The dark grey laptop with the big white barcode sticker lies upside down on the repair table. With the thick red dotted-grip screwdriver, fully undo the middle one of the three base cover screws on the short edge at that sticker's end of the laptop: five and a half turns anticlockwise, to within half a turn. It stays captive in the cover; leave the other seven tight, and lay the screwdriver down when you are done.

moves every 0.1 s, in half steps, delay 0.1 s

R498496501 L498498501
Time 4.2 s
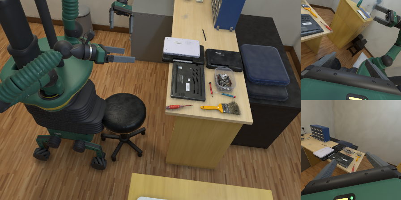C551 R487673458589532532542467415110e367680396 L472703546502555416415457470110e407638566

B496501500
B486503500
R493496504 B472506500
B460509500
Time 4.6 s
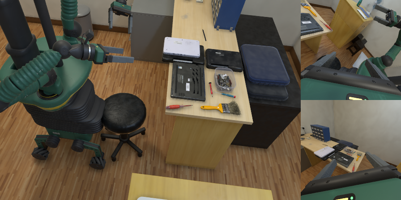C551 R484673459589533532542468415110e365680397 L469704546502555417415457470110e405638567

B451511500
B445512499
B443512499
B444511500
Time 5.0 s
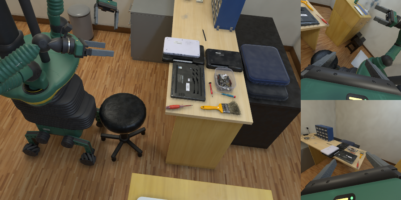C551 R461673468589532532542467415110e344680404 L446703555502555416415457470110e385638574

B449510500
B458509500
B469507500
B483504500
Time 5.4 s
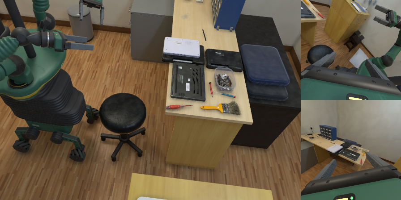C551 R441672475589532532542467415110e323681412 L425703563503555416415458470110e364638582

B495499499
B501491498
B503482496
B504472494
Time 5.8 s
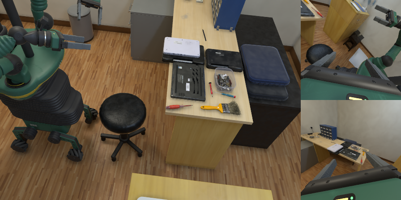C551 R439672474589533531542467415110e318680412 L424704562502554416415457470110e359638582

B505462492
B506454490
B507448489
R499498496 B508442488
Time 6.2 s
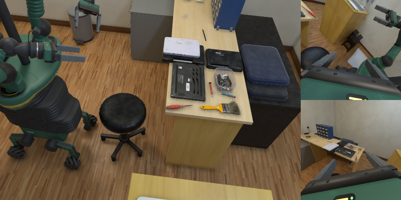C551 R437673452590532529539467414110e315681396 L424704540500555416414457473110e360638565

B508438486
B507436486
B508434486
B508435486
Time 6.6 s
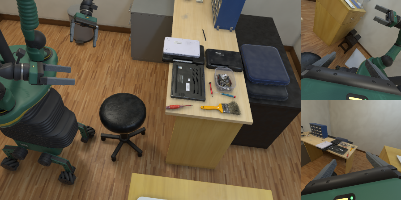C551 R432673420591532525536467412110e309681370 L423704508496555416413457476110e360638537

B507437486
B507441487
B507447488
B506454490
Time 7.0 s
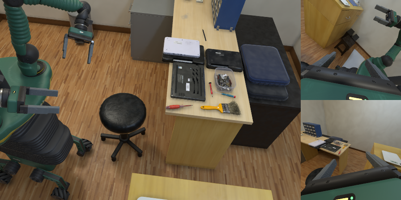C551 R426673387592532521532467411110e301680343 L421703476493555417412458480110e360638507

B505461492
B503470493
B502480495
B502490498
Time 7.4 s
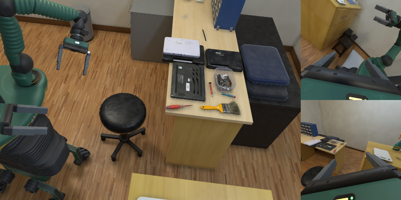C551 R422673369593532519530468410110e295680326 L419703458491555417411458482110e359638489

B504497497
B512501492
B523501484
B535501476
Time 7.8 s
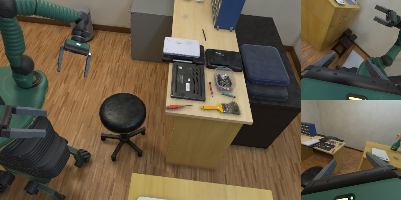C551 R423672366593532517528467410110e295680324 L422703455489555417411458484110e361638485

B545501470
B552502465
B558502460
B562501457
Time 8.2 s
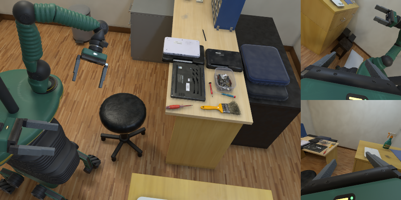C551 R436673350594532508519467407110e303681321 L443703438481555419410458493110e383638476

B564501457
B563501458
B559501459
B554501463
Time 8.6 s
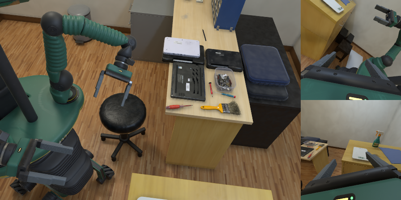C551 R450673327594533495507467406110e314681316 L469704414470555422410457505110e414638459

B547502468
B537501475
B526501482
B514501490
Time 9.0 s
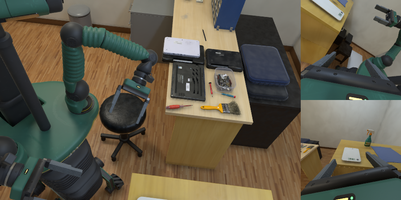C551 R458673310594533487498467405110e322681311 L485704395463555425411457513110e435638444

hold
hold
hold
hold
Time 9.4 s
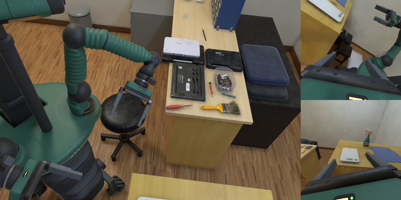C551 R458672309594532486497467406110e323681311 L486703393463555425410458514110e439638441

hold
hold
hold
hold
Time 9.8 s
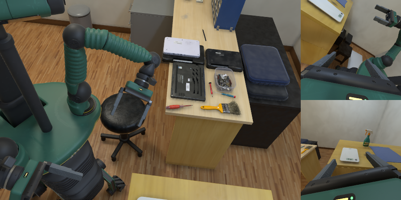C551 R458673308594532486497467406110e323680311 L486704393462555425411457514110e439638441

R499492502 L499492502
R499482502e500484500 L499482502e500484500
R499468502e500470500 L499470502e502468501
R499456504e500460500 L499458502e502458501
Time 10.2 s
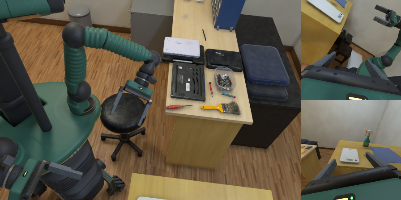C551 R458670308594532486497467406110e323679311 L486701393463555425411457514110e438637441

R499450504e502456501 L499450504e497458501
R499446502e502454501 L499446502e496458500
R497450501e503458499 L499452502e498458499
R499452502e501458498 L499452502e500458500
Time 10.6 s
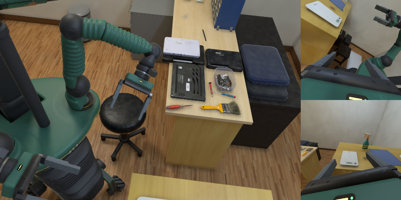C551 R458660308594532486497467406110e323670311 L486691393463555425410458514110e438628441

R499454502e500458500 L499454502e500458500
R499458502e499458502 L499458504e500458500
R499458504e497460501 L499458504e500458500
R499456504e500458500 L499456502e500458500
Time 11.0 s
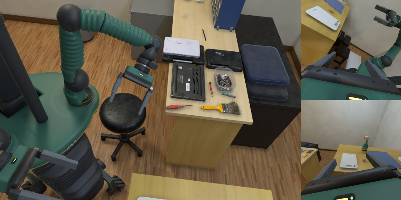C551 R458651308594532486497467406110e323661310 L486682393463555425410458514110e438619441

R499454502e500458500 L499456502e500458500
R499456502e500460500 L499458502e500458500
R499456502e500460500 L499456502e500458500
R499456504e500460500 L499456502e500458500
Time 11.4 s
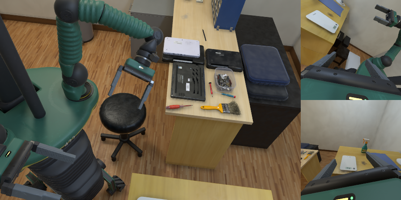C551 R458642308594532486497467406110e323652310 L486673393463555425411458514110e438610441

R499456504e500458500 L499456504e500458500
R499458502e500458500 L499458504e500458500
R499460502e497460501 L499460502e502458501
R499468502e495464502 L499470502e504460500
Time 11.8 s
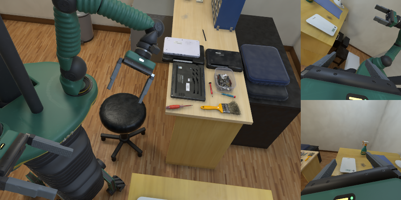C551 R458633308594532486497467406110e324643310 L486664393463555425410458514110e438601441

R497480501e496478500 L499482502e504474500
hold
R499496504
hold
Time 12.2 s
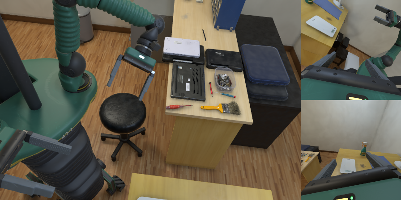C551 R458630308594532486497467406110e323638311 L486661393462555425411457514110e439595441

hold
E501500
E512500
E535501
E565501
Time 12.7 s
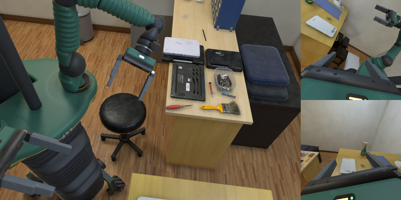C551 R458630308594532486497467406110e323638311 L486661393463555425411457514110e439595441

E595502
E622503
E641503
E653503
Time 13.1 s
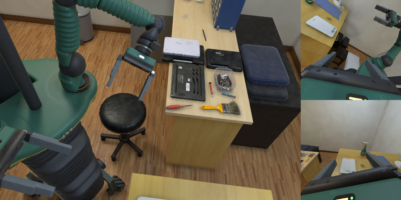C551 R458630308594532486497467406110e323638311 L486661393463555425411457514110e439595441

E656503
E650503
E634503
E611502
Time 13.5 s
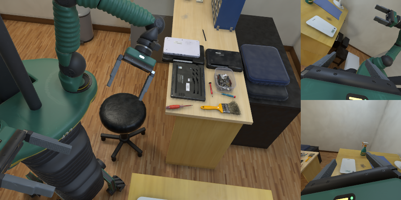C551 R458630308594532486497467406110e323638311 L486661393463555425411457514110e439595441

E582502
E549501
hold
hold
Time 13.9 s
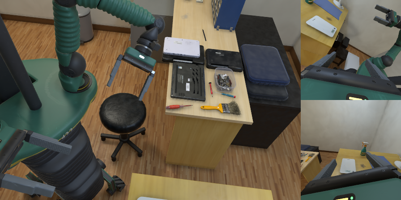C551 R458630308594532486497467406110e323638311 L486661393463555425411457514110e439595441

hold
hold
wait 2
L511506505492496498460
L525516508484492497460
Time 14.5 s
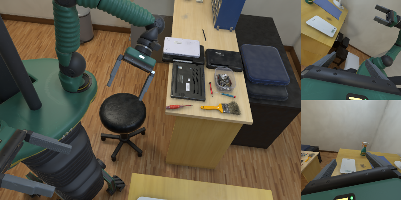C551 R458630308594532486497467406110e323638311 L486661393463555425411457514110e439595441

L543528511476488495460
L554534515471484493460
L559538519467482492464
L559540520467480492500
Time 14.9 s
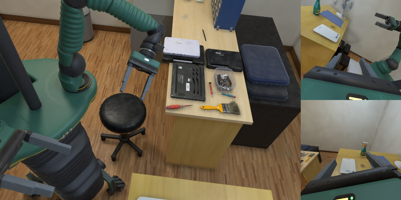C551 R458630308594532486497467406110e323638311 L494667395471543415408463513062e448597442

L557540524469478490500
L557540526472476489500
L554540529472474489500
L553540531474474490500e572546525
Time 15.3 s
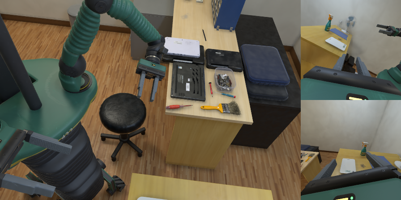C551 R458630308594532486497467406110e323638311 L507676399487523404404472506040e465604447

L550540535476472488500
L547542536479470487500
L544540541481468488500
L541540542483466488500
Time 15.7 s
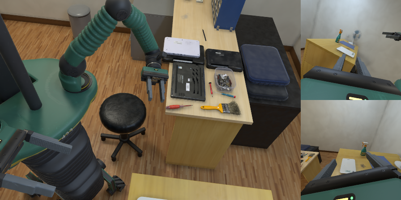C551 R458630309594532486497467406110e323638311 L518685406508505400402480491040e480614453

L536542545487464489500e531550556
R497498501 L534544546488464490500e522552563
L529544549490464491500e514554569
L526546550492462491500e511556566
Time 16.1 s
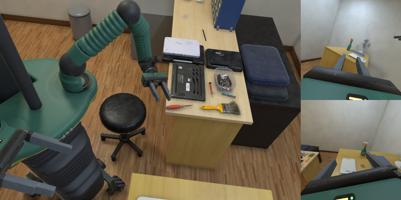C551 R458630309594532486497467406110e323638311 L527695415533492406406486468040e487625464

L524548551494462492500e509556559
L520548550496462492500e499558565
L517550552497462495500e496558560
L513550552499462496500e497558549
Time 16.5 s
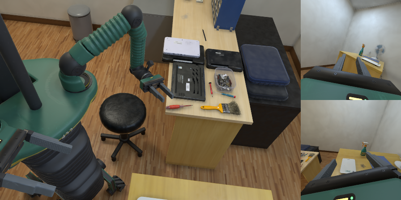C551 R458630309594532486497467406110e323638311 L533706426557485419418489444040e489638479

L509552551501460498500e487560555
L507552550503460499500e480560557
L503554549504462501500
L500556548503462503500e481564542
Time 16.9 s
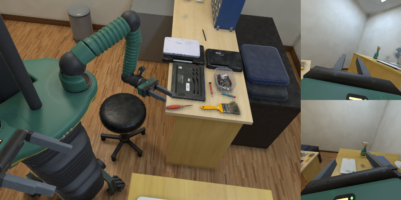C551 R458630309594532486497467406110e323638311 L535718437577483439437491423040e486652490

L496558545505462506500e471566545
L493558544506462506500
L489558541506462508500e476562530
Re502502501 L486560538505464510500e462568534
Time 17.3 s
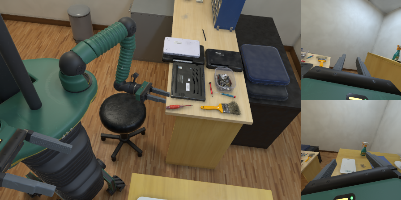C551 R458630309594532486497467406110e323638311 L535730447592487462461492408040e481666499

L482560536507464513500e464568527
L478560535508464515500e459566525
L477562533508466515500e453570523
L478564531506466514500e456576513
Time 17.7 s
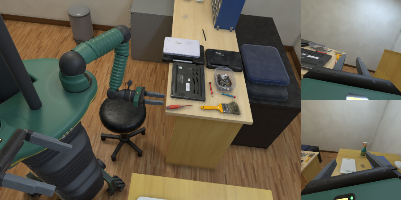C551 R458630309594532486497467406110e323638311 L532744455599497488488495401040e474681505

L485576529506468508500e453592504
L494586525506474502500e457600491
L501570517505484497500
L504544508502494494500
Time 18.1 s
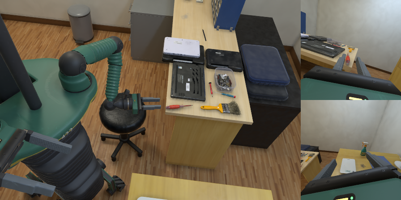C551 R458630309594532486497467406110e323638311 L529761461599503511511499401040e464700506

L504518501
L500504500
L498498499
hold
hold
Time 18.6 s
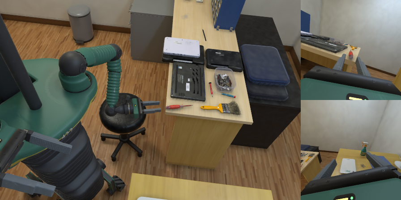C551 R458630309594532486497467406110e323638311 L530767462599500513513500401040e463707503

hold
L500496500
hold
hold
L497496501
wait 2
L521502500500500500492
L541506502
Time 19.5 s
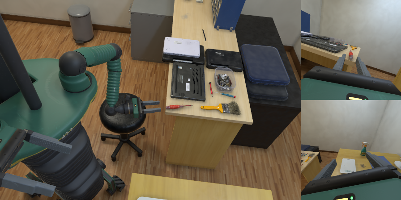C551 R458630309594532486497467406110e323638311 L530766462599500513513500401040e463706503

L557508505501500503500
L563506505
L567504506499498502500
L565502508
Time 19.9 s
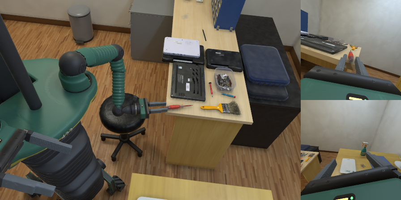C551 R458630309594532486497467406110e323638311 L541768463599501513513501401032e466706501

L550500507
L532498506
L514498502
hold
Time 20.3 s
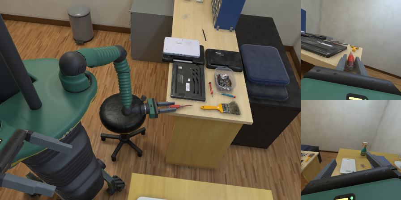C551 R458630309594532486497467406110e323638311 L552769465599501515515500401032e470706499

L500496500
L500496500500500500468
hold
hold
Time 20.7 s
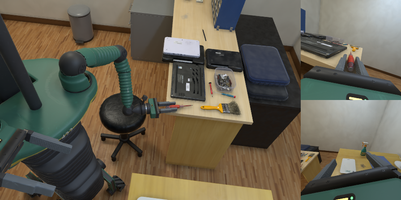C551 R458630309594532486497467406110e323638311 L553769465599501514514500401029e470706499

hold
hold
hold
L498476499
L500452500501502503500
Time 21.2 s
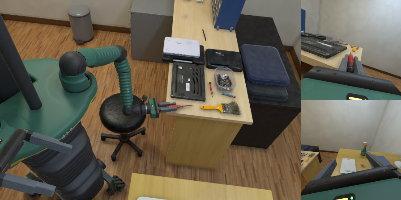C551 R458630309594532486497467406110e323638311 L553769465599501514514500401022e470706499

L505432504505506512500
L510428507508512521500
L512444510511516526500
L512466510514518529500
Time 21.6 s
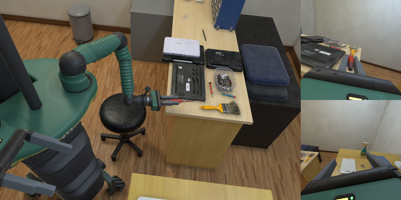C551 R458630309594532486497467406110e323638311 L555756466599512509508505401022e471690505

L512478508524520531500
L512480508538524533500
L512480510551530533500
L511480512557534531500
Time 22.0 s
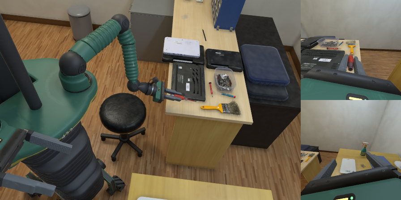C551 R458630309594532486497467406110e323638311 L557752468594534498488527404022e473665505

L511478512560538529500
L511478512560542529500e512394435
L509478511558544529500
L508478513554548527500
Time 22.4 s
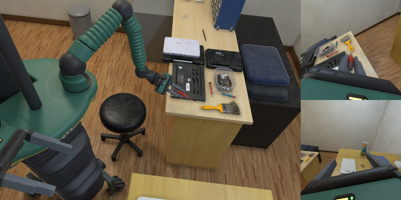C551 R458630309594532486497467406110e323638311 L560748470583555492454558433022e478640493

L508478513552550527500
L507478513550552526500
L507478511549556526500
L507480513546558527500
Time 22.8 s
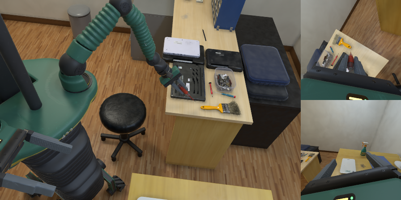C551 R458630309594532486497467406110e323638311 L562744472566574488425564481022e477627482

L507478517544560526500e460536575
L505474523541560523500e468552574
L505476518536564524500e491554550
L505478516534564525500e514548523
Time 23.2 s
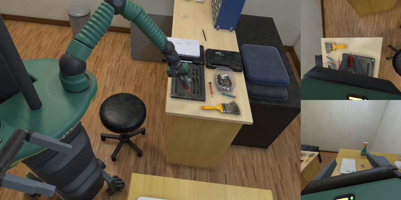C551 R458630309594532486497467406110e323638311 L564739476546588489419546536022e471632493

L505478512531566529500e531540501
L505476512526568529500e545536485
L505476512525570529500
L503480511523568528500
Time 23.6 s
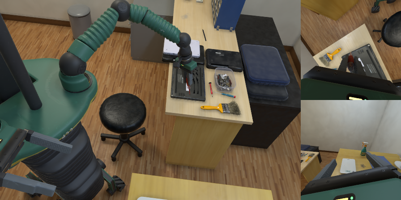C551 R458630309594532486497467406110e323638311 L566735480522597492442519579022e476641495

L503500511518560529500
L503522511515548526500
L503532505510528516500
L500530500505510506500
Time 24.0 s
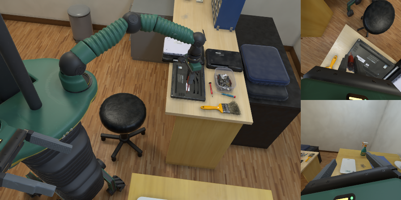C551 R458630309594532486497467406110e323638311 L567736482501600499476502597022e488651487

L496516499502502501500
hold
hold
hold
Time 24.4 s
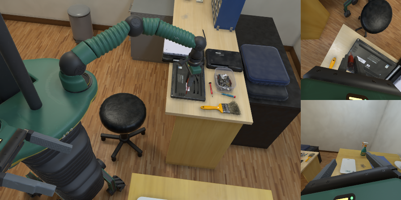C551 R458630309594532486497467406110e323638311 L567740483500600500478500598022e491654486

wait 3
L496496499
hold
hold
L494504500
L492512500
L492512500
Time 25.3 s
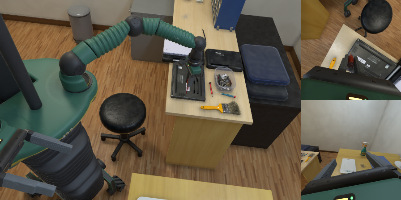C551 R458630309594532486497467406110e323638311 L567741482500600500478500598022e490654486

L496506501
L497504501
L498506499
hold
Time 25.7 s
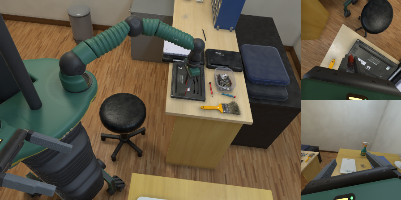C551 R458630309594532486497467406110e323638311 L566743483500600500478500598022e490655486

L498506499
L498506499
hold
hold
L498498499
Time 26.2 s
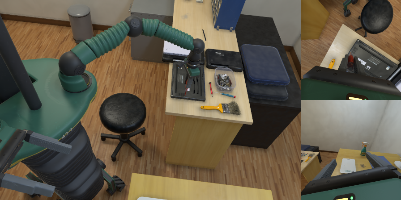C551 R458630309594532486497467406110e323638311 L566743482500600501478500598022e490655486

L498490499
hold
L498496499
L498504499
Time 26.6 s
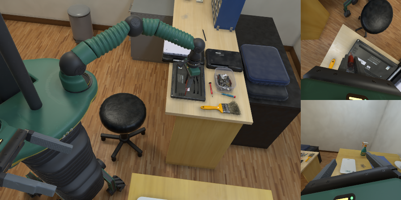C551 R459630309594532486497467406110e323638311 L566743482500600500478500598022e490654486

L498506499
L498504499
L498506499
hold
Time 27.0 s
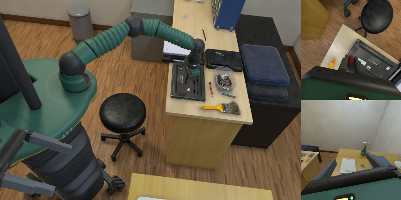C551 R458630309594532486497467406110e323638311 L566743482500600500478500598022e491655486

hold
L497498501
L497490501
hold
L498496499
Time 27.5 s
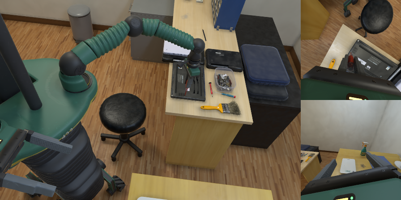C551 R459630309594532486497467406110e323638311 L566743482500600500478500598022e490655486

L498504499
L498506499
L497504501
L497506501
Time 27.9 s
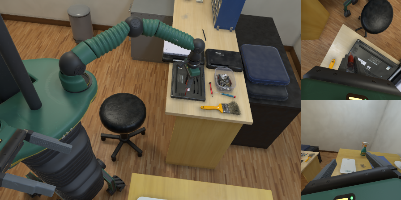C551 R458630309594532486497467406110e323638311 L566743482500600500478500598022e491655486

hold
hold
L497498501
L497490501
hold
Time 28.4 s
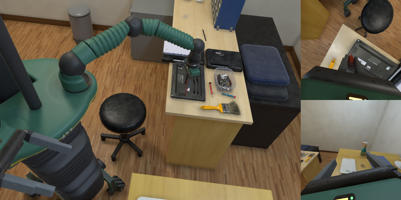C551 R458630309594532486497467406110e323638311 L566743482500600500478500598022e490655486

L498496499
L498504499
L498506499
L498504499
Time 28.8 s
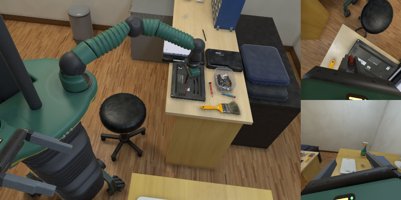C551 R458630309594532486497467406110e323638311 L566743482500600500478500598022e490655486

L497506501
hold
hold
hold
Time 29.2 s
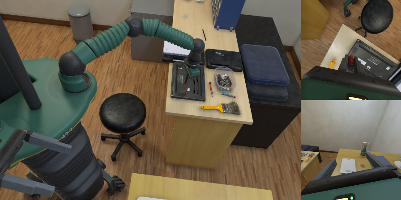C551 R458630309594532486497467406110e323638311 L566743482500600500478500598022e490655486

L498506499499454502500
L498506499499408502500
L498506499500390500500
L498506499500388500500
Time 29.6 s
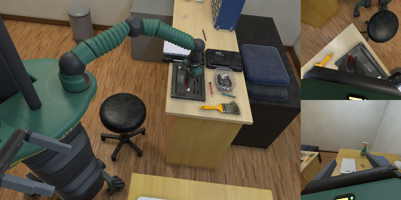C551 R458630309594532486497467406110e323638311 L566743482500600500440500580022e491654485

L500506500499388502500
L499506502499388502500e507490483
L497506501500388500500
L497506501502388501500
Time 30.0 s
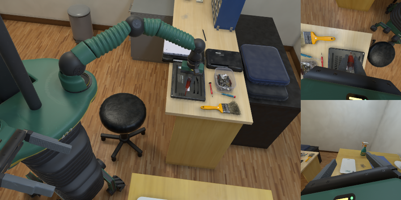C551 R458630309594532486497467406110e323638311 L567743482500600499400500510022e492652483

L497506501501388503500
L497506503499388502500
L497506503499388502500
L497506501499388502500
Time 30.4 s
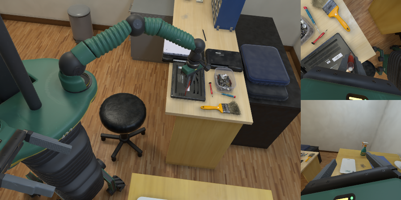C551 R458630309594532486497467406110e323638311 L567743482501600500425500434022e492650481

L497506501501388503500
L496506501501388503500
L496506501499388502500e503502497
L495506503499388502500
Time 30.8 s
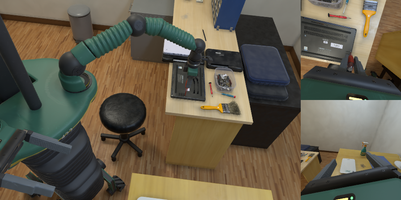C551 R458630309594532486497467406110e323638311 L567743482501600500498500400022e494648478

L495506503499388502500e501508504
L494506500499386502500
L494506500497386501500e501506504
L494506500497388501500
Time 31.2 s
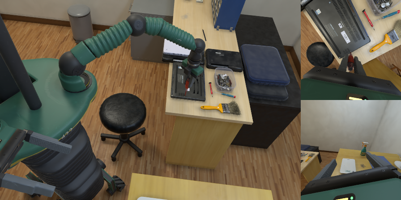C551 R458630309594532486497467406110e323638311 L567743483501600501572500431022e493648478

L494506500497388501500e502504501
L496506499499388502500e502506501
L496506499499388502500e501508503
L496506499497388501500
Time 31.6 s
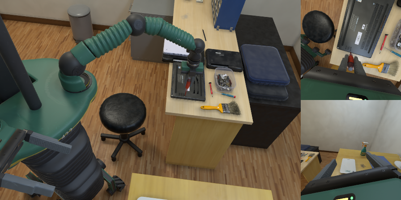C551 R458630309594532486497467406110e323638311 L567743483501600501600499506022e493647478

L496506499497388501500e497504501
L496506499497388501500
L496506499498388499500
L497504497498396499500
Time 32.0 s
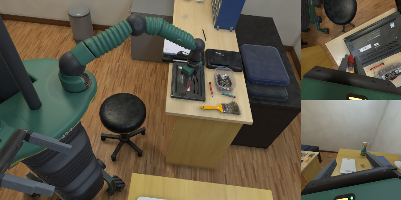C551 R458630309594532486497467406110e323638311 L566743483500600500564500577022e493647478

L499494497499434502500
L498482499499474502500
L499480502
L497488501
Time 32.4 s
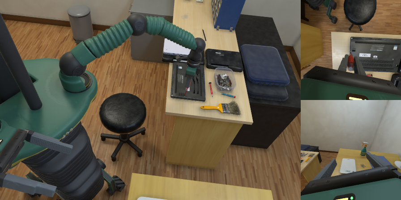C551 R459630309593533486497467406110e323638311 L566742483500600500529500596022e494645476

hold
hold
L498496499500546500500
L498496499500592500500
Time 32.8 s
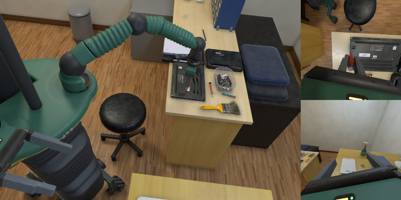C551 R458630309594532486497467406110e323638311 L566741483500600500532500595022e494645476

L497496501500608500500
L497496501500608500500
L500496500500610500500
L500496500501610498500
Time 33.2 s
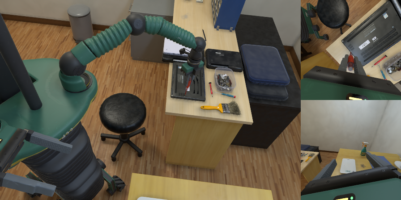C551 R458630309594532486497467406110e323638311 L566741483499600500590500543022e493647479

L498496499499610497500
L498496499500612500500
L498496499500612500500
L498496499500610500500
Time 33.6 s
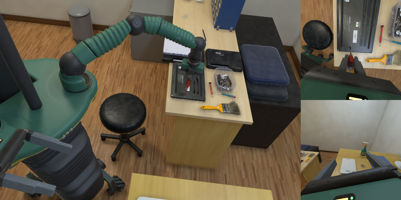C551 R458630309594532486497467406110e323638311 L567741483500600500593500462022e492649482

L498496499500610500500
L499496497500610500500
L499498497500610500500
L498496499500610500500
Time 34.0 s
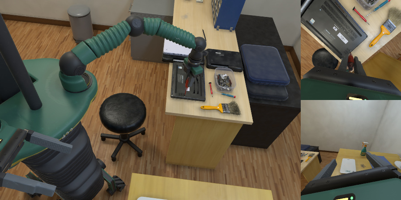C551 R458630309594532486497467406110e323638311 L567741483500600500536500407022e491652484

L498496499498610499500
L498496499498612499500
L496496499501612498500
L497496497500610500500
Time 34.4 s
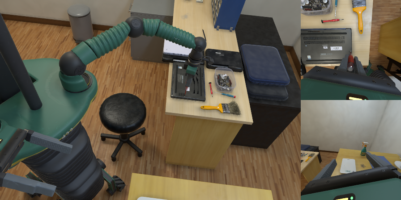C551 R458630309594532486497467406110e323638311 L567741483500600500455500410022e491655486

L497496497500610500500
L496496499500610500500
L494496498500612500500
L496496501500612500500
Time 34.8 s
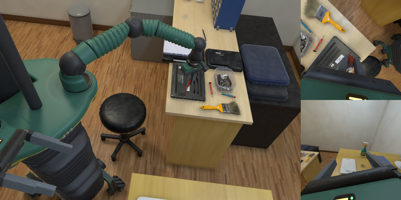C551 R458630309594532486497467406110e323638311 L567741482500600500404500472022e490657487

L496496501500610500500
L496496501500610500500
L496496499499610502500
L498496499500610500500
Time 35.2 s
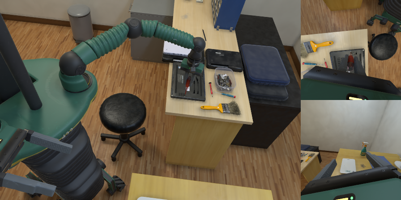C551 R458630309594532486497467406110e323638311 L566741482500600500414500551022e489659489

L497496501500612500500
L496498501500604500500
L496504501500564500500
L498508499500524500500
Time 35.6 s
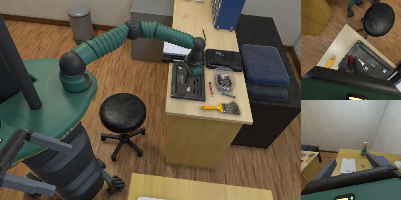C551 R458630309594532486497467406110e323638311 L566741482500600500473500596022e489661490

L498510499
L498508499
hold
L498506499
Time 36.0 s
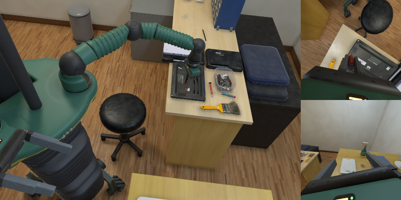C551 R458630309594532486497467406110e323638311 L566743482500600500478500597022e490662490

hold
L498506499500500500500
hold
hold
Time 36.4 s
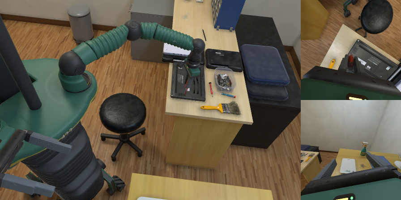C551 R458630309594532486497467406110e323638311 L566743482500600500478500598022e490662490

L497506501500454500500
L498506499500408500500
L500506500500388500500
L500506500500388500500
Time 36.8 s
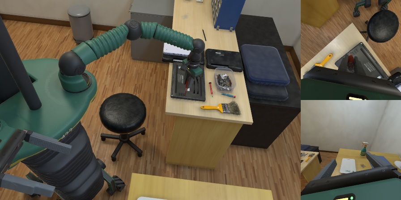C551 R458630309594532486497467406110e323638311 L566743482500600500440500580022e489662490

L499506502500388500500
L499506502500386500500
L499506502499386502500
L499506502499388502500
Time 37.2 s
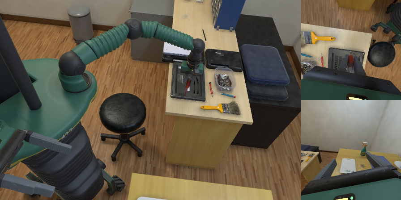C551 R458630309594532486497467406110e323638311 L567743482501600500400501510022e490660489

L497506501501388503500
L497506501502386501500
L497506501502386501500
L497506503499388502500
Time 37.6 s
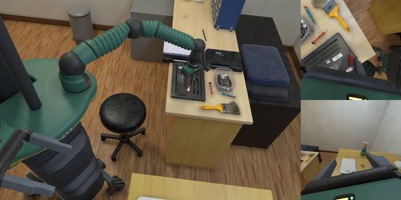C551 R458630308594532486497467406110e323638311 L567743482501600500426501433022e491658487

L497506503499388502500
L496506501499386502500
L496506501501386503500
L496506501499388502500
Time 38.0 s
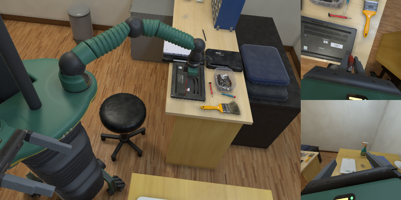C551 R458630309594532486497467406110e323638311 L567743483501600500499500400022e491655486

L496506501499388502500
L496506501499386502500
L496506501499386502500
L494506498499388502500
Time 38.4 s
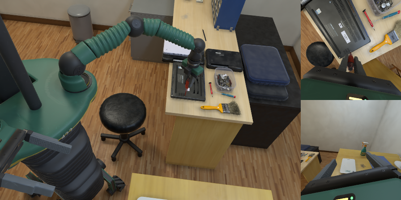C551 R458630309594532486497467406110e323638311 L567743483501600500573499431022e492653484

L494506498499388502500
L496506499499388502500
L496506499499386502500
L496506499499386502500
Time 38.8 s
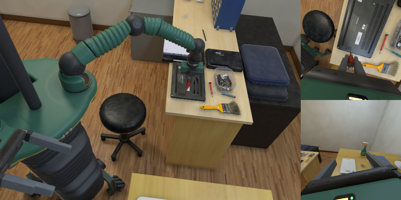C551 R458630309594532486497467406110e323638311 L567743483501600500600499506022e492650482

L496506499499388502500
L496506499500388500500
L497506497500386500500
L497504497500394500500
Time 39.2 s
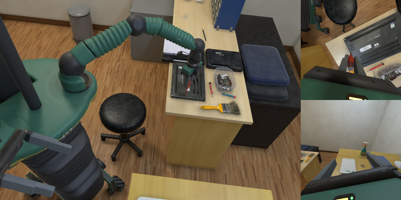C551 R458630309594532486497467406110e323638311 L566743483500600501563499578022e493648479

L498494499500434500500
L498482499500474500500
L497480501
hold
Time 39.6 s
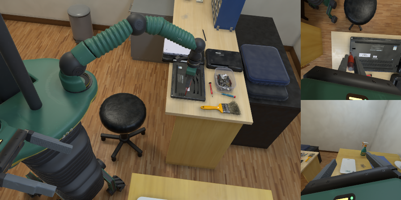C551 R459630309593533486497467406110e323638311 L566741483500600501527499596022e493645476

L497494501498500499500
L498496499
hold
L498496499500508500500
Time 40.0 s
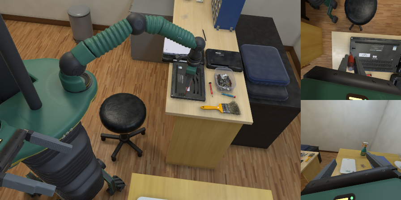C551 R458630309594532486497467406110e323638311 L566741483500600500527500596022e493645477

L498494499500546500500
L497496501500588500500
L497496501500606500500
L497496501500610500500
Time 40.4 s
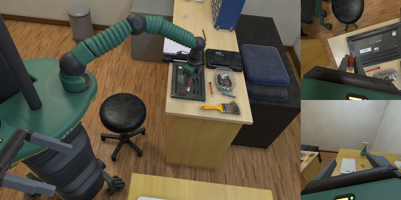C551 R458630309594532486497467406110e323638311 L566741483500600500565500576022e493646478

L498496499501610498500
L498498499501610498500
L500496500500610500500
L500496500500610500500
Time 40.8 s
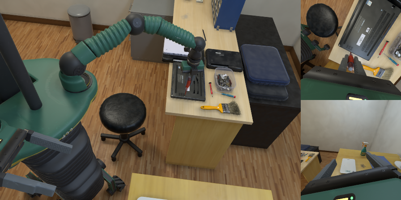C551 R458630309594532486497467406110e323638311 L566741483500600500600500504022e492648481

L498498499500612500500
L498496499501612498500
L499496497501610498500
L499496497500610500500
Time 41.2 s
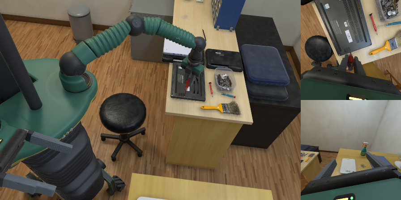C551 R458630309594532486497467406110e323638311 L567741483500600500570500429022e491651483

L499496497500610500500
L498496499500612500500
L498496499500612500500
L496496499500610500500
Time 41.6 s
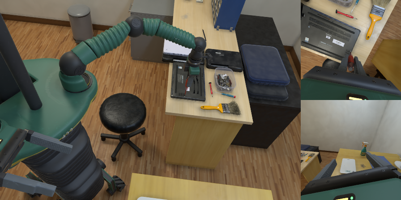C551 R458630309594532486497467406110e323638311 L567741483500600500495500400022e491654485

L497496497498610499500
L497496497498612499500
L496496499500612500500
L496496499500610500500
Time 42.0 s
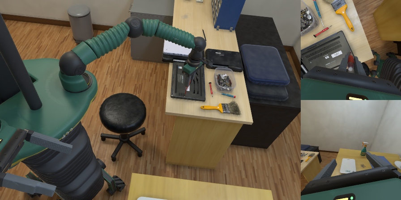C551 R458630309594532486497467406110e323638311 L567741482500600500423500436022e490656487

L496496499500610500500
L496496501500610500500
L496496501500612500500
L496496499500612500500
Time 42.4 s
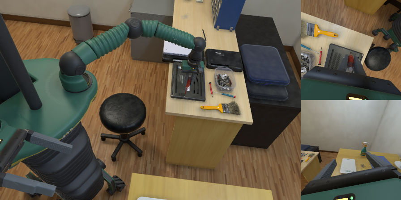C551 R458630309594532486497467406110e323638311 L566741482500600500401500512022e490658488

L496496499500610500500
L496496501500610500500
L496496501500612500500
L497498501500604500500
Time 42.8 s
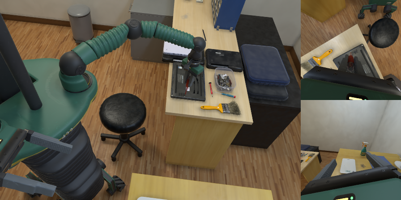C551 R458630309594532486497467406110e323638311 L566741482500600500442500581022e489660490

L497502501500564500500
L498510499500524500500
L498510499
L498508499
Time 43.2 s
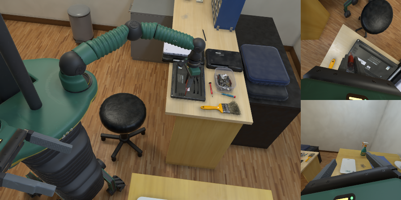C551 R458630309594532486497467406110e323638311 L566743482499600500478500598022e489662490

L496506501
hold
L497506501
hold
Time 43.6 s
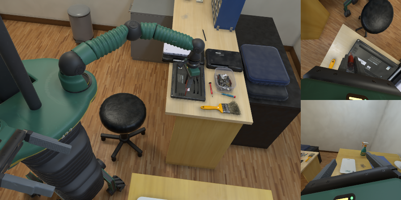C551 R458630309594532486497467406110e323638311 L566743482500600500478500598022e489663490

hold
L498506499500454500500
L498506499500408500500
L498506499500390500500
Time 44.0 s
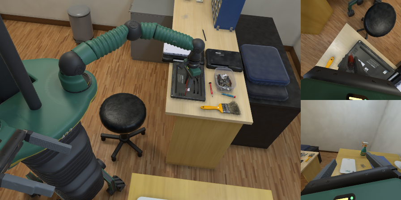C551 R458630309594532486497467406110e323638311 L566743482500600500457500590022e489663490

L500506500499388502500
L499506502499388502500
L499506502499386502500
L497506501502386501500
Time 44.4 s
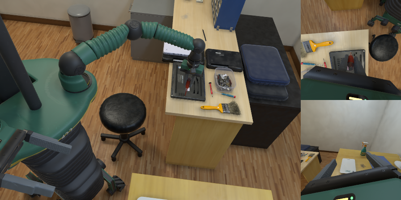C551 R458630309594532486497467406110e323638311 L567743482500600500405500530022e490661489

L497506501502388501500
L497506501501388503500
L497506501499386502500
L497506501499388502500
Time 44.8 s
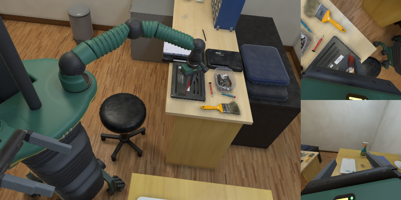C551 R458630309594532486497467406110e323638311 L567743482500600500413500450022e490659488

L497506501499388502500
L497506501499388502500
L496506501501388503500
L496506501501386503500
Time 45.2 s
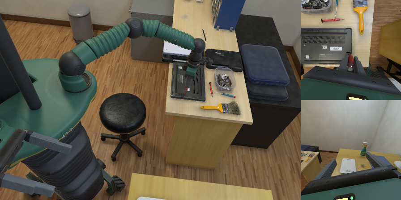C551 R458630309594532486497467406110e323638311 L567743483501600500477500403022e491657486

L496506501499386502500
L496506501499388502500
L496506501499388502500
L496506501499388502500
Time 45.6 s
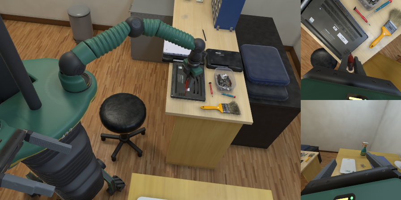C551 R458630309594532486497467406110e323638311 L567743483501600500556500417022e491654485

L496506501499388502500
L496506499499386502500
L496506499499386502500
L496506499499388502500
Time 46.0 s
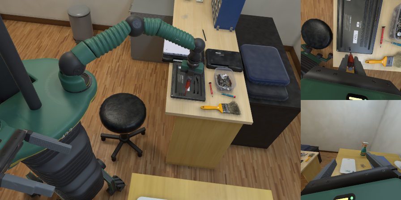C551 R458630309594532486497467406110e323638311 L567743483500600500599500485022e492652483

L496506499500388500500
L496506499500388500500
L496506499499388502500
L496506499499388502500
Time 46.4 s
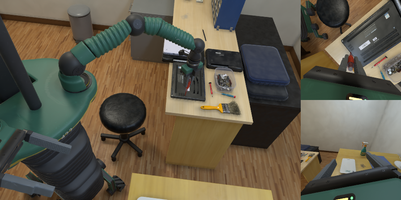C551 R458630309594532486497467406110e323638311 L566743483501600500578499562022e493649480

L497504497500394500500
L498492499500432500500
L498482499
L500480500
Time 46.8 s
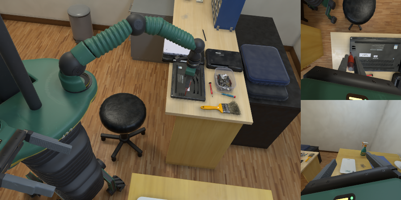C551 R458630309594532486497467406110e323638311 L566742483500600500530500596022e493646477

hold
hold
hold
L497496501500544500500
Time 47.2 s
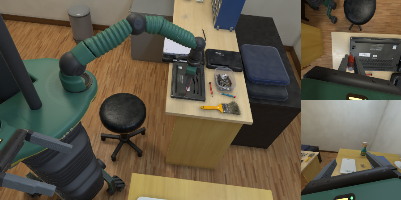C551 R458630309594532486497467406110e323638311 L566741483500600500529500596022e493645477

L497496501500590500500
L497496501500610500500
L497496501500610500500
L498496499500610500500
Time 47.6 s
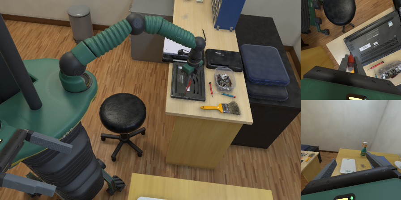C551 R458630309594532486497467406110e323638311 L566741483500600500580500560022e492647479

L500496500500610500500
L500496500501610498500
L498498499501610498500
L498496499500610500500
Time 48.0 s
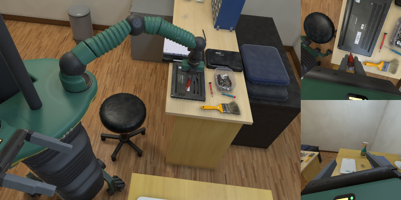C551 R458630309594532486497467406110e323638311 L567741483500600500598500482022e492650482

L499496497500610500500
L499496497500610500500
L498496499500612500500
L498496499500612500500
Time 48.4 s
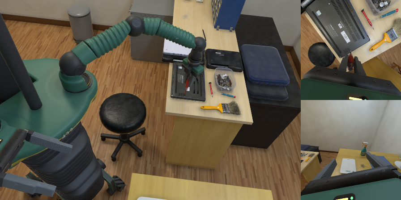C551 R458630309594532486497467406110e323638311 L567741483500600500554500416022e491652484

L499496497498610499500
L499496497498610499500
L496496499500610500500
L496496499501610498500
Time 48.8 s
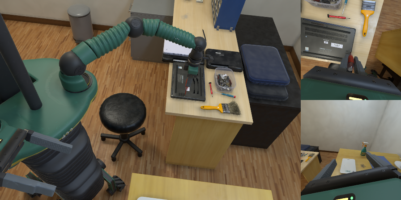C551 R458630309594532486497467406110e323638311 L567741482500600500475500403022e491655486

L496496499500610500500
L496496499500612500500
L496496499500612500500
L496496499500610500500
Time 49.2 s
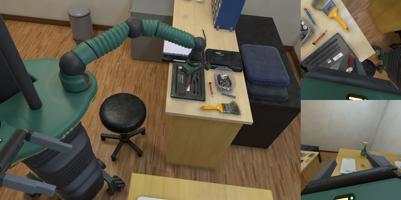C551 R458630309594532486497467406110e323638311 L567741482500600500412500453022e490657488

L496496499500610500500
L496496501500610500500
L496496501500610500500
L496496501500610500500
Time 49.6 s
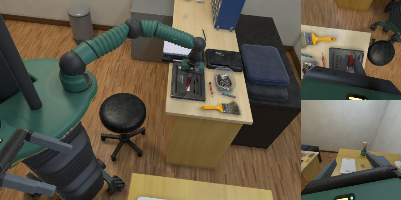C551 R458630309594532486497467406110e323638311 L566741482500600500405500532022e489659489

L496496499500612500500
L496496501500612500500
L497498501500604500500
L497504501500564500500
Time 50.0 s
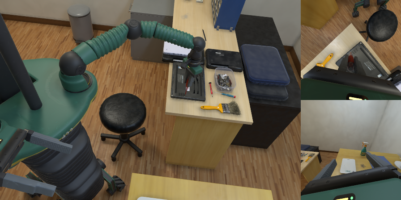C551 R458630309594532486497467406110e323638311 L566741483500600500459500591022e489661490

L498510499502524501500
L498510499
L498508499
L496506499
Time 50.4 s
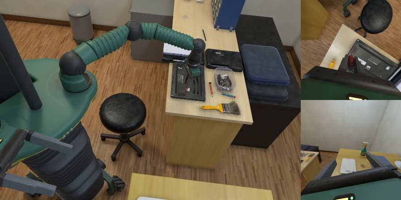C551 R458630309594532486497467406110e323638311 L566743483499600500478499598022e490663490

hold
L497506501
hold
hold
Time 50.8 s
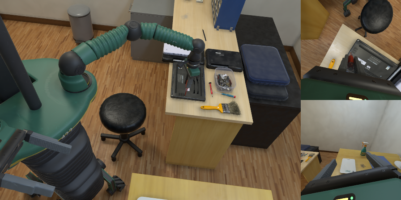C551 R458630309594532486497467406110e323638311 L566743482500600501478499598022e489663490

hold
L498506499500454500500
L498506499498408499500
L500506500498388499500
L500506500500386500500
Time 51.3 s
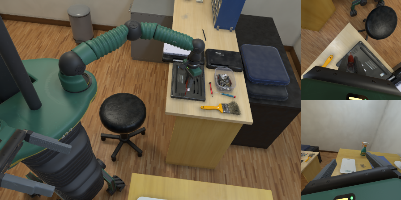C551 R458630309594532486497467406110e323638311 L566743482500600501448500586022e489662490

L500506500500388500500
L499506502500388500500
L499506502500386500500
L499506502500386500500
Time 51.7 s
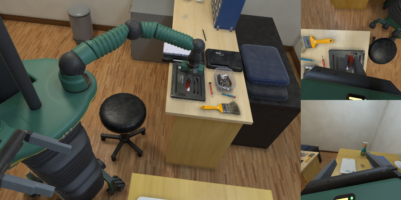C551 R458630308594532486497467406110e323638311 L566743482500600500402500520022e490660489

L499506502500388500500
L499506502499388502500
L499506502499386502500
L497506501502386501500
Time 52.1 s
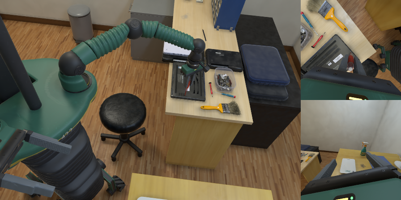C551 R458630309594532486497467406110e323638311 L567743482500600500419500442022e491659487

L497506503502388501500
L497506503499388502500
L497506503499386502500
L495506503501386503500
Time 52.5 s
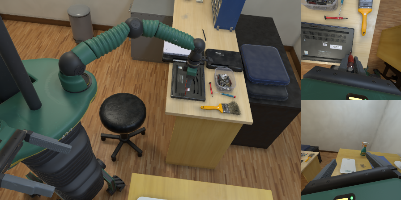C551 R458630308594532486497467406110e323638311 L567743482501600500488500401022e491656486

L496506501501388503500
L496506501499388502500
L496506501499386502500
L496506501499386502500
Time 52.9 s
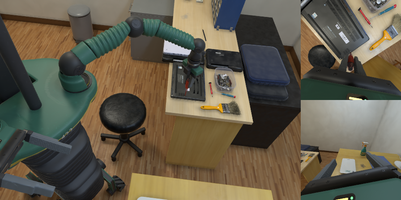C551 R458630309594532486497467406110e323638311 L567743483501600500565499424022e491654485

L496506501499388502500
L494506500499388502500
L494506498499386502500
L496506499499386502500
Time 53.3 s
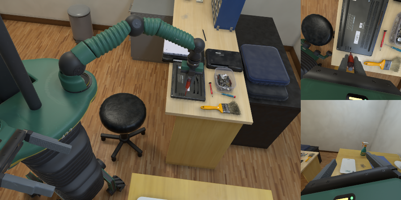C551 R458630309594532486497467406110e323638311 L567743483501600500600499496022e492651483

L496506499499388502500
L496506499499388502500
L496506499499386502500
L496504499497394501500
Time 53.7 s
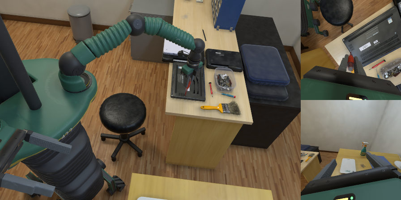C551 R458630309594532486497467406110e323638311 L566743483501600501571499571022e493648480

L496492499500432500500
L496480499500474500500
L498478499
hold
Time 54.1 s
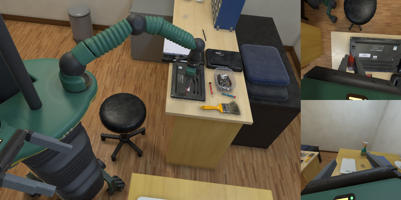C551 R459630309594532486497467406110e323638311 L566742483500600501528499596022e493645477

hold
hold
L500496500500546500500
L500496500500592500500
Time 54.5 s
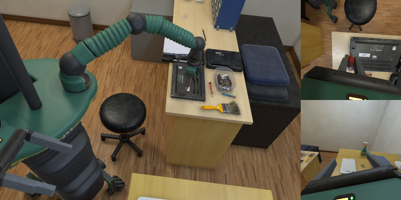C551 R458630309594532486497467406110e323638311 L566741483500600500527500596022e493645477

L497498501500610500500
L497496501500610500500
L497496501500610500500
L499496502501610498500
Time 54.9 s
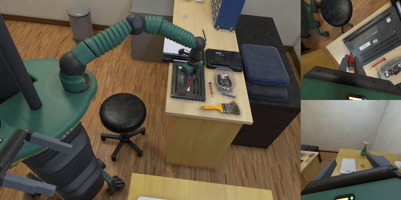C551 R458630309594532486497467406110e323638311 L566741483500600500585500552022e492648480

L500496500501610498500
L498496499500610500500
L499496497500610500500
L499496497500612500500
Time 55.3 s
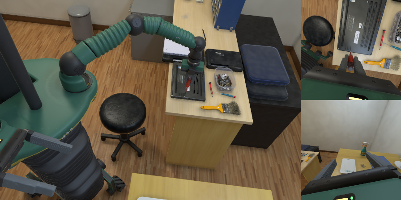C551 R458630309594532486497467406110e323638311 L567741483500600500596500473022e491650483

L498498499500612500500
L498496499500610500500
L499496497501610498500
L499496497501612498500
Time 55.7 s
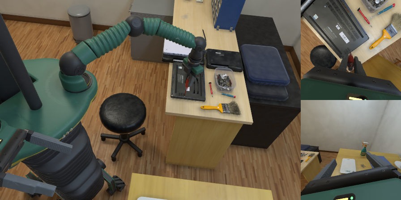C551 R458630309594532486497467406110e323638311 L567741483499600500546500411022e491653485

L498496499500612500500
L496496499499610502500
L496496499498610499500
L496496499498610499500
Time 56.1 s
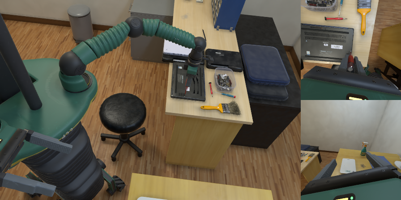C551 R458630309594532486497467406110e323638311 L567741482500600500465500406022e491656486

L496496499500612500500
L496496499500612500500
L496496499500610500500
L496496499500610500500
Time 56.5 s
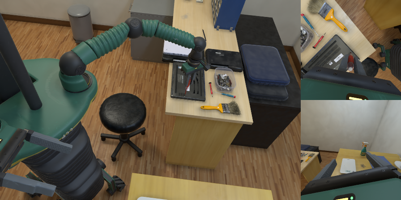C551 R458630309594532486497467406110e323638311 L567741482500600500407500462022e490658488

L496496499500612500500
L496496499500612500500
L496496501500610500500
L496496501500610500500
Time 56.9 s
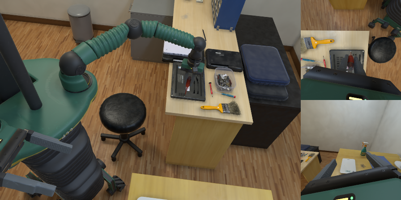C551 R458630309594532486497467406110e323638311 L566741482500600500409500542022e490660489

L496496501500610500500
L497498501500604500500
L497504501500566500500
L498510499
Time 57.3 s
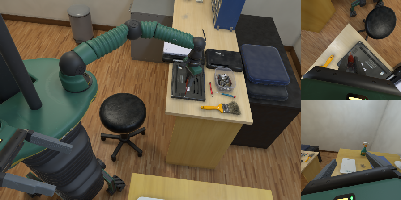C551 R458630309594532486497467406110e323638311 L566741483500600500467500595022e489662490

L498512499
L498508499501500498500
L496504499
L497506501500500500500
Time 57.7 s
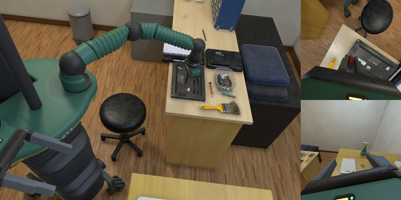C551 R458630309594532486497467406110e323638311 L566743482500600500478500597022e489663490

hold
hold
hold
L498506499500454500500
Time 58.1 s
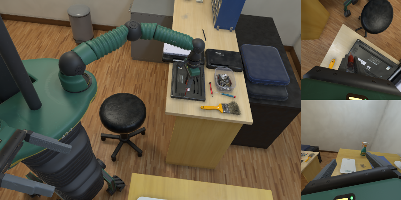C551 R458630309594532486497467406110e323638311 L566743482500600500478500598022e489663490

L498506499500408500500
L500506500500388500500
L500506500499386502500
L500506500500386500500
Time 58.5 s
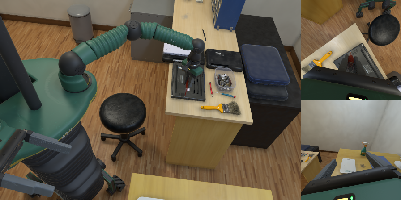C551 R458630309594532486497467406110e323638311 L566743482500600500432500573022e490662490

L497506501500388500500
L499506502500388500500
L499506502499386502500
L499506502501386503500
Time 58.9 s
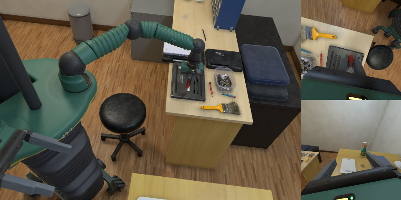C551 R458630309594532486497467406110e323638311 L567743482501600500400501499022e490660489

L497506501502386501500
L497506503500386500500
L497506503499388502500
L497506503499388502500
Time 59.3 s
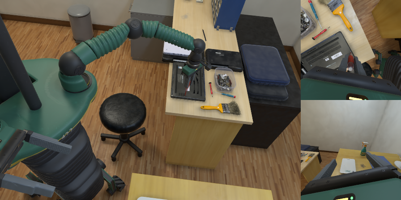C551 R458630308594532486497467406110e323638311 L567743482501600500433501425022e490658487

L497506501501386503500
L496506501501386503500
L496506501501386503500
L495506503499386502500
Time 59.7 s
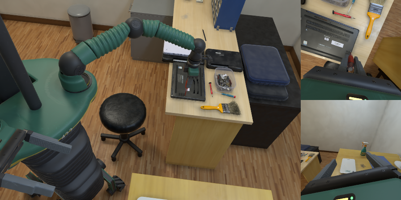C551 R458630309594532486497467406110e323638311 L567743483501600500510500400022e491656486

L496506501499388502500
L496506501499388502500
L496506501499386502500
L494506500499386502500
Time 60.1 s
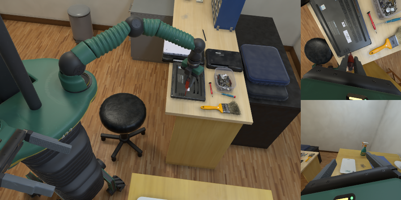C551 R458630309594532486497467406110e323638311 L567743483501600500580499440022e492653484

L494506498499388502500
L496506499499388502500
L496506499499386502500
L496506499499386502500
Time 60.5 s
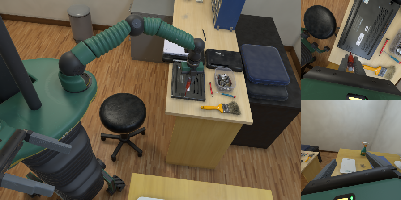C551 R458630309594532486497467406110e323638311 L567743483501600500598499518022e492650482

L497506497499386502500
L497506497500386500500
L496504499500394500500
L498492499497432501500
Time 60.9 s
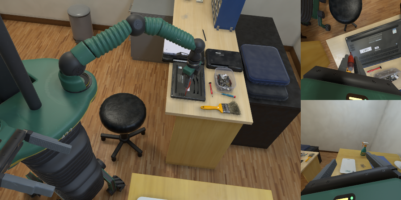C551 R458630309594532486497467406110e323638311 L566743483500600501553499585022e493648479

L498480499
L498478499
hold
hold
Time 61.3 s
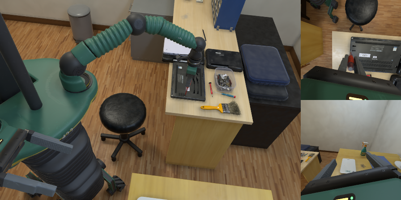C551 R459630309593533486497467406110e323638311 L566741483500600500526500597022e493646478

L497496501
L497496501501508498500
L497496501501546498500
L497496501500586500500
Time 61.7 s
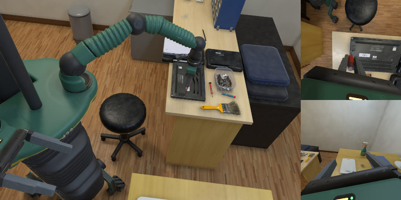C551 R458630309594532486497467406110e323638311 L566741483500600500528500596022e493645478

L498498499500606500500
L500496500500610500500
L500496500500612500500
L500496500501612498500
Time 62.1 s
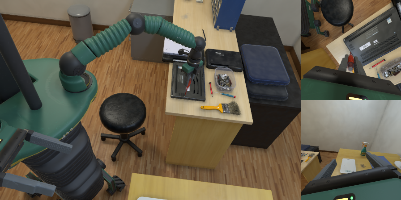C551 R458630309594532486497467406110e323638311 L566741483500600500584500554022e492648480

L498496499501610498500
L498496499501610498500
L498496499500612500500
L498496499500612500500
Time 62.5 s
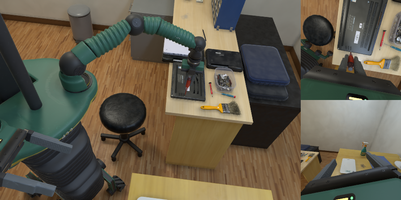C551 R458630309594532486497467406110e323638311 L567741483500600500597500475022e491650483

L500496500500610500500
L498496499501610498500
L499496497501612498500
L499496497500612500500
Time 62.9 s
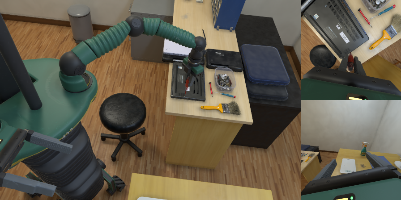C551 R458630309594532486497467406110e323638311 L567741483500600500547500412022e491653485

L498496499500612500500
L496496499500612500500
L497496497500610500500
L497496497500610500500
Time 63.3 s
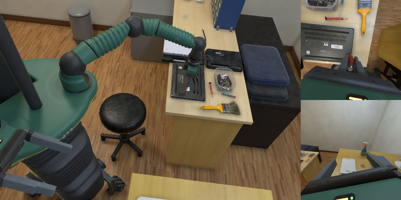C551 R458630309594532486497467406110e323638311 L567741483500600500466500406022e490656487

L496496499500612500500
L496496499500612500500
L496496499500612500500
L496496501500612500500
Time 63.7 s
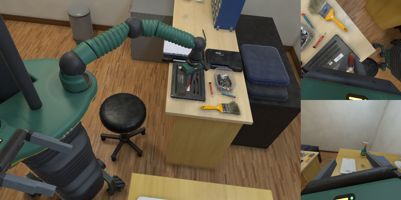C551 R458630309594532486497467406110e323638311 L567741482500600500408500461022e490658488

L496496501499610502500
L496496499499610502500
L496496499500612500500
L496496501500612500500
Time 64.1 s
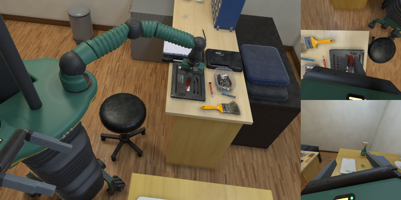C551 R458630309594532486497467406110e323638311 L566741482499600500409500541022e490660489

L496496501500610500500
L497498501500604500500
L497504501500566500500
L498512499500524500500
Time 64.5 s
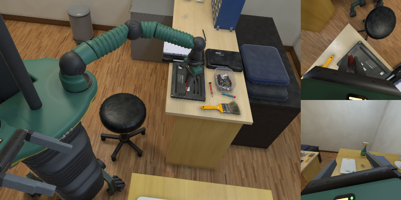C551 R458630309594532486497467406110e323638311 L566741482500600500467500595022e489662490

L498512499
L496506499501500498500
L496504499
L497504501
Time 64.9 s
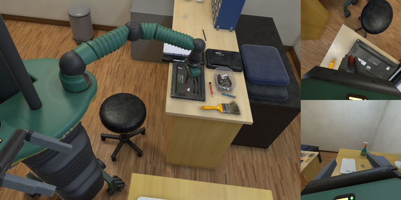C551 R458630309594532486497467406110e323638311 L566743482500600500478500598022e489663490

hold
hold
hold
L500504500500456500500
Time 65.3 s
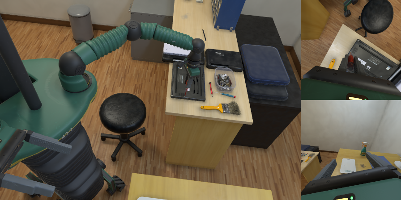C551 R458630309594532486497467406110e323638311 L566743482500600500478500598022e489663490

L500504500500412500500
L500504500500396500500
L500504500500394500500
L500504500500394500500
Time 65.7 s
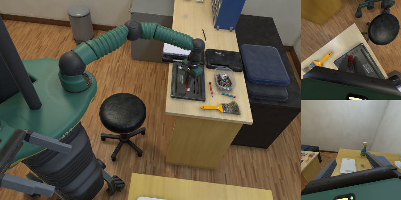C551 R458630309594532486497467406110e323638311 L566743482500600500434500575022e490662490

L499504502500394500500
L499504502500392500500
L499504502500392500500
L497504501502394501500
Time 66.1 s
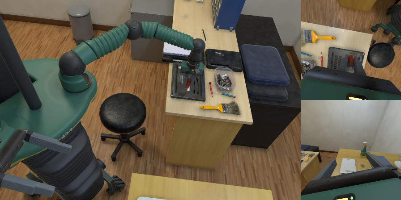C551 R458630309594532486497467406110e323638311 L567743482500600500400500507022e490660489

L497504501501394503500
L499504502499394502500
L497504503499394502500
L497504501502392501500
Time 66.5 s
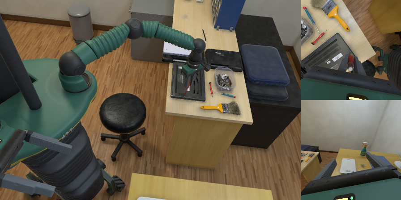C551 R458630309594532486497467406110e323638311 L567743482500600500424500435022e491659487

L496504501501392503500
L496504501499394502500
L495504503499394502500
L496504501499394502500
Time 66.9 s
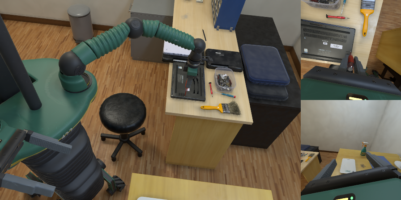C551 R458630309594532486497467406110e323638311 L567743483501600500492500400022e491656486

L496504501499394502500
L496504501499392502500
L496504501499392502500
L496504499501394503500
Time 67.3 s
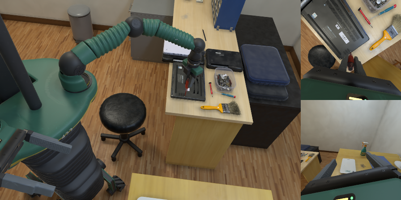C551 R458630309594532486497467406110e323638311 L567743483501600500564499423022e491654485

L496504499499394502500
L494504498499394502500
L494504498499394502500
L494504498499394502500
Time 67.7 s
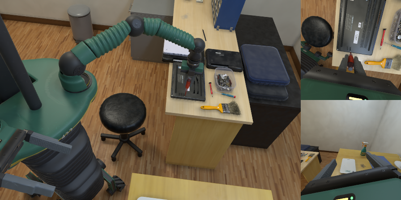C551 R458630309594532486497467406110e323638311 L567743483501600500600499491022e492651483

L496504499499392502500
L496504499499392502500
L497504497500394500500
L497504497500394500500e500494494
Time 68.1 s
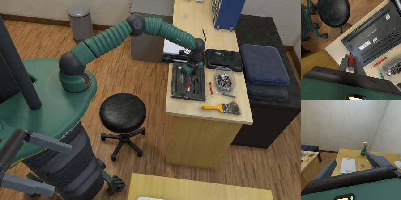C551 R458630309594532486497467406110e323638311 L566743483500600500577500563022e493649480

L496502499500400500500
L498490499498436499500
L498480499
L497480501
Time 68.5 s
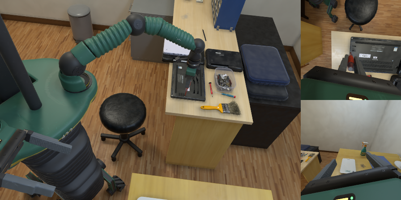C551 R458630309594532486497467406110e323638311 L566743483500600500523500597022e493647479

hold
hold
hold
L498472499500520500500
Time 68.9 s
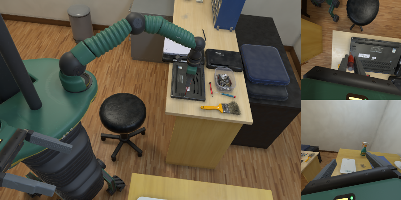C551 R458630309594532486497467406110e323638311 L566741483500600500522500598022e492646479

L497452497499540496500
L492454491498554485500
L490472486496562474500
L490494484498566468500
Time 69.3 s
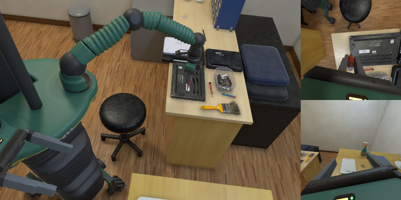C551 R459630309594532486497467406110e323638311 L566734482505600499545498589022e488640481

L490510484501566465500
L492518485506564462500
L493520483510564461500
L490518484517562459500
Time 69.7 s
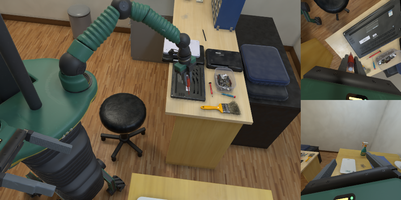C551 R458630309594532486497467406110e323638311 L565736479528596493579481558022e476634490

L490516484521558460500
L490512486521546467500
L493510489519536472500
L493512487518532476500
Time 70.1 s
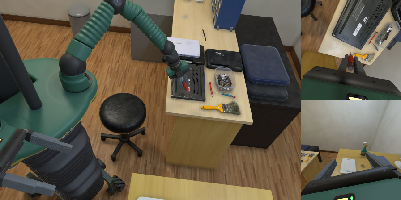C551 R458630309594532486497467406110e323638311 L563740476549586490586453517022e470631493

L490514486517530478500e553454397
L491506489520528477500e558464388
L497498495525528474500
L495504496530528472500
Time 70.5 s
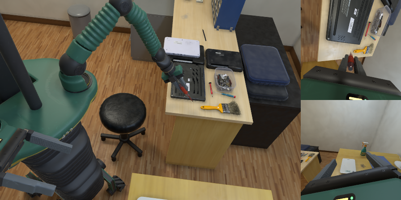C551 R458630309593532486497467406110e323638311 L562744473561578487578438491022e479624476

L492512493538532466500
L490514491546536460500
L490514491552536460500
L488516490554532460500
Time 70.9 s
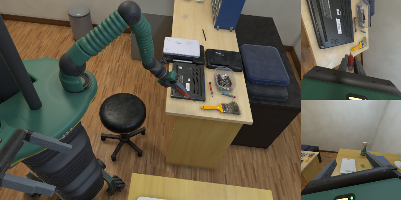C551 R458630309594532486497467406110e323638311 L560746471576565490555429456022e488627465

L489516488559528460500
L487516488563524461500
L485516487564518463500
L485518487563514465500e535596494
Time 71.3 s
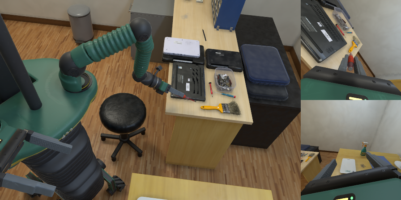C551 R458630309594532486497467406110e323638311 L558749469590544496523446419022e499642458

L485518487565510466500e514594550
L483516488563504467500e498594579
L484516491551498470500e491600568
Re500502500 L485526489536494472500e486612550
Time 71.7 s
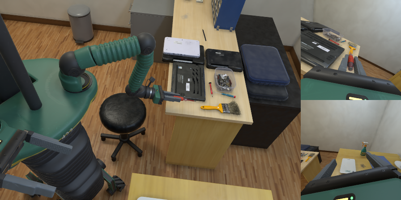C551 R458630309594532486497467406110e323638311 L555753466597522505508488401022e503662465

L487554489514492475500e474634550
L490570493500492481500e462632547
L492556498497494489500e468590530
L494530498e480544517
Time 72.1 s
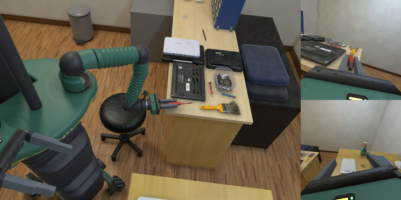C551 R458630309594532486497467406110e323638311 L553764465599503514514501401022e498688475

L498514499497502501500e488518513
L498506499e489510513
Le496502507
hold
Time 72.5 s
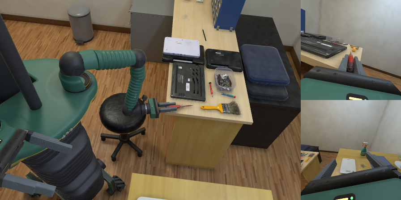C551 R458630309594532486497467406110e323638311 L553769464599501514514500401022e495694478

hold
L497498501500500500512
hold
hold
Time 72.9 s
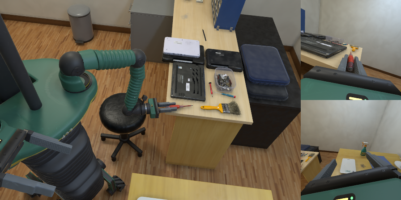C551 R458630309594532486497467406110e323638311 L553769464599501514514500401032e495694479

L486494498e493502510
L466488496499500502500e484502524
L444480493498500508500e476488543
L432472491498500514537e468476557
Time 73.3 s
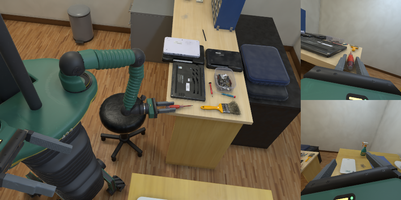C551 R458630309594532486497467406110e323638311 L549768464599502514514500401034e493694481

L444468493497500522500e466454561
L464468495495500528500e471436554
L480472498494502532500e474422544
L488472498494502532500e471418539
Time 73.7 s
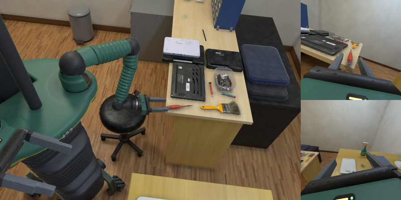C551 R458630309594532486497467406110e323638311 L538763462597519515515500401064e487685493

L488472498496502532500e475408528
L486472498496502534500e479400514
L484484497495500530500e451440537
L490488499496500520500e407502569
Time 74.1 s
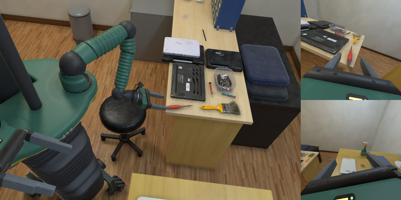C551 R458630309594532486497467406110e323638311 L536758462590542513514500401071e481666499

L497486501e414528561
Le455516530
hold
hold
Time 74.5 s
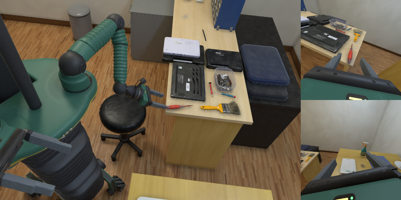C551 R458630309594532486497467406110e323638311 L534756462586550512514500401071e467667509

L500498500500500500500
hold
hold
hold
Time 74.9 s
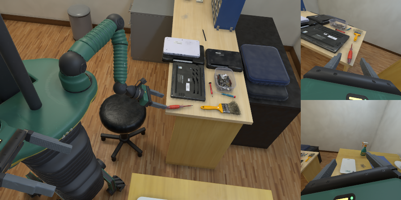C551 R458630309594532486497467406110e323638311 L535756462586550512514500401071e467667509

hold
hold
hold
hold
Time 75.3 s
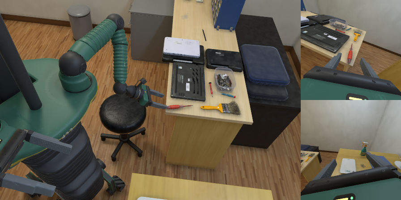C551 R458630309594532486497467406110e323638311 L535756462586550512514500401071e467667509

hold
hold
hold
hold
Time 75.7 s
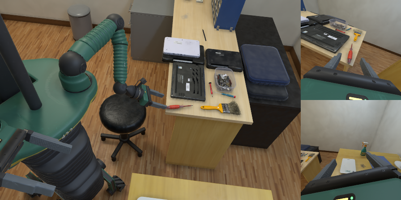C551 R458630309594532486497467406110e323638311 L535756462586550512514500401071e467667509

done
